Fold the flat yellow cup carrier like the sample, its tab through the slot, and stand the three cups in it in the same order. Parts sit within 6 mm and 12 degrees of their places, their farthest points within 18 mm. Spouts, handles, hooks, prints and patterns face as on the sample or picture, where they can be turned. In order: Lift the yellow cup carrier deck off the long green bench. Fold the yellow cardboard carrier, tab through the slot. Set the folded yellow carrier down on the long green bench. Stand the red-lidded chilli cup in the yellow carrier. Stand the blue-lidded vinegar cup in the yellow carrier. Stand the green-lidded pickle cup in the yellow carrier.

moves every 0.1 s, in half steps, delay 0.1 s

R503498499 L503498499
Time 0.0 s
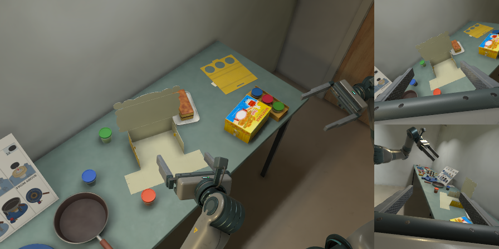C552 R615716436409507458458489590128e712779427 L503697376469550581595522523128e487710261

R503494499 L503494499
R503484499e500486500 L503484499e499486502
R503470499e500472500 L504468497e499472502
R504454497e500456500 L504452497e499456502
R504440497e498444504 L504438497e495446509
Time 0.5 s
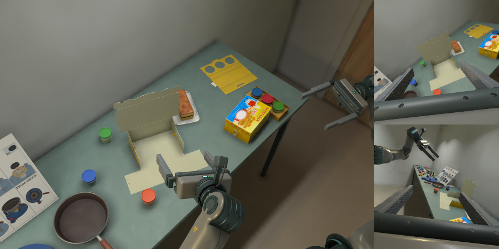C552 R615714436409507458458489590128e712777428 L503695376469550581595522523128e487708261

R504432497e497438505 L504430497e495442513
R503434499e497438505 L503432499e496442511
R503440499e499442502 L503440499e497444505
R503442499e498444499 L503444499e499444502
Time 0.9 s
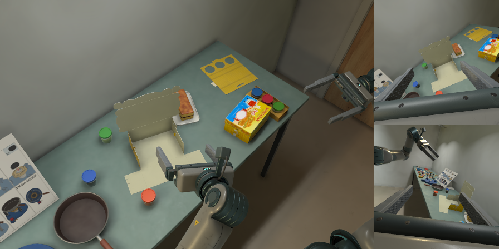C552 R615705436409507458458489590128e712768428 L503686376469550581595522523128e487700263

R503440499e498442499 L503440499e498442504
R503438499e498440499 L504438497e499440502
R503436499e500440500 L504436497e498438504
R504440497e500442500 L504438497e500440500
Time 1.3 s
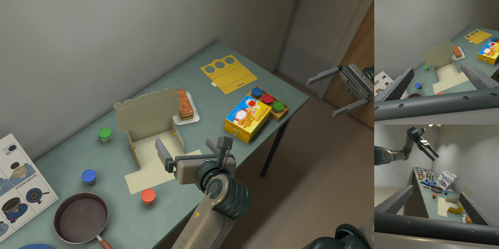C552 R615696436409507458458489590128e712759428 L503677376469550581595522523128e487691263

R504440497e500444500 L503440499e499442502
R504444497e500446500 L503442499e500444500
R503446499e498446499 L503444499e499446502
R503448499e499448497 L503446499e501444498
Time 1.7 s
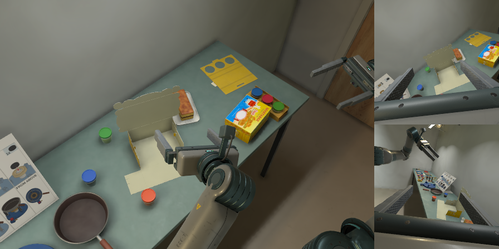C552 R615687436409507458458489590128e712750428 L503668376469550581595522523128e487682263

R503454499e499452493 L504454497e503446490
R504466497e501464494 L504466497e503458490
hold
hold
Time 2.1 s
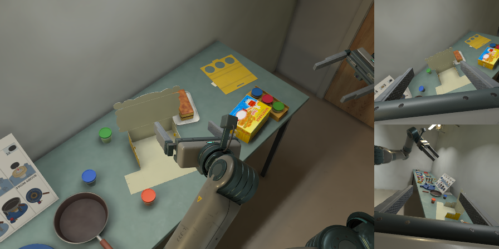C552 R615680436409507458458489590128e712743428 L503660376469550581595522523128e487673261

hold
hold
B502500501
B508500503
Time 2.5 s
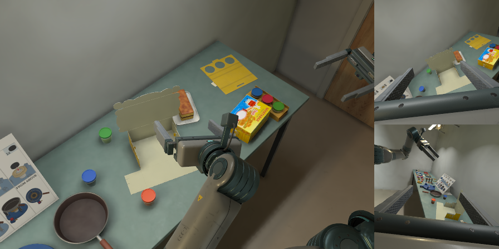C552 R615679436409507458458489590128e712742427 L503660376469550581595522523128e488672261

B518499507
R500500504 B528499512
B538499516
B546499519
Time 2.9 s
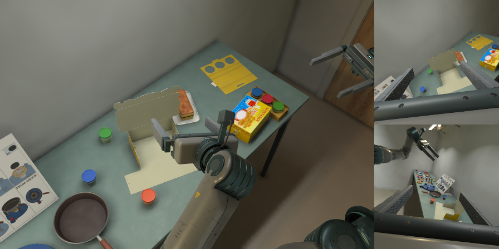C552 R611678440410507457456489589128e708742435 L500659378467550580594522525128e486672264

B553498521
B558498523
B561498525
B562499526
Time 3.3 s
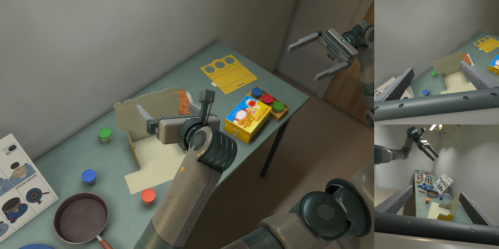C552 R594679462413507450450489586128e689742465 L488659392462550578592522531128e482672278

B562499526
B560499525
B556498523
B550498521
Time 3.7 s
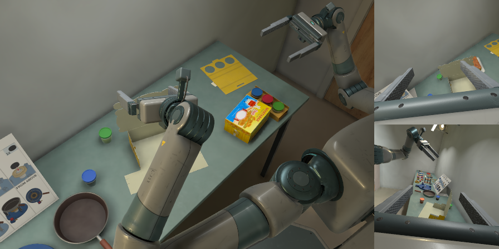C552 R577679479417507445444489582128e675742486 L476660403457550575590522537128e478672287

B543499518
B535499514
B525499510
B515499507
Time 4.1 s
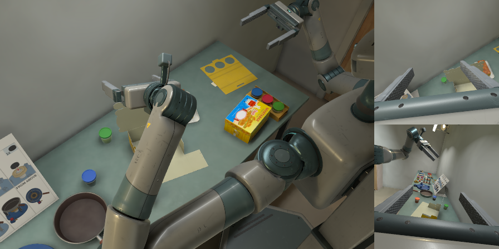C552 R563679493420507440440490579128e660742505 L465660412453550573588522542128e474672295

hold
hold
hold
hold
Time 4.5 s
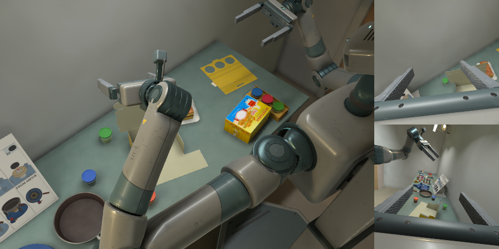C552 R560679495421507439439489579128e656742508 L463659413452550572588522543128e473672297

hold
hold
hold
hold
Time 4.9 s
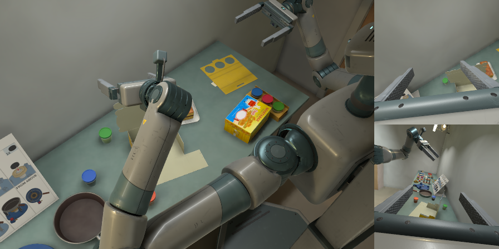C552 R559679496421507440439490579128e656742508 L463660413452550572588522543128e473672297

hold
R502500501
R493506505497500496500
R481514510494502490500
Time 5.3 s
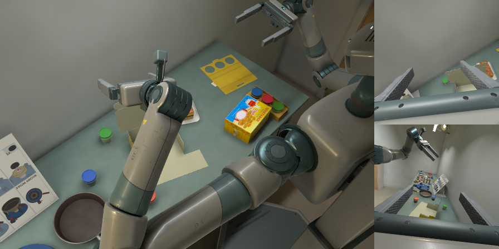C552 R560679495421507440439489579128e656742508 L463659413452550572588522543128e473672297

R465524518491502484500
R448536524486504476500
R432552533480506469500 L503498499
R417568539478508461500
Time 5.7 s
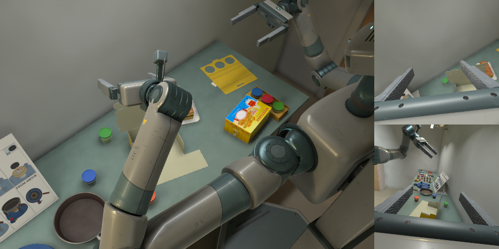C552 R555682498421510440439497579128e655740509 L463659413452550572588522543128e473672297

R405588544476510453500
R396606548475514445500
R394626552475518437500
R398644554476522430500
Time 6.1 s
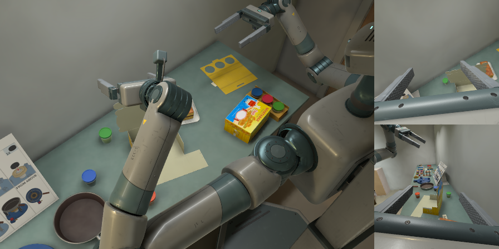C552 R540694504422521441445521581128e648736511 L463660413452550572588522543128e473672297

R406662556479524425500
R418678563482530420500
R435688569486534417500e440444515
R458692577491540416500e440442515
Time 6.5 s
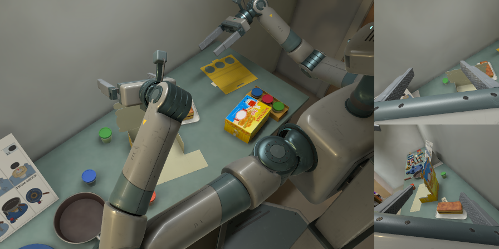C552 R524718513428543445467549581128e639730514 L463660413452550572588522543128e473672297

R483692586497544414500e443438512
R508684598503546415500e442438510
R532670608508550418500e443438508
R555650616515550422500e447440505
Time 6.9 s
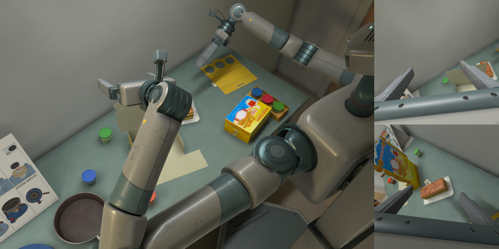C552 R519748525444570456510558581128e630721515 L463660413452550572588522543128e473672297

R574626624519552426500e450440505
R589602626523550433500e453446502
R594576624524550440500e457448499
R598554617524546447500e462452500
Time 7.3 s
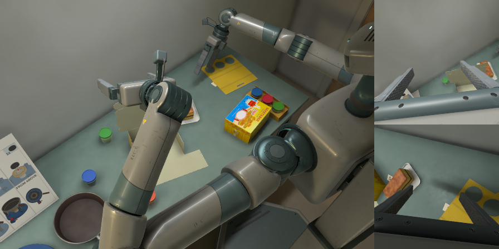C552 R527770544468591475551540576128e622712516 L463660413452550572588522543128e473672297

R594532608525542454500
R587518595524536461500
R575506580520530468500
R560500562517524477500
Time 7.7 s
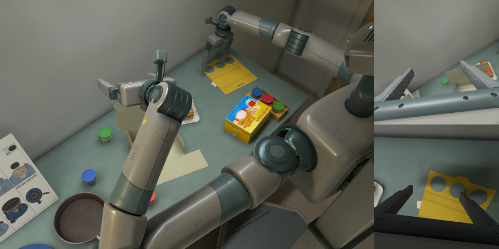C552 R542778561489599491575514564128e618705516 L463660413452550572588522543128e473672297

R543498542511516483500
hold
R513496509
hold
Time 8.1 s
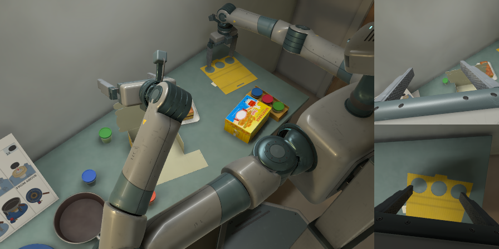C552 R549778570499600499583501556128e615702516 L463660413452550572588522543128e473672297

R505498498
hold
hold
L512508499499506486460
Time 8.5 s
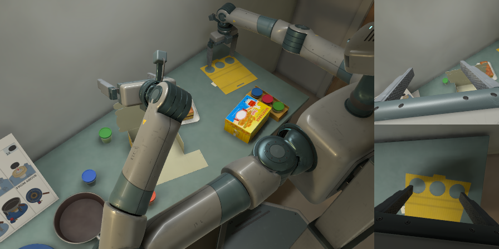C552 R550778570500600500583500556128e615702516 L463660413452550572588522543128e473672297

L520518502500510470460
L527530501500514459460
L530534498500516454460
L533536498499518452460
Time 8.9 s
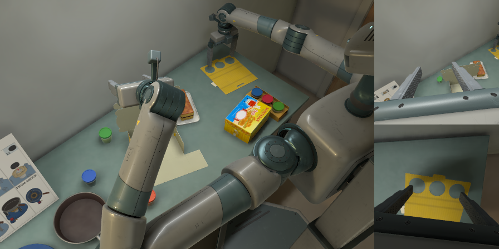C552 R550778570500600500583500556128e615702516 L465662413461555574591512539077e474672295

L533538498499518452465
L535540498500518450500
L535540498501518453500
L536540497501516453500
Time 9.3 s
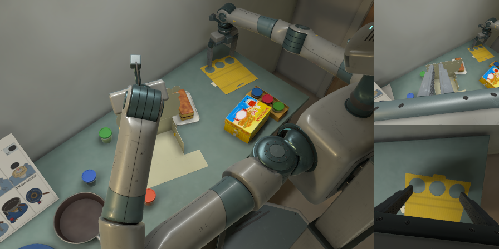C552 R550778570500600500583500556128e615702516 L470668413484563576595488530013e478673291

L539540496501516453500
L539540496499516452500
L539540496499518452500
L539540496499518452500
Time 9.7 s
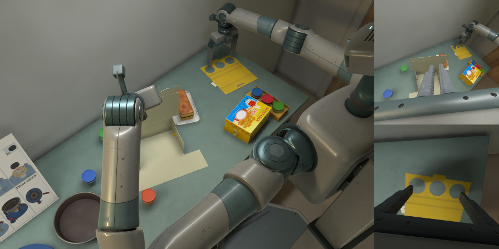C552 R550778570500600500583500556128e615702516 L475675413507564577590463522013e481673288

L539540496499518452500
L540538497499518452500
L539536496499516452500
L538534498501516453500e491516509
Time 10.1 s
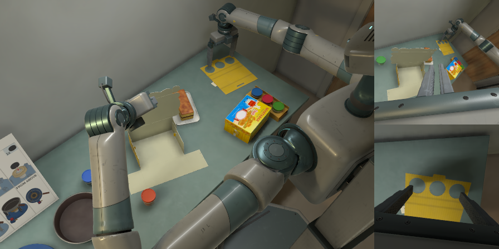C552 R550778570500600500583500556128e615702516 L481683412534558574578438513013e482674286

Re493498496 L538532498502516451500e484536516
L538530498501518453500e480556523
L538528498499518452500e477568531
L538526498499518452500e477572533
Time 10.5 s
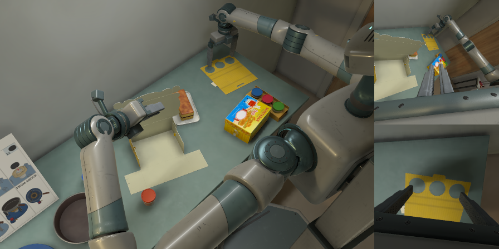C552 R550778570500600500583500556128e615702516 L486687412552548571562422507013e481679288

L538524500499518452500e479570534
L538522500499518452500e482568533
L538520502499518452500e482562533
L535516503499518452500e484560534
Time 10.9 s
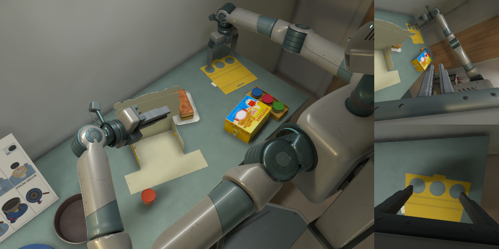C552 R550778570500600500583500556128e615701516 L491691412569532565540408502013e478690292

L535514503499518452500e486552531
L531510501500516454500e490554531
L530508500499516456500e494564531
L524504502499512468500e498562529
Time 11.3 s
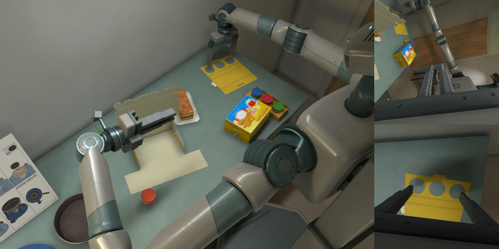C552 R550778570500600500583500556128e615702516 L496694413581512558515401500013e476699296

L517502502500508479500
hold
L505498498
hold
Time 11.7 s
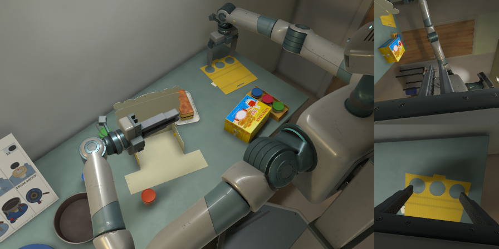C552 R550778570500600500583500556128e615702516 L499695413585500553500400500013e476707300

hold
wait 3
L507496499
hold
hold
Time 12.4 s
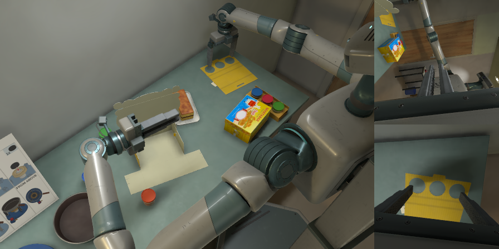C552 R550778570500600500583500556128e615702516 L499695413585500553500400500013e476707300

hold
hold
R502514501502500501472
R503530504
R504540502
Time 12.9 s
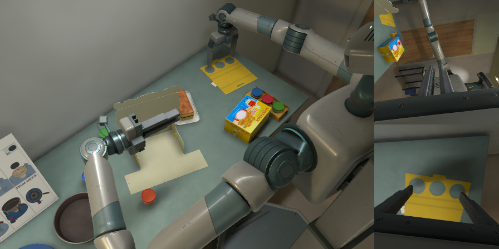C552 R550778570500600500583500556119e615702516 L499695413585500553500400500013e476707300

R504540502
R503532499
R503524499 L504496497
R503516499
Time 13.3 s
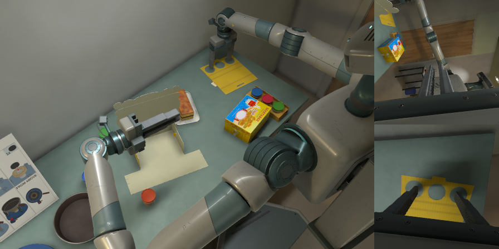C552 R549785571500600500583500556100e612704514 L499695413585500553500400500013e476707300

hold
R504504497
hold
hold
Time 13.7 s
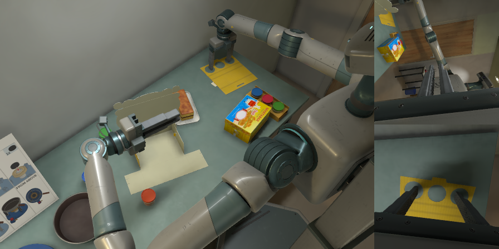C552 R549786571500600500583500556100e611704513 L499694412585500553500400500013e476707300

R504504497500500500479
hold
hold
hold
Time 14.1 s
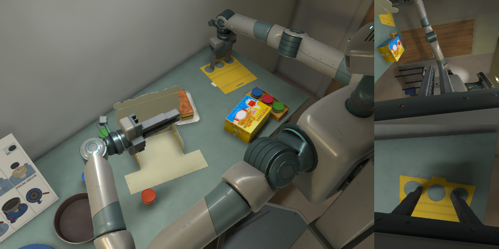C552 R549786571500600500583500556080e610704513 L499694413585500553500400500013e476707300

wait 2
R504484493
R501464485
R496440461
R493426437500502500500
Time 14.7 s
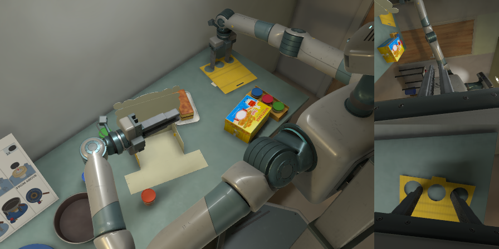C552 R549784570500600500583500556080e612704514 L499695413585500553500400500013e476707300

R490420410
R487420395
R483418384
R482420379
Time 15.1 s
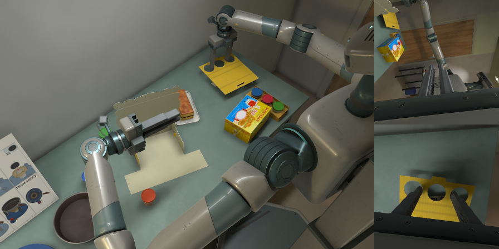C552 R547772557500600501583500555081e623703519 L499694413585500553500400500013e476708300

R483420377
R483420377
R483420377
R481420376
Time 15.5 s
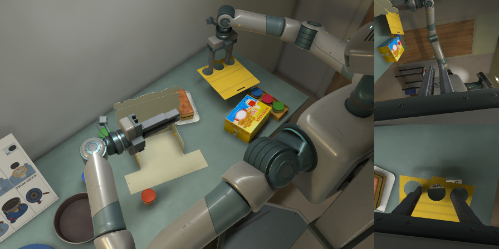C552 R544760538500600501583500555081e628701521 L499694413585500553500400500013e476708300

R479422375e477456501
R479422375e471432503
R481422376498502499500e468424501
R481424376e465418497
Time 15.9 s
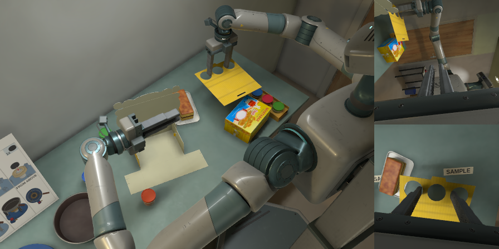C552 R540749519500600501583500555081e625696522 L499695413585500553500400500013e476708300

R480424373e459420491
R480424373
R479424375e449424481
R481424376e445420475
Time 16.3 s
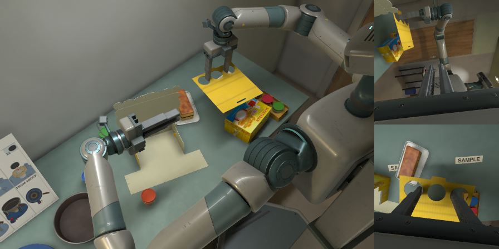C552 R537737500500600501584500554081e620683521 L499695413585500553500400500013e476708300

R481424376e439426469
R483424377
R481422376e435440460
R481424376e440422456
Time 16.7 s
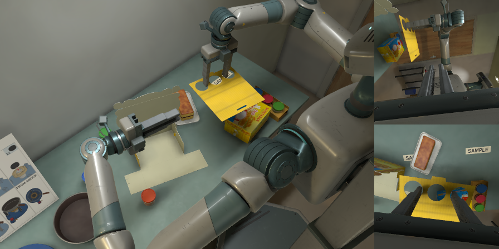C552 R534726481500600501584500554081e611672517 L499694413585500553500400500013e476708300

R481426376e436416447
R481426376
R481426376498502499500
R481424376
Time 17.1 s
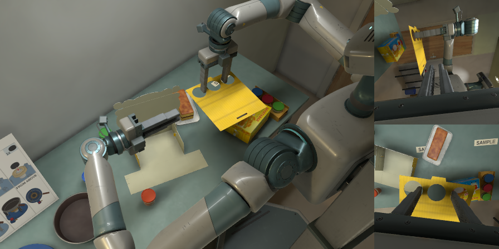C552 R530713459500600501584500554081e599657507 L499695413585500553500400500013e476708300

R483424377
R483424377e445424425
R484426382e451414419
R485430389
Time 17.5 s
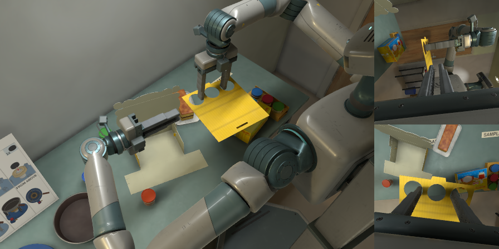C552 R527703443501600500584499554081e592650499 L499694413585500553500400500013e476708300

R489448415
R494468449499500502500
hold
hold
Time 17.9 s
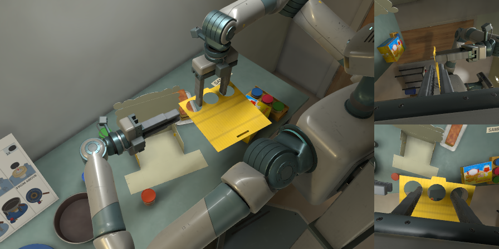C552 R525695430500600500584500554081e586639488 L499695412585500553500400500013e476707300

hold
R504498497
hold
hold
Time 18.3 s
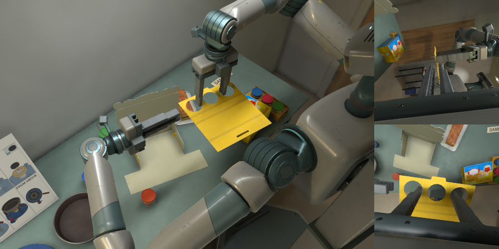C552 R525695430500600500584500554081e586639488 L499694413585500553500400500013e476707300

hold
R505496498
hold
hold
R505498498
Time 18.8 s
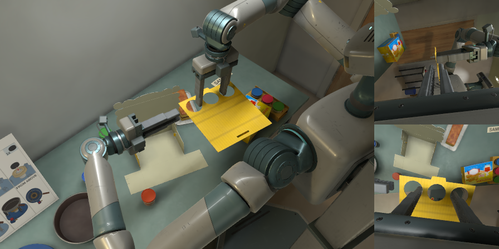C552 R525695430500600500584500554081e586639488 L499694413585500553500400500013e476707300

hold
hold
L503498499462500477500e497494501
L503498499426500453500e497494501
L503498499395500434500e499500502
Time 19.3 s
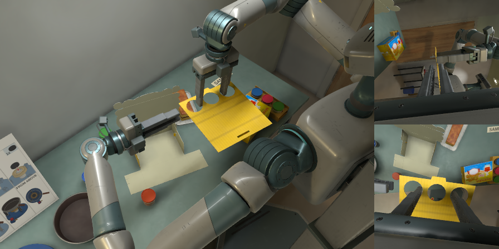C552 R525695430500600500584500554081e586639488 L499694413585500553495400508013e476707300

L503498499383500427500e499500502
L504498500377500424500e499500502
L504498500376500423500e498496499
L504498500376500423500e497498501
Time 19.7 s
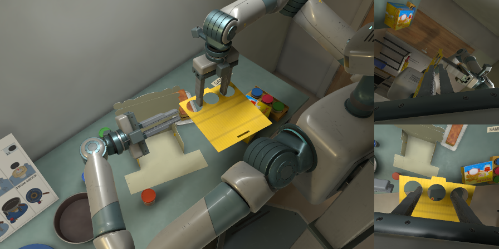C552 R525695430500600500584500554081e586639488 L499695413585500553461432562013e476707300

L503498499376500422500e497496501
L504498497376500422500e499500502
L504498497376500422500e499500502
L504498497376500423500e499500502
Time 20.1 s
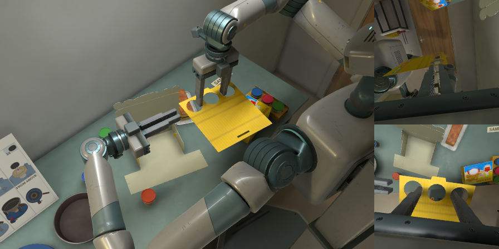C552 R525695430500600500584500554081e586639488 L499695413584500554446504584013e476707300

L503498499376500423500e498500504
L503496499376500423500e498500504
R504500497 L503498499376500422500e499500502
R506512494500492500500 L503498499376500422500e497496501
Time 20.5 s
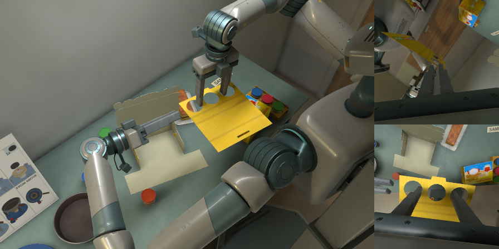C552 R525695430500600500584500554081e586639488 L499694413584500554463573557013e476707300

R509524491500484500500 L506502497384498425500e504504497
R511536488500478500500 L516516484414488444500e536538472
R511540488500476500500 L526536469450476466500e578574444
R512542486500474500500 L535552453479468484500
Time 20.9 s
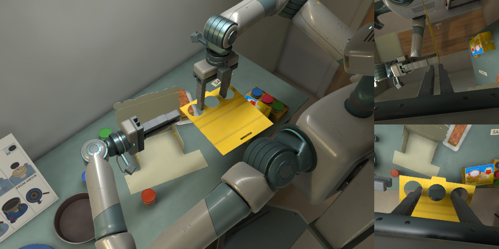C552 R526698429500600500580500560081e586641488 L500696412583500556496600505013e477708299

R513540484500476500500 L535556448494464494500
R510528490500482500500 L528540461498474499500
R507518495 L517524477
R503506499
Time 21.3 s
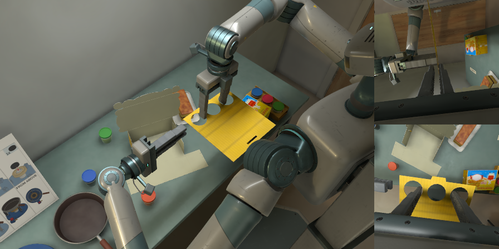C552 R527704426500600500572500569081e584645489 L505704405572500569500600500013e495722287

hold
hold
hold
L505496498
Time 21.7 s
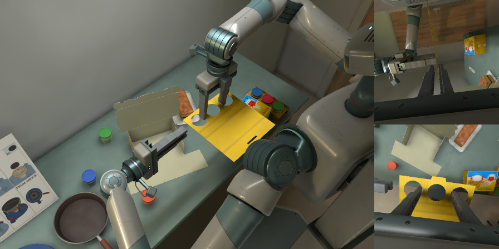C552 R527705427501600500572500570081e584646489 L505705405571500570500600499013e498723285

hold
R504498500
hold
R504498500
L503498499
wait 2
L524500522
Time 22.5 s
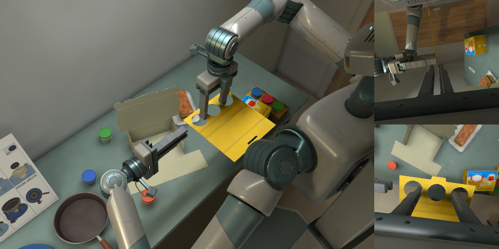C552 R527705427500600500572500570081e584646489 L505704404572500570500600499013e498723285

L545500543502498501500e485504515
L559500555e481504519
L556498551
L542498536
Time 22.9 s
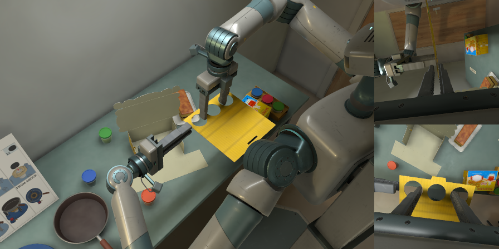C552 R527705427501600500572500570081e584646489 L511705410571500570500600500013e495723288

L525498521500500500500
hold
hold
L504498500
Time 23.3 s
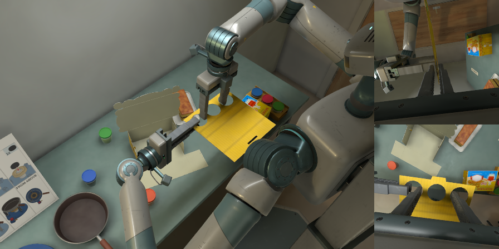C552 R527705427500600500572500570081e584646489 L514705414571500570500600500013e494722289

L504498500500500500496
hold
L503498499500500500497
hold
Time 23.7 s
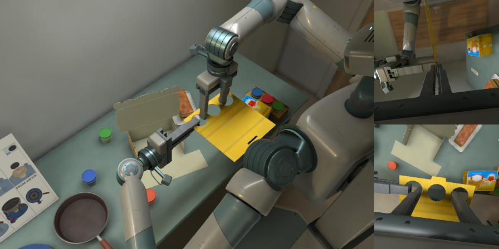C552 R527705427500600500572500570081e584646489 L515705414571500570500600500008e494722289

R503498499502500501508
L503498499500500500497
hold
hold
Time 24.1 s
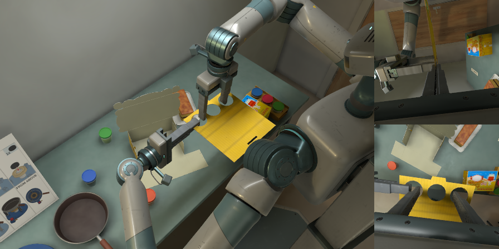C552 R527705427500600500572500570089e584645489 L515705414571500570500600500001e494722289

R503496499
R503484499
R503470499499496502495 L504498497498500499500
R500456496499486506500 L499506493491500491500
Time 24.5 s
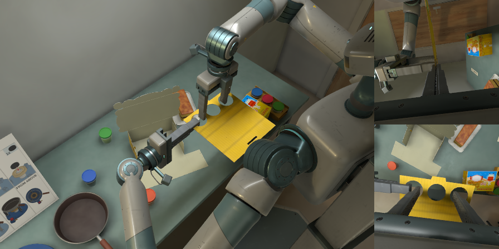C552 R527704427500600501572499570088e584645489 L515705414571500570500600500001e494722289

R499450490500472513495 L496516486481500481500
R496446486499462518500 L492526482471500473500
R495446484500456521495 L488530480467500468500
R495446484499454522500 L488530480465500468500e505476482
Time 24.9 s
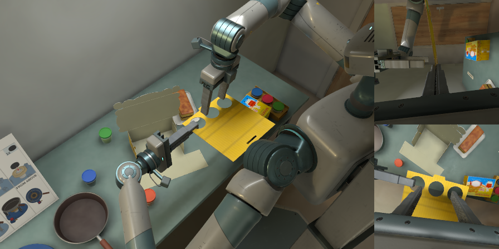C552 R526697425494600500561504579074e585642489 L513708412571500570510599490001e494721287

R492448485499454522495 L488530480466500466500
R494450485499452522500 L488528480466500466500
R492450485502454522495 L489528478465500468500
R492452485502454522500 L487526477464500467500
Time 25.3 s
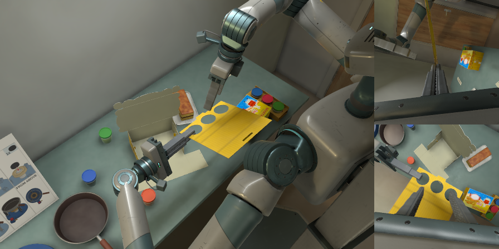C552 R525689423482598496538510592064e588640491 L511712409571499570528592472001e495717284

R493456483502454522495 L487526477465500468500
R493458483499454522500 L488524480465500468500
R495462484499454522495 L488524480466500466500e497476494
R494464485499454522500 L488522480466500466500
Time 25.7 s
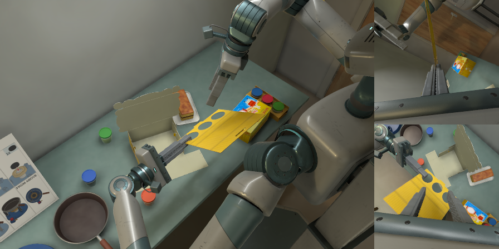C552 R523681420471595490510513599054e590641493 L508717406571500570545577454001e495710281

R494468485500452521495 L488520480466500466500
R493472483500452521500 L488520480465500468500
R493476483500454521495 L488518480465500468500
R492478485499454522500 L489516478465500468500
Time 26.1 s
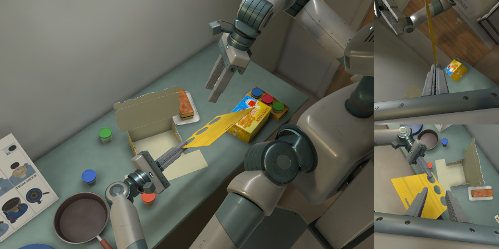C552 R522677418465592483486512598044e591643495 L506720403571500570557560443001e495707280

R492482485499454522495 L489514478465500468500e495476497
R494486485499454522500 L489510478466502466500e496486498
R495488484499454522495 L488510480466502466500e499494497
R492492485499454522500 L486508479466500466500e501496498
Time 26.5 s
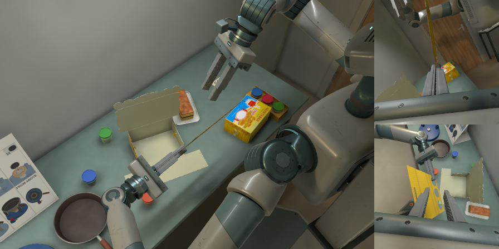C552 R520675416460588474461509591034e591648498 L504723400571500570565537434001e494703279

R493496483501454523495 L488506480465500468500e505498496
R493500483502454522500 L486504479465500468500e505498496
R495504484500456521495 L488502480467500468500e506504497
R498502487500468516500 L492500485477500476500
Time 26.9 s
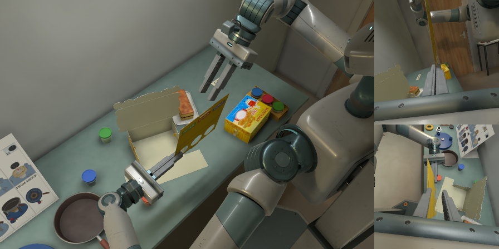C552 R519674413458583464439503579024e591655500 L502724397571500570570512429001e495702278

R499500493500480509495
hold
R503498499500498500494 L504498497498500499500
R503498499500500500500 L503498499
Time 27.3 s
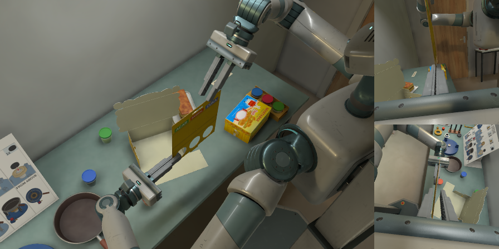C552 R518675412458581459430500571013e591660501 L501724395571500570570500429001e496703278

hold
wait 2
R505518498
R505534498
R505536498
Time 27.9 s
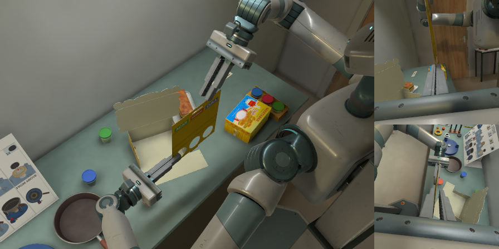C552 R518675412458581459430500571013e590660501 L501724395571500570570500429001e496703278

R503524499
hold
hold
hold
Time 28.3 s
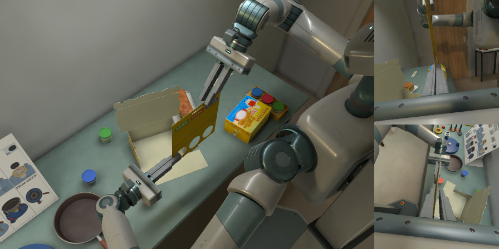C552 R518680412458581459430500571013e591664502 L501724395571500570570500429001e496703278

R503500499500500500496
hold
R503498499500500500497
R504498500500500500497
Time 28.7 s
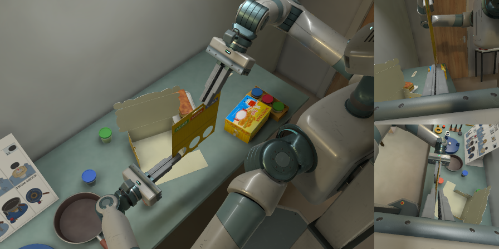C552 R518680412458581459430500571008e591664502 L501724395571500570570500429001e496703278

hold
hold
R504498500500500500497
hold
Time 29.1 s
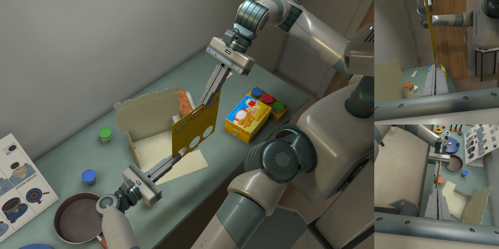C552 R518680412458581459430500571001e591664502 L501724395571500570570500429001e496703278

R504498497 L503498499502500501500
R511498492 L503498499510500510500
R518500483 L503496499523500521500
R529502472 L503496499540500540500e517544502
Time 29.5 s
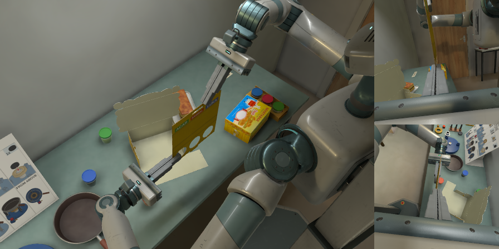C552 R519680412458581459430500571000e591664502 L501724395571500570570504429001e496703278

R539506462 L503496499556500556500
R547516455e489506492 L503498499573500571500e533586511
R553526449 L504498497585500583500
R553536449 L503498499591500588500e543612526
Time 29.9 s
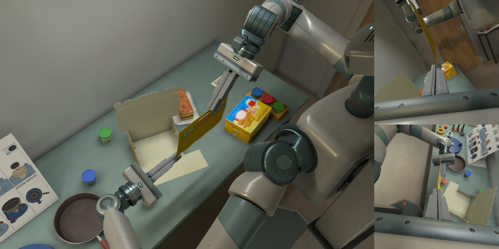C552 R524682406458581459430500571000e590663501 L501724395571500570563544436001e500711278

R550544450 L503498499594500592500
R547552455 L503498499597502594500e543624546
R543558459 L503498499600502597500
R536564467 L503498499600500597500e542624569
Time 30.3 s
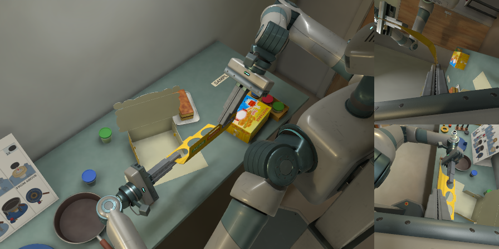C552 R531689399457581459430500571000e589666500 L501724395571500570528592472001e507728282

R530568473 L502498501598500596500e535604565
R522570480 L504498502600500597500e527586563
R516570488 L504498500600502597500e516560550
R507570495 L503498499601502598500e510536533
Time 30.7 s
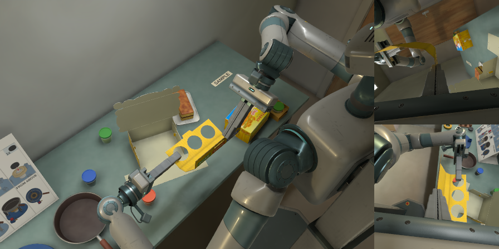C552 R535699395458581459430500571000e587672500 L501724395571500570476594524001e513745292

R502568501 L503498499602500601500e501514514
R495564509 L503498499602500601500e499504506
R490558515 L503498499602500601500e498504504
R485550519 L503498499602500601500e496500503
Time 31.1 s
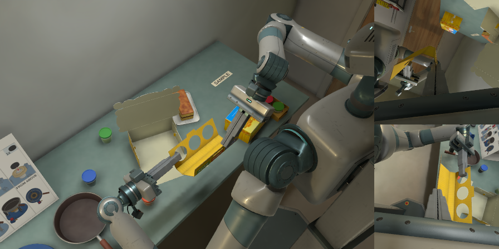C552 R535710395458580458430500571000e588680500 L500724395571500570437545564001e514750295

R480544523 L503498499604500602500e496498500
R478534524 L503498499604500602500e497498501
R477528526 L505498498602500601500e498502504
R477518526 L505498498600500600500e496496498
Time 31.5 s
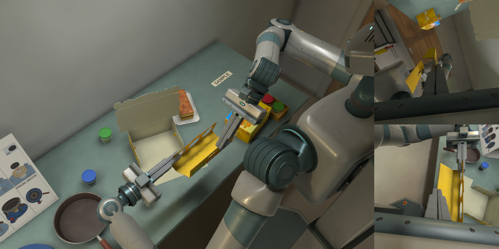C552 R532717399458581458430500571000e590686502 L500724395571499570433470568001e514750296

R479512525 L504498500599500599500e491480484
R481506522 L504498500593500594500e487466474
R486502517 L503498499583500582500e492484489
R490498510 L503498499563500564500
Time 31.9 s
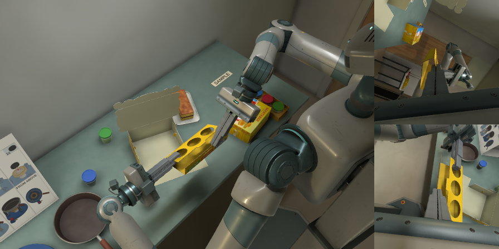C552 R528719403458581458430500571000e592688504 L500724395572500570465414536001e513748294

L503498499540498540500
hold
hold
hold
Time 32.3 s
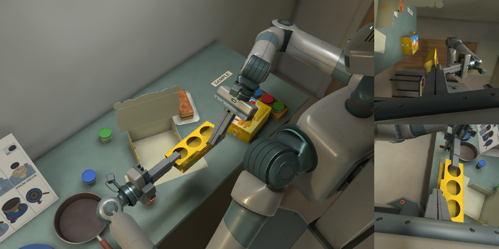C552 R527719404458581459430500571000e593688504 L500724395571500570485402515001e514749295

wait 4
R500500500
hold
hold
L504498500
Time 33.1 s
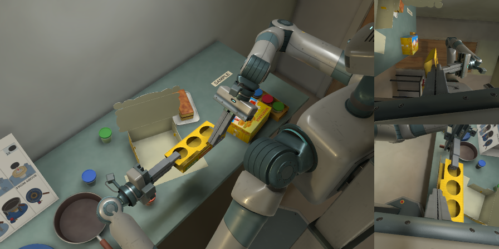C552 R527719404458581459430500571000e593688504 L500724395571500570485402515001e514749295

R503498499
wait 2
R499498502
R494498506
R493498510
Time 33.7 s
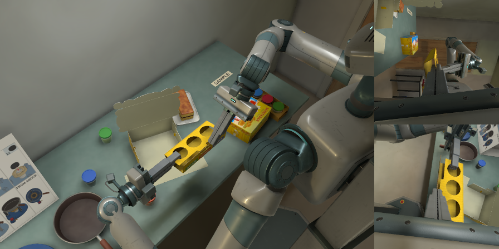C552 R526719404458581459430500571000e593688504 L500724395571500570485402515001e514749295

R490498510 L504498500501500503500
R493502510 L504498500509500509500e496492495
R493506510 L504498500516500518500e493488492
R493510508 L504498500522500523500
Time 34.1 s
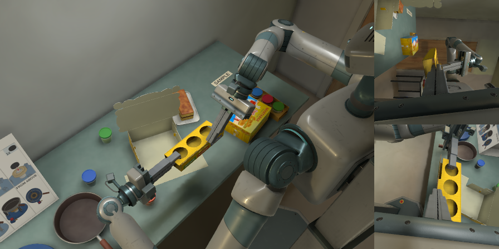C552 R525719406459581459430500571000e593688504 L500724395571500570487402513001e514749295

R494512506 L504498500525500525500
R495508504 L504498500519500519500
hold
R503500499
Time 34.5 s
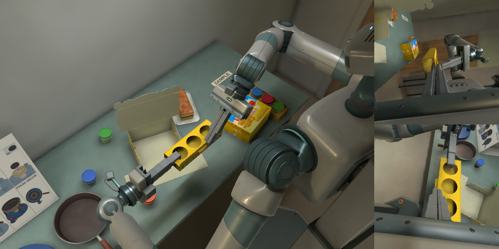C552 R524721407458581459430500571000e594690505 L500724395571500570499400501001e514750295

R506500494 L505498498
R508498493
hold
hold
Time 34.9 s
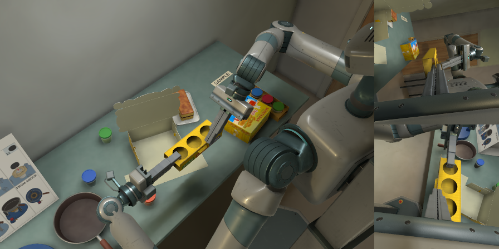C552 R524721406458581459430500571000e594690504 L501724395571500570500400500001e514750296

hold
hold
L502498501500498500513
hold
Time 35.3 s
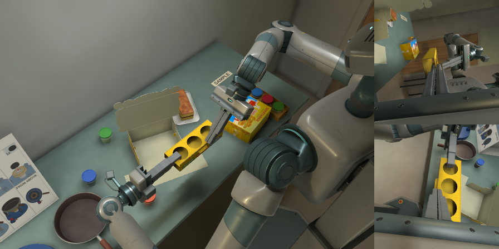C552 R524721406458581459430500571000e594690504 L501724395572500570500400500001e514750296

hold
hold
L494498490
L478498474
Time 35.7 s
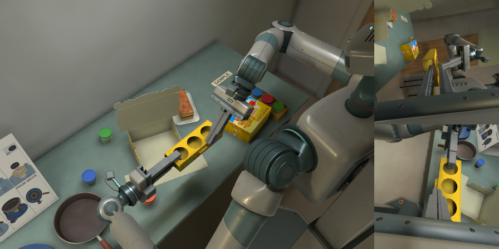C552 R524721406458581459430500571000e593690504 L501724395571500570500400500014e514750296

L461498458
L453498449
R503496506500508500500 L458496457
R507492517500522500500 L474494472
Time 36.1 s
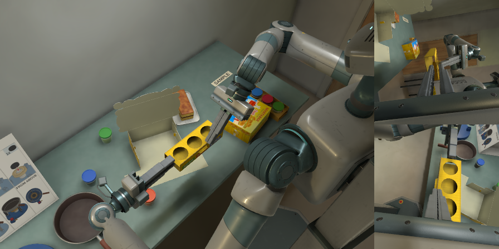C552 R524721406458581459430500571000e593690504 L495724389571500570500400500014e513748295

R510492533500536500500 L489490487
R512494541500546500500 L499486497
R514502546500550500500 L502482501
R514510549502550501500 L502478501
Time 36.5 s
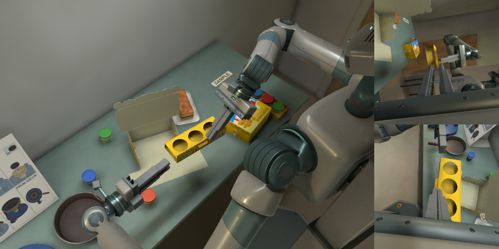C552 R525720411452581467444500583000e595689506 L492723387571500570500400500014e512747294

R515518552502550501500 L501472503
R518526555502550501500 L501468503
R521534554500550500500 L501464503
R521542554500550500500 L501460503
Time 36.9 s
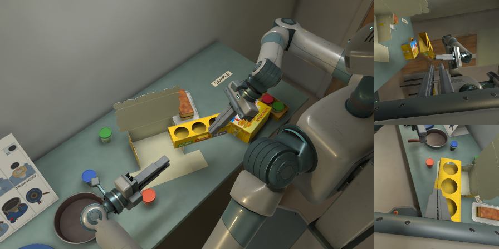C552 R527723419444581482468500595000e597689507 L492719387571500570500400500014e510745294

R521550554500550500500 L500458504
R519558553500550500500 L500456504
R520568552500552500500 L500454504
R521576550502552501500 L500452504502500501500
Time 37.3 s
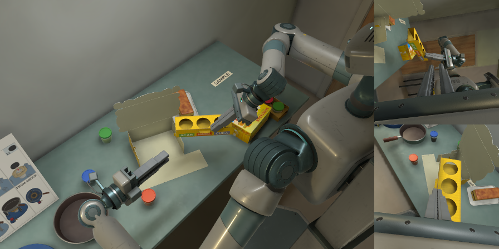C552 R530733428441581499498500600000e598697507 L491712388571500570500400500014e507742293

R520582547502552501500e498556483 L500450504
R519590544502550501500e498540487 L500450504
R517596539500548500500e495526488 L500450504
R517606536500546500500e488512484 L500450504
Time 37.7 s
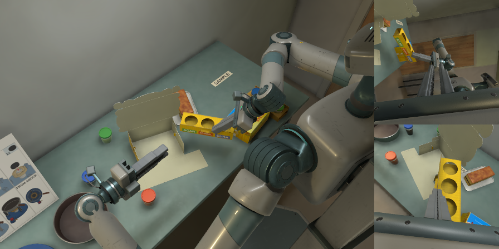C552 R532745435443581513522500597000e599703505 L491706389571500570500400500014e504740294

R515612531500538500500e493520487 L500450504
R512618525 L500454504
R512612516 L500458504
R509596509500504500500 L503464504
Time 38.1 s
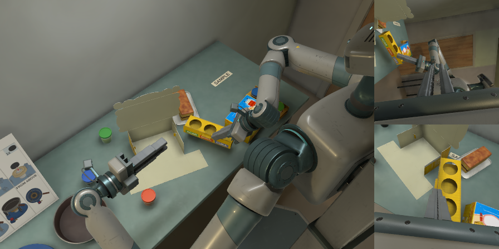C552 R534763440446581524541500591000e598707504 L490699390571500570500400500014e500737294

R507576504 L504470502
R504554500 L504476502
R503536499e504518493 L502482501
R503520499 L502488501
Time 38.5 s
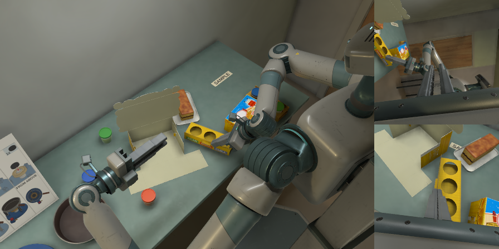C552 R535775441446581524542500591000e602715503 L490694390571500570500400500014e498735294

R503510499500500500510
R503502499500500500509
hold
hold
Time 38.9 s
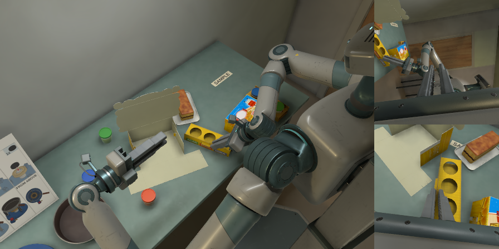C552 R535777441446581525542500591009e602716503 L490693390571500570500400500014e497734294

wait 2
R501466498
R496434500500496500540
R476410503500490500540e482432516
R460412506500484500540
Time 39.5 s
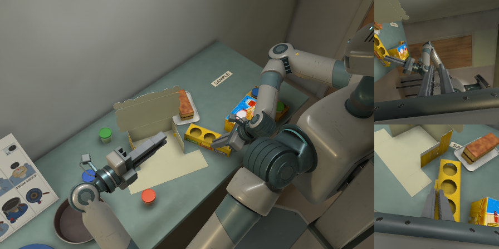C552 R534771440446581524541500591035e601712504 L490693390571500570500400500014e497734294

R460434506500486500520
hold
hold
hold
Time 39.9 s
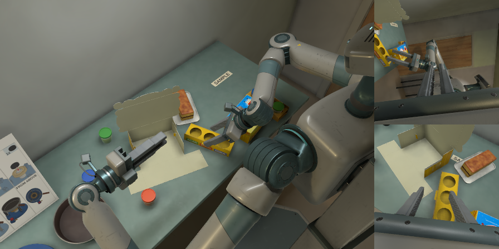C552 R529762441445581520535500594069e599704505 L490693390571500570500400500014e497735294

hold
hold
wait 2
B499502499
B496507497
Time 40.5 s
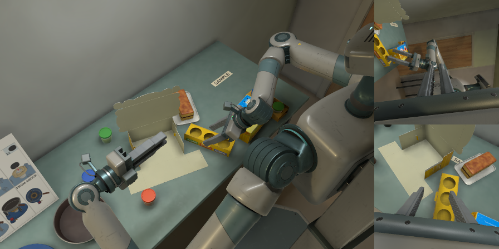C552 R528762441445581520534500594069e599704506 L490693390571500570500400500014e497735294

B492514494
B487522491
B483530488
B479538484
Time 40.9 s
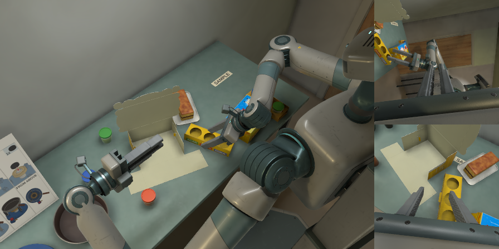C552 R526762437445581521536500593069e598704501 L487693387573500569500400500014e493735291

B476544481
B472549479
B470554478
B468558476
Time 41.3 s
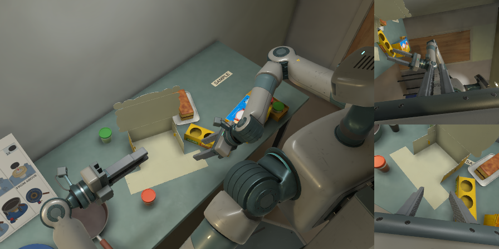C552 R519762423447581524541500591069e594704484 L476693375576500565500400500014e479735280

B467561474
B465563473
B465565473
B464565473
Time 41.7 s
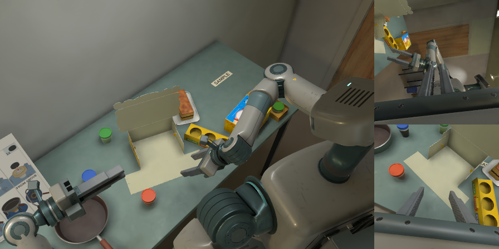C552 R507762406449581528548500588069e588704461 L462693361581500559500400500014e458735266

B465564473
B466562474
B468559475
B470555477
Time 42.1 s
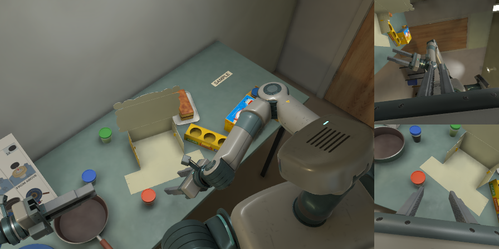C552 R494762388451581532555500584069e579704438 L445693347585500552500400500014e434734253

B472550479
B475545481
B478539483
B482532486
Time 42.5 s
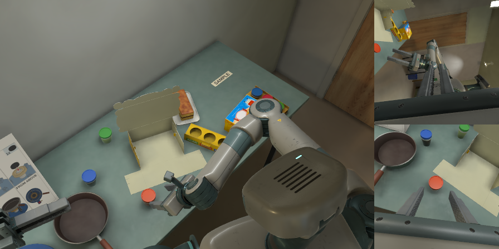C552 R483762376453581535560500580069e571704419 L432693338588500547500400500014e414734244

B486525490
B490517493
B494509496
hold
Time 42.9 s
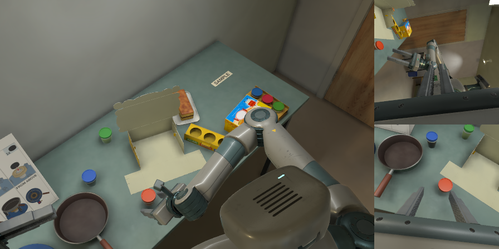C552 R478762370454581536562500579069e566704410 L425693333590500545500400500014e403734240

hold
hold
hold
hold
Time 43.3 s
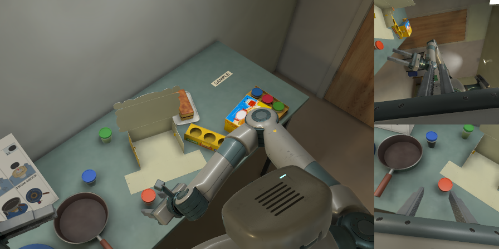C552 R478762370454581536562500579069e566704409 L426693334590500544500400500014e403734240

hold
hold
hold
R505496523503492506500
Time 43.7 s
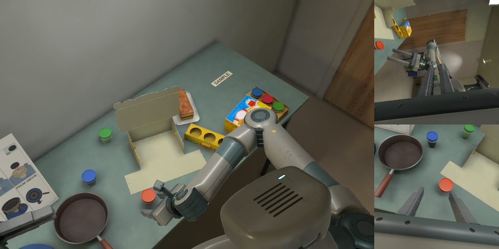C552 R478762370454581536562500579069e565704409 L426693333590500545500400500014e403735239

R504496548508482511500
R497506569510476515500
R489516571510474515500e586496522
R487518552508482511500e559500514
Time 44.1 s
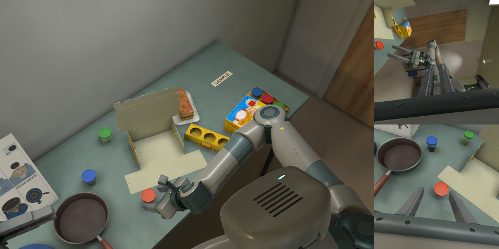C552 R478762377447577535555500583069e573703411 L426693333590500545500400500014e403735239

R491510529
R497502510503496504500
R501500503
hold
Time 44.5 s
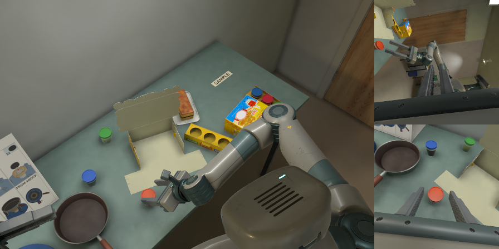C552 R476764382442574533550500587069e580703413 L425693333590500545500400500014e403735239

hold
R490520506
R478540511
R475552512
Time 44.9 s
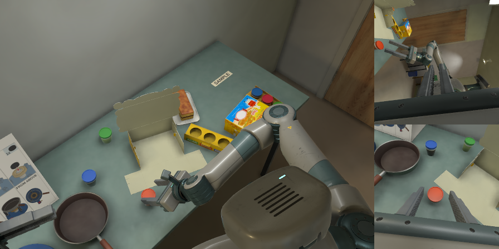C552 R475765383442574533550500587069e581704413 L426693333590500545500400500014e403735239

R481548510e493528492
R490534506
R496520503
hold
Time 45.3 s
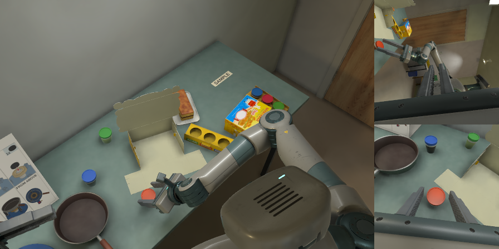C552 R472773385442574533550500587069e579708411 L426693333590500545500400500014e403735239

hold
hold
R501498498499498502480
hold
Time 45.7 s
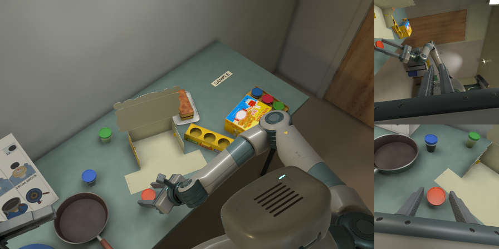C552 R472774385442574533550500587069e579709411 L426693333590500545500400500014e403735239

hold
R503498499500500500500
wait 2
R516480504500504500500
R534460512502508501500
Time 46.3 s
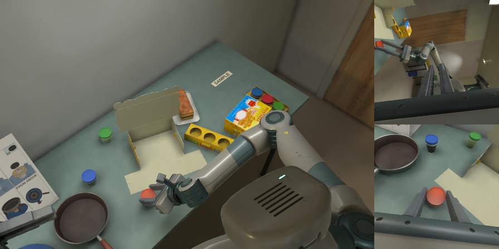C552 R472774384441574533549500587051e579709411 L426693333590500545500400500014e403735239

R564446533502512501500e550464518
R589444553500516500500e577454521
R603448574500518500500e602452521
R605452587500520500500e613452518
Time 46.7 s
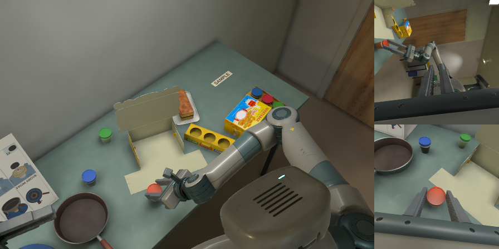C552 R479767388443574536554500584051e586705413 L425693333590500545500400500014e403735239

R603458599500520500500e617454511
R598464605500518500500e620454506
R595468611500518500500e616454499
R593472614500518500500e610454494
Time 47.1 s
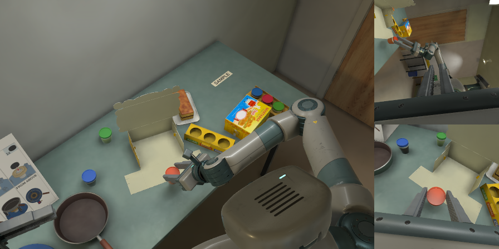C552 R497760405448574542563500578051e609696416 L426693333590500545500400500014e403735239

R591474618502518501500e606458489
R587480620502518501500e599464485
R586486622502518501500e589470482
R584492623500518500500
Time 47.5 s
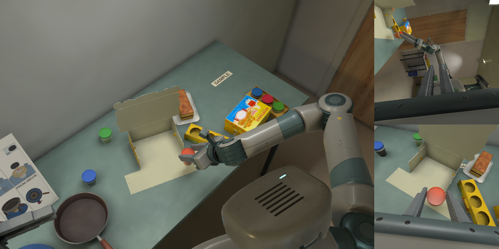C552 R510757424452574547570500571051e625690414 L426693333590500545500400500014e403735239

R584500623500520500500
R583508620500522500500
R579524611501524498500e540504485
R571536595501524498500e529512488
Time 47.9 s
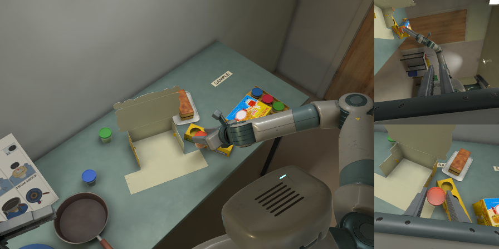C552 R521757441456574551576501565051e634688412 L426693333590500545500400500014e403735239

R549532565
R528520536502510501500
hold
hold
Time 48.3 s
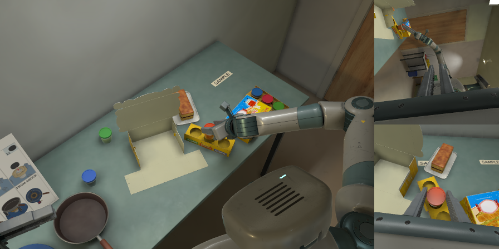C552 R530762454462574555582500557051e638690410 L426693334590500545500400500014e403735239

hold
R504514497
R504532497
R504546497
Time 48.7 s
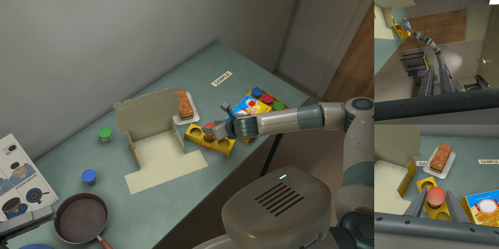C552 R530762454462574556583500556051e638691410 L426693333590500545500400500014e403735239

R503548499
R503542499e492526498
R503534499e491518500
R502522496
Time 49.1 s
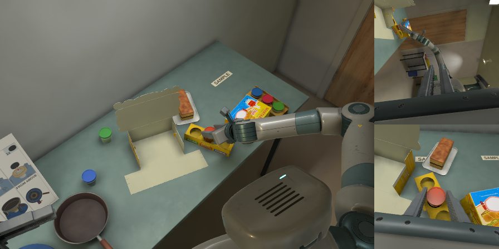C552 R530770454462574556583500556051e637696409 L426693333590500545500400500014e403735239

R502512496500500500510
hold
hold
hold
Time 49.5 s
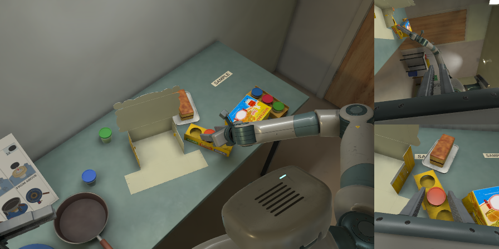C552 R530773454462574556583500556061e637697409 L426693333590500545500400500014e403735239

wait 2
R497474496500498500500 L502498501501498503500
R486452492502494501508 L500500504499496506500
R456440476503486504500 L499502511496490516500
R423446458503478504500e458474518 L497504519494486524500
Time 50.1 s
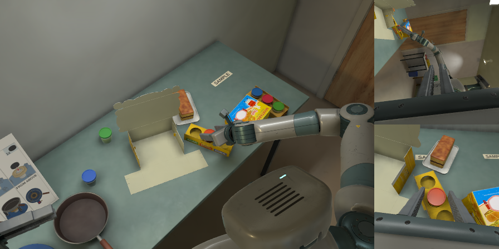C552 R530770453462574556582500557069e637696409 L425693334589501545501400500014e403735239

R395456443503474504500e435484524 L495506522494484528500
R380466435503474504500e418492526 L495506522494484528500
R376476430503476504500e410504524 L494506519495484527500
R374480430503480506500e406506522 L495504518497484523500
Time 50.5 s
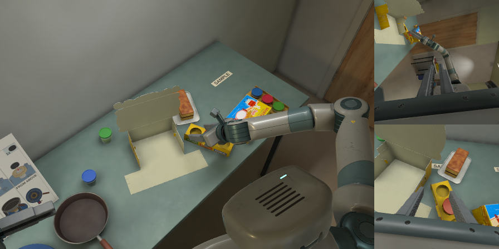C552 R516763446454572551575500566069e629693412 L424694337585514551514401504014e400730239

R374484430504480505500 L496504516497486521500
R374486430503482504500 L496502516496488520500
R373490431503482504500e391512512 L496502516497488519500
R373490431503482504500e387510507 L497502514497488519500
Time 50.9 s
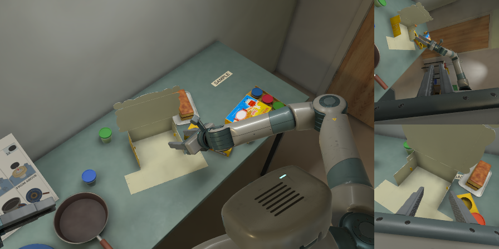C552 R496761436447571547567501574069e614694416 L423695340578525557525404507014e399727238

R373492431503484504500e387512502 L497502514497488519500
R373492431503484504500e386512497 L495502513497490519500
R373494431503484504500e384514492 L495502513497490519500
R374496434503482504500e384512487 L495502513497490519500
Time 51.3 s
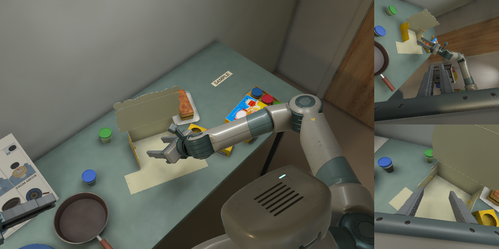C552 R476760425442569543560501580069e596696416 L422696342571534561534407511014e398724238

R374498434503482504500e382510482 L495502513497488519500
R374500434503482504500e385514476 L495502513497488519500
R372502435502482505500e386510472 L495500513496488520500
R371504437502482505500 L495502513496488520500
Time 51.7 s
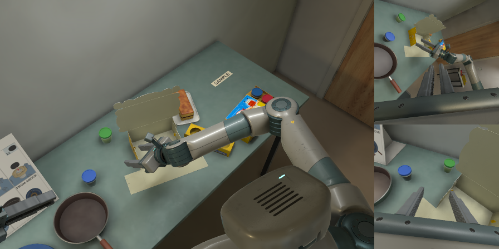C552 R456760415437568538553501585069e578697414 L421697345564542564543411515014e396721238

R371506439503480504500 L494502515495486522500
R372510442503478504500e391514457 L493502517495484522500
R377514449504476505500e399510456 L492502519496484525500
R389516458503478506500e414512458 L492502519496484525500
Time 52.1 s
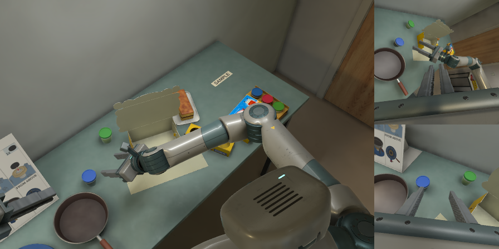C552 R436761406433567532543501590069e561699408 L420698347554551567551417521014e394717238

R422512471502484505500 L495502513497488519500
R458506484501490503500
hold
R499498497502498501500 L503496499501500503500
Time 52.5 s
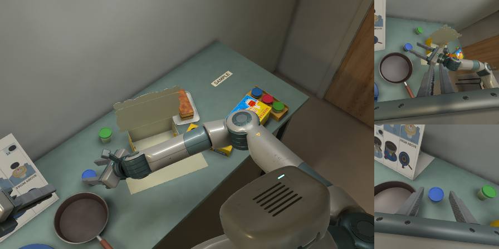C552 R421764400428565526535500594069e550700403 L418698350543557569558423527014e392714238

hold
hold
L501498498500500500500
hold
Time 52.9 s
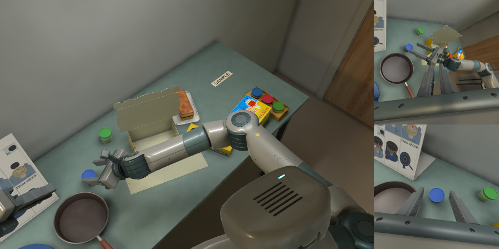C552 R420764400428564526534500594069e550701403 L418698350543558570559424527014e392714238

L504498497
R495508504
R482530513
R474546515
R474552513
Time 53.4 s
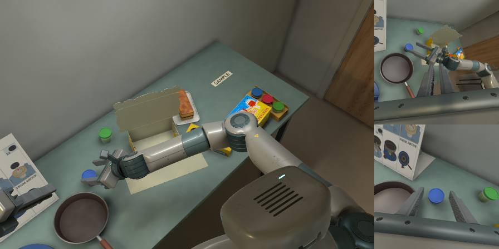C552 R419766401428564526534500594069e549701402 L418698350543558569559424527014e392714238

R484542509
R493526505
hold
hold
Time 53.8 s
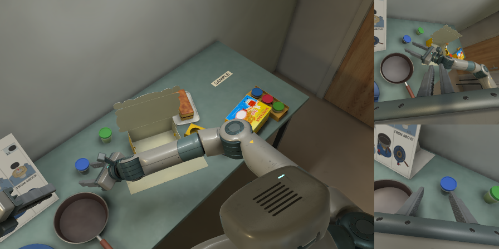C552 R416773403428564526534500594069e546706399 L418698350543558569559424527014e392714238

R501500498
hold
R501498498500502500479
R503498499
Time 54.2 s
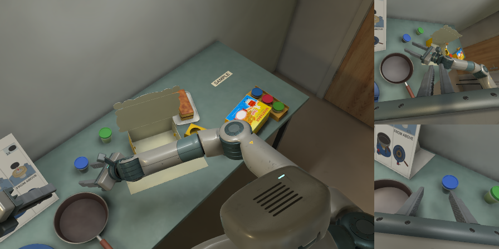C552 R416773403428564526534500594069e546707399 L418698350543558569559424527014e392714238

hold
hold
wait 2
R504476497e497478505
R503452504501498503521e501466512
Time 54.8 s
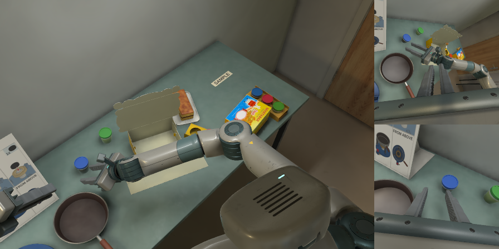C552 R416773403428564526534500594048e545707399 L418698350543558569559424527014e392714238

R500432525502498505500e507454517
R494430549503496511500e513458518
R486454563505494512500e504478509
R479480564504494514500e496496500 L503498499
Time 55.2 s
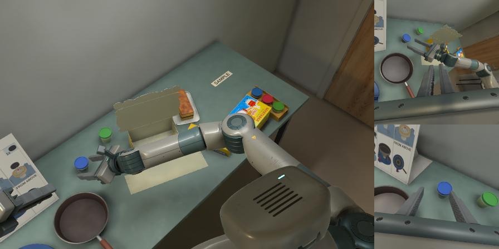C552 R415764407426562526533500594069e547702401 L418698350543558570559424527014e392714238

R481498547e492510493
hold
hold
hold
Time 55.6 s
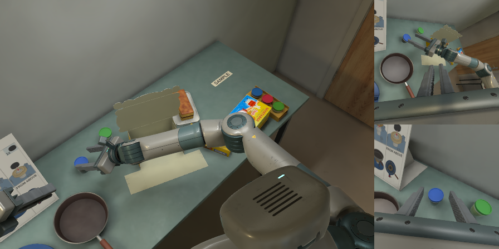C552 R412764415423558525531500595069e547701401 L418698350543558569559424527014e392714238

hold
hold
R485518503
R468538508
R463552509
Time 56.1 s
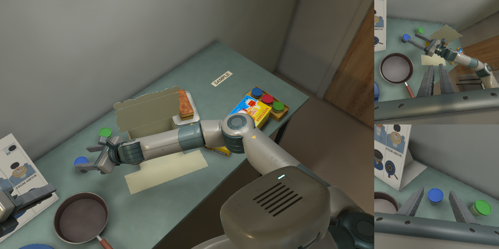C552 R411765415422558525531500595069e545703399 L418698350543558569559424527014e392714238

R472548510
R485534506
R496520503
hold
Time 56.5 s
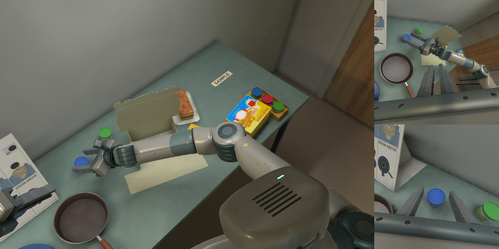C552 R406772417422558525531500595069e540706396 L418698350543558569559424527014e392714238

R501502498
hold
R501498498500500500479
hold
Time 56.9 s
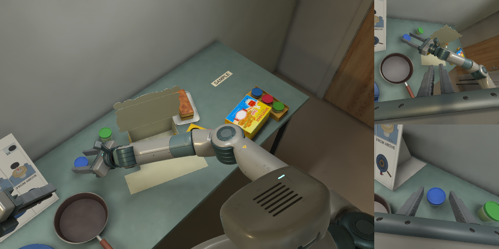C552 R406773417422558525531500595069e540707395 L418698350543558569559424527014e392714239

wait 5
R504496497
hold
hold
hold
R518474501502502501500e511482513
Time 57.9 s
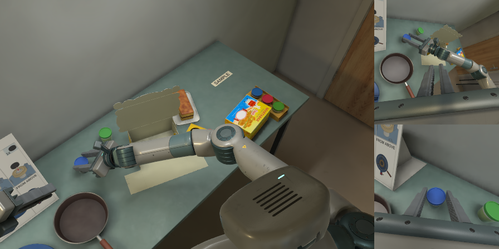C552 R406773417422558525531500595051e539707395 L418698350543558569559424527014e392714238

R533452502e529468530
R562432507e564464550
R586426510500502500500e586460560
R606424514500504500500e602460564
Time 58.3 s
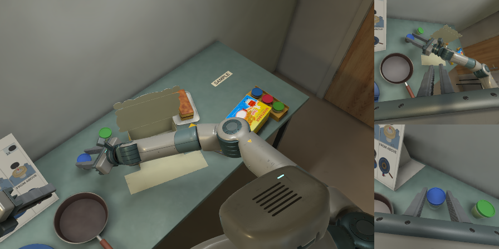C552 R411767417423558526532500595051e544704399 L418698350543558569559424527014e392714238

R615424515e610456562
R619428515500504500500e611456556
R623432517e616460550
R626438519500504500500e616462542
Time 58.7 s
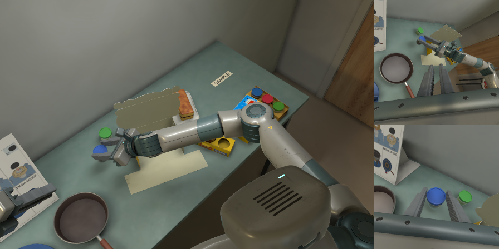C552 R429756420423558528534499594051e561698409 L418698350543558569559424527014e392714238

R627442521e617462536
R630450521500504500500e622464530
R631454523500504500500e624464524
R633460522498504499500e625464518
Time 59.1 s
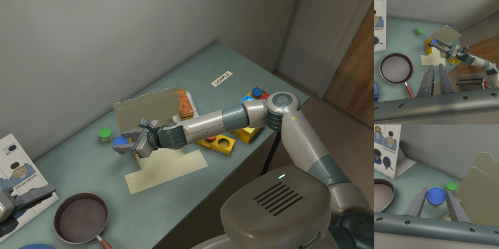C552 R448747424424557530536499593051e580692415 L418698350543558570559424527014e392714238

R634466525498504499500e624470510
R636472526500504500500e630470504
R636478526500504500500e629478497
R638484527500506500500e630478491
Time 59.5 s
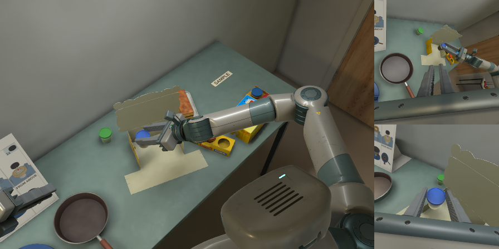C552 R468742428425558532538500592051e600687417 L418698350543558570559424527014e392714238

R638490527e629484484
R638498527500506500500e626488477
R635506528500506500500e627494471
R635512528500506500500e624498465
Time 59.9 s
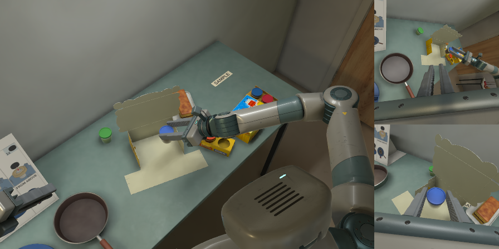C552 R492741433426558534542500591051e625685414 L418698350543558569559424527014e392714238

R634518530500506500500e619496460
R635526528500506500500e621500454
R634532530500506500500e609506450
R631538528500506500500e607510446
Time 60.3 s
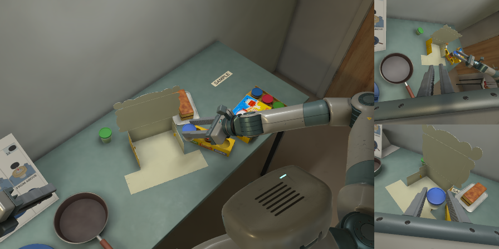C552 R510744437427558536544499590051e640684410 L418698350543558569559424527014e392714238

R628546528500508500500e598510446
R625552529500508500500e593524441
R621558529500508500500e585536439
R612564524500508500500e576546439
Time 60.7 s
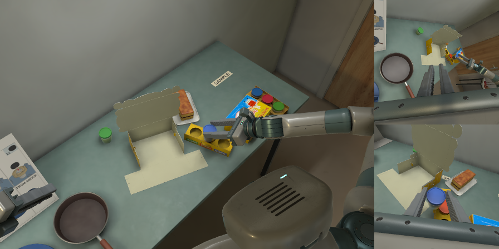C552 R530752442428558539547500588051e656686401 L418698350543558569559424527014e392714238

R598562521500508500500e562550445
R568544514e543540459
R539526508e521524477
R515508501500502500500
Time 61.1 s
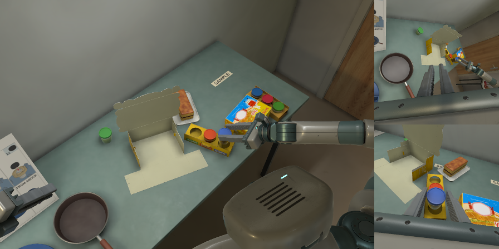C552 R544761446430558542551500586051e667693392 L419698350543558569559424527014e392714238

hold
hold
hold
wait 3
R498498499
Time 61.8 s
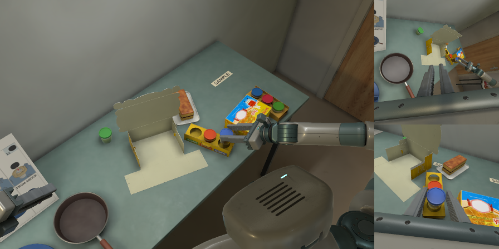C552 R545762446430558542551500586051e668695391 L418698350543558569559424527014e392714238

hold
hold
hold
hold
R503516499
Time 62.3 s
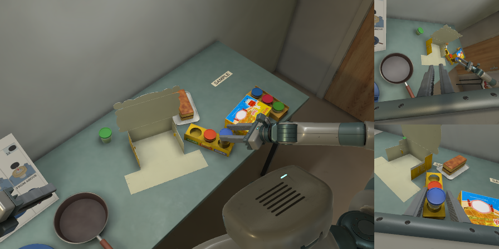C552 R544762446430558542551500586051e668695391 L418698350543558569559424527014e392714238

R502534501
R502548501e495548493
R500548500e494554490
R501544498e498552487
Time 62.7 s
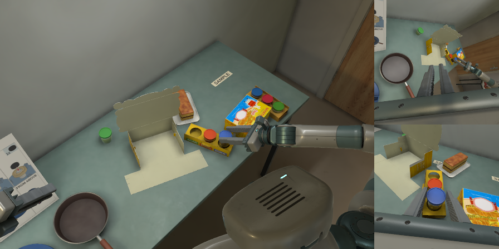C552 R544767446430558542551500586051e667698391 L418698350543558569559424527014e392714238

R501534498e497542489
R501522498e497528494
R501512498502500501510e497516496
Re498506499
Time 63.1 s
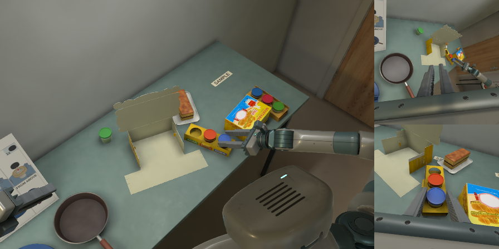C552 R544772446430558542551500586053e667705389 L418698350543558569559424527014e392714238

hold
hold
hold
hold
R503474499 L503498504501500503540
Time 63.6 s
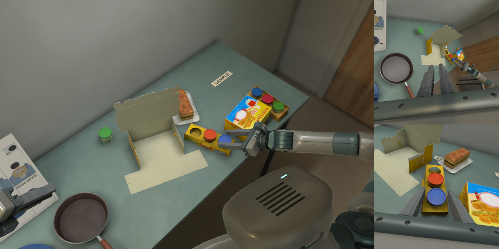C552 R544773446430557542551500586061e667706389 L418698350543558569559424527014e392714238

R503454499 L502500513502502505540
R504442500 L507504542503506515538
R507446499 L511510572506510526500e463448543
R515454501 L514518603509514537500e450426562
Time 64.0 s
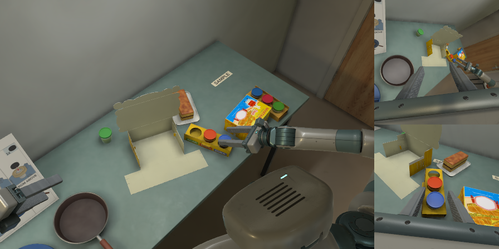C552 R545767446430557542551499586061e668703389 L419699353542559569562426525070e391712239

R523460503 L518528621511516542500e447412569
R531462506 L519538629513518543500e449398577
R534466505 L521546630513516543500e453384574
R537470507 L520554627514516542500e459376580
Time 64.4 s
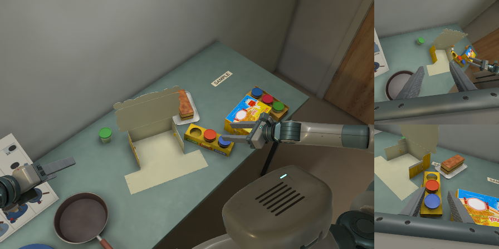C552 R548760447430558542551500586061e670698388 L421703372535564569579440516070e383700249

R539474508 L519562624513514539500
R538476509500502500500 L518570621512514536500
R538480509 L517576620510514535500
R536480508 L516580618510512533500e483424627
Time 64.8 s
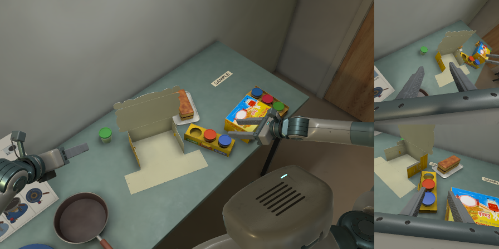C552 R554757449430558543552500586061e674692386 L423713392527566571590457506070e377681262

R536482506 L515584615511512531500e490446631
R536484506 L514588612510512528500e497468635
R531484506 L512594611510512528500
R529486505 L510596608509510525500
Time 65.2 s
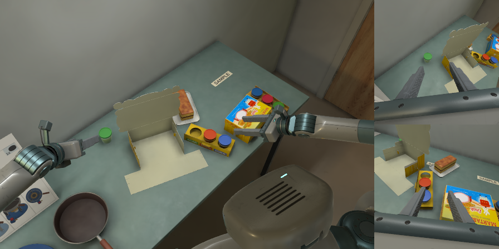C552 R559754450430558543552500585061e677688384 L425726410521566572596472498070e375670282

R528486506 L506596606509510525500
R526484503 L505598603508508523500
R523486503 L504600602506508522500
R521486503 L500602600507508520500
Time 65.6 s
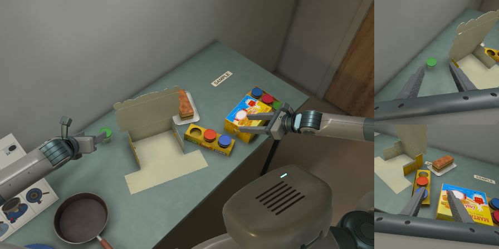C552 R563752451430558543552500585061e679685382 L425742426516566574599485492070e377670302

R521486503 L499602598507508520500
R520486502500502500500 L498598592506506519500
R515488501 L499588581505504516500
R510492499 L498564558505502512500
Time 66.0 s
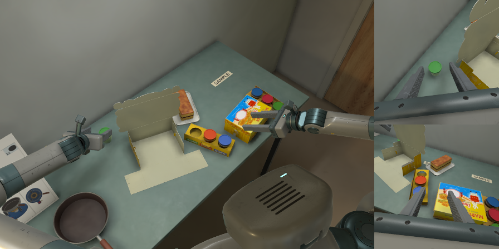C552 R567750452431558543553500585061e681682380 L425757442512565575599496487070e381676320

R505494498
hold
hold
hold
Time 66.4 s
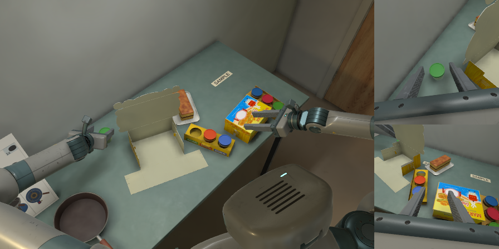C552 R568750452431558543553500585061e682681379 L425764447510564576599500486070e385682327

L499498497500500500500
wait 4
R499498497 L498498499
L496498498
R497498496
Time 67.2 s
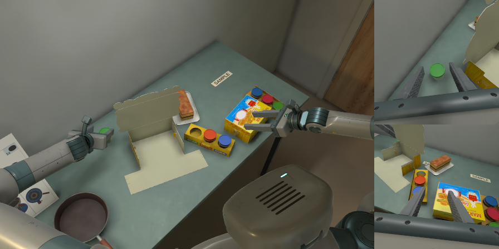C552 R568750452431558543553500585061e682681379 L425764447510564576599500486070e385682327

L498498499
hold
hold
hold
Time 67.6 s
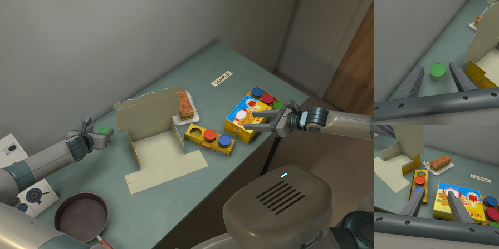C552 R567749452431558543553500585061e682682379 L424764447510564576599500486070e385682327

L503518515
L506538531
L506552535
L507550529
L503536515
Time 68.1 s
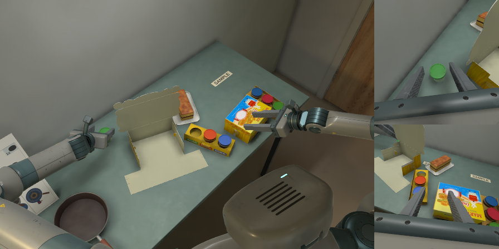C552 R567749452431558543553500585061e682682379 L425768451511564576599500486070e387685331

L503520506
hold
hold
hold
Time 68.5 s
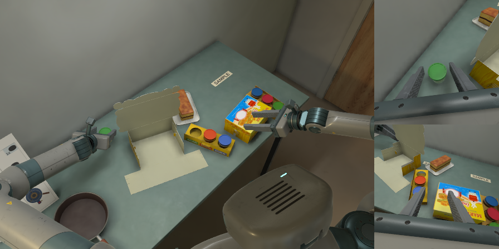C552 R567749452431558543553500585061e682682379 L425773453510564576599500486070e388688334

L501498498500500500478
hold
L499498497
hold
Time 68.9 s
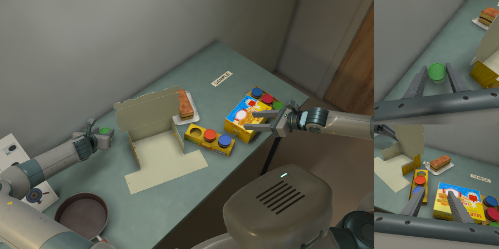C552 R567750452431558543553500585061e682682379 L425773453510564576599500486051e388688334

hold
hold
L499478486500498500500
L501458469500496500500
L505434441500492500500
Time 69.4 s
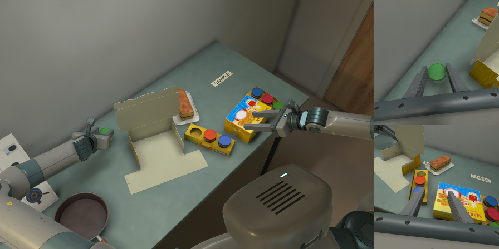C552 R567750452431558543553500585061e682682379 L425772453510565576599500487050e388688333

L513422418500490500500
L529414409500486500500
L548410412500484500500
L571410427500482500500
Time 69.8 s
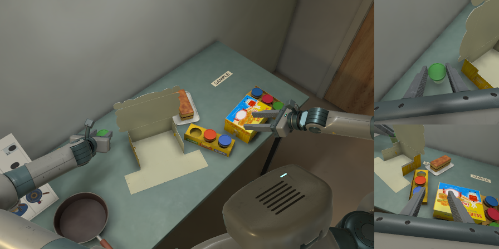C552 R567749452431558543553500585061e682682379 L428761441506565576600500493050e383684324

L589412446500482500500
L604420468500482500500
L615430485500482500500
L623438503500482500500
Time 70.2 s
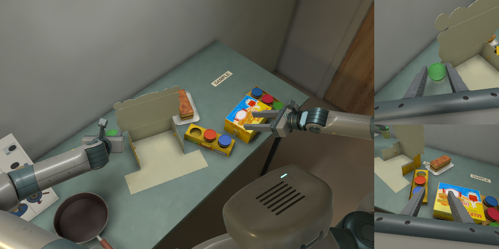C552 R567749452431558543553500585061e682682379 L441748433498565576600500502050e383680323

L627448514501482498500
L630458525501482498500e586486640
L629466531502484501500
L630476537502484501500
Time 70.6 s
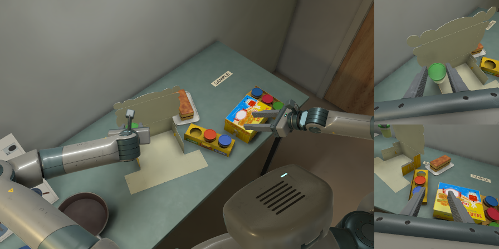C552 R567750452431558543553500585061e681682379 L460740436491565576599500512050e392679341

L629484543502484501500
R499498497 L627494546500484500500
L625502550500484500500
L624512552500486500500
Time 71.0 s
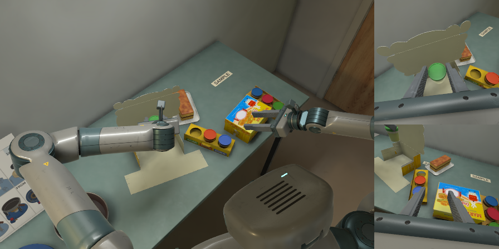C552 R567750452431558543553500585061e682682379 L480738443484565575598501521050e410678363

L622522552501484498500
L617536552501484498500
L611550551503484499500
L604566547502484501500
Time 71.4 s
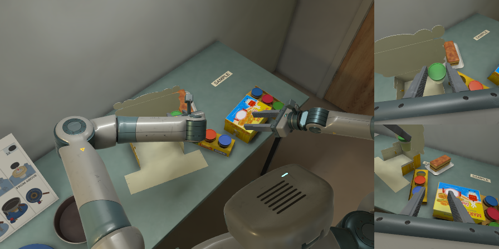C552 R568750452431558543553500585061e682682379 L499742452477565573596500529050e431682378

L591580542502482501500
L575592534500484500500
L556592523501486498500
L534568514501490498500
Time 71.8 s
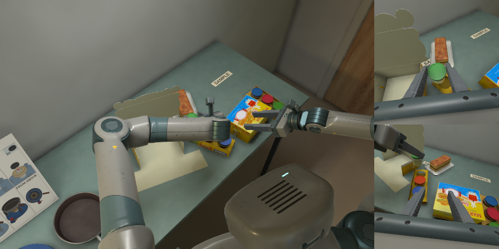C552 R568750452431558543553500585061e682682379 L513755459470565570592501538050e452691386

hold
hold
L499502497
hold
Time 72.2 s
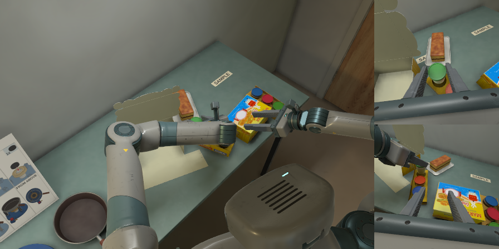C552 R567750452431558543553500585061e682682379 L516762460468565569591500542050e460697387

hold
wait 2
L498514499
L496532498
L496546498
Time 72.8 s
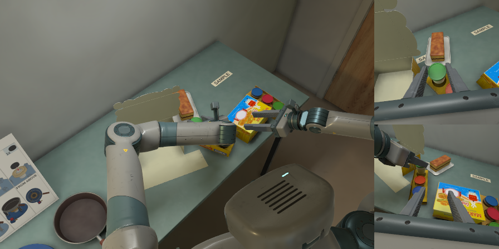C552 R568750452431558543553500585061e682682379 L516762460468565570591500541050e460698387

L499550497502500501500
L499542497e515526497
L499534497e513518498
L497522496
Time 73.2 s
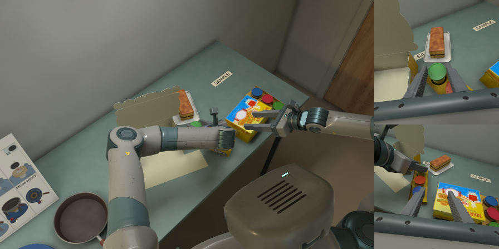C552 R567750452431558543553500585061e682682379 L516770460468564570591500542050e461702386

L496512498500500500512
hold
hold
L499498497
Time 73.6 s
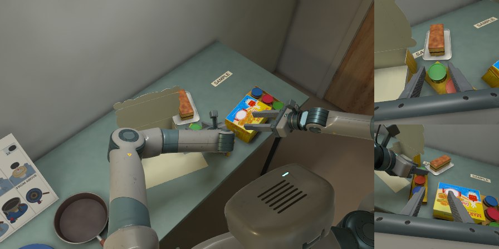C552 R568750452431558543553500585061e681682379 L516773460468564570591500542062e462703386

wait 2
R499494497 L499472497
R500492496 L499446497
R501488489 L500414496
R505484482 L501396494
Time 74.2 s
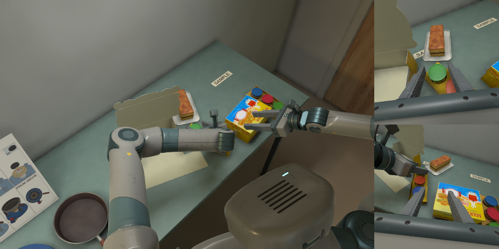C552 R568749452431558543553500585061e682681379 L516770460468564570591500542062e461702386

R512478470 L504382489
R517474459 L506378485
R519474453 L507384483
R518476455e522484471 L507396483
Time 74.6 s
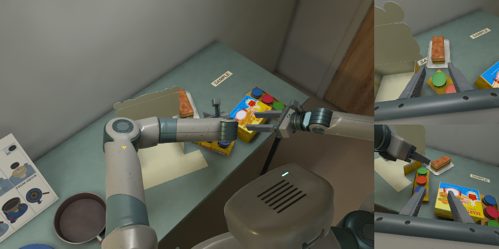C552 R569747449431558543553500585061e684681376 L517754459468564570591500541062e459692387

R511482467e516486479 L504428489
Re507490490
L497484496
hold
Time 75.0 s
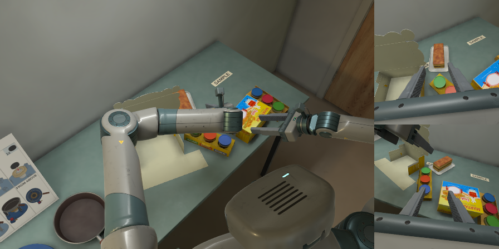C552 R572744444431557544553500585061e688679371 L518741457468564570591500541062e458685388

hold
hold
hold
hold
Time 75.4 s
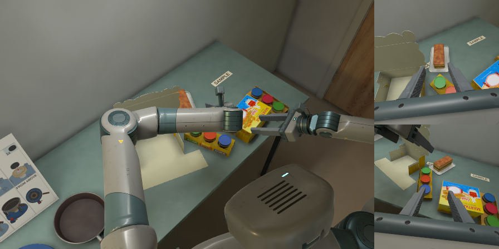C552 R572744443431558543553500585061e688679371 L518740458468564570591500542062e458685388

L499498497
hold
hold
hold
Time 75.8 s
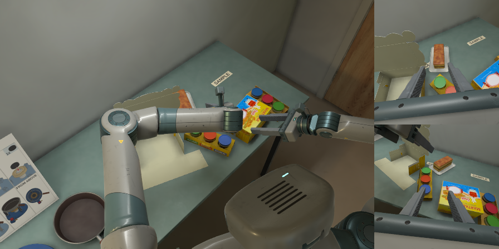C552 R572744443431558543553500585061e688679371 L518740457468564570591500542062e458685388

hold
hold
hold
hold
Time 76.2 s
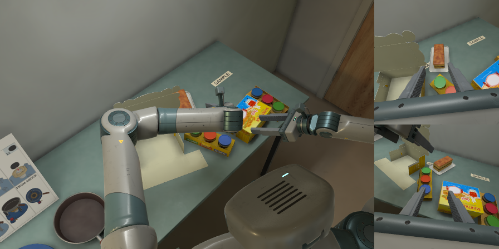C552 R572744443431558543553500585061e688679371 L518740457468564570591500542062e458685388

done
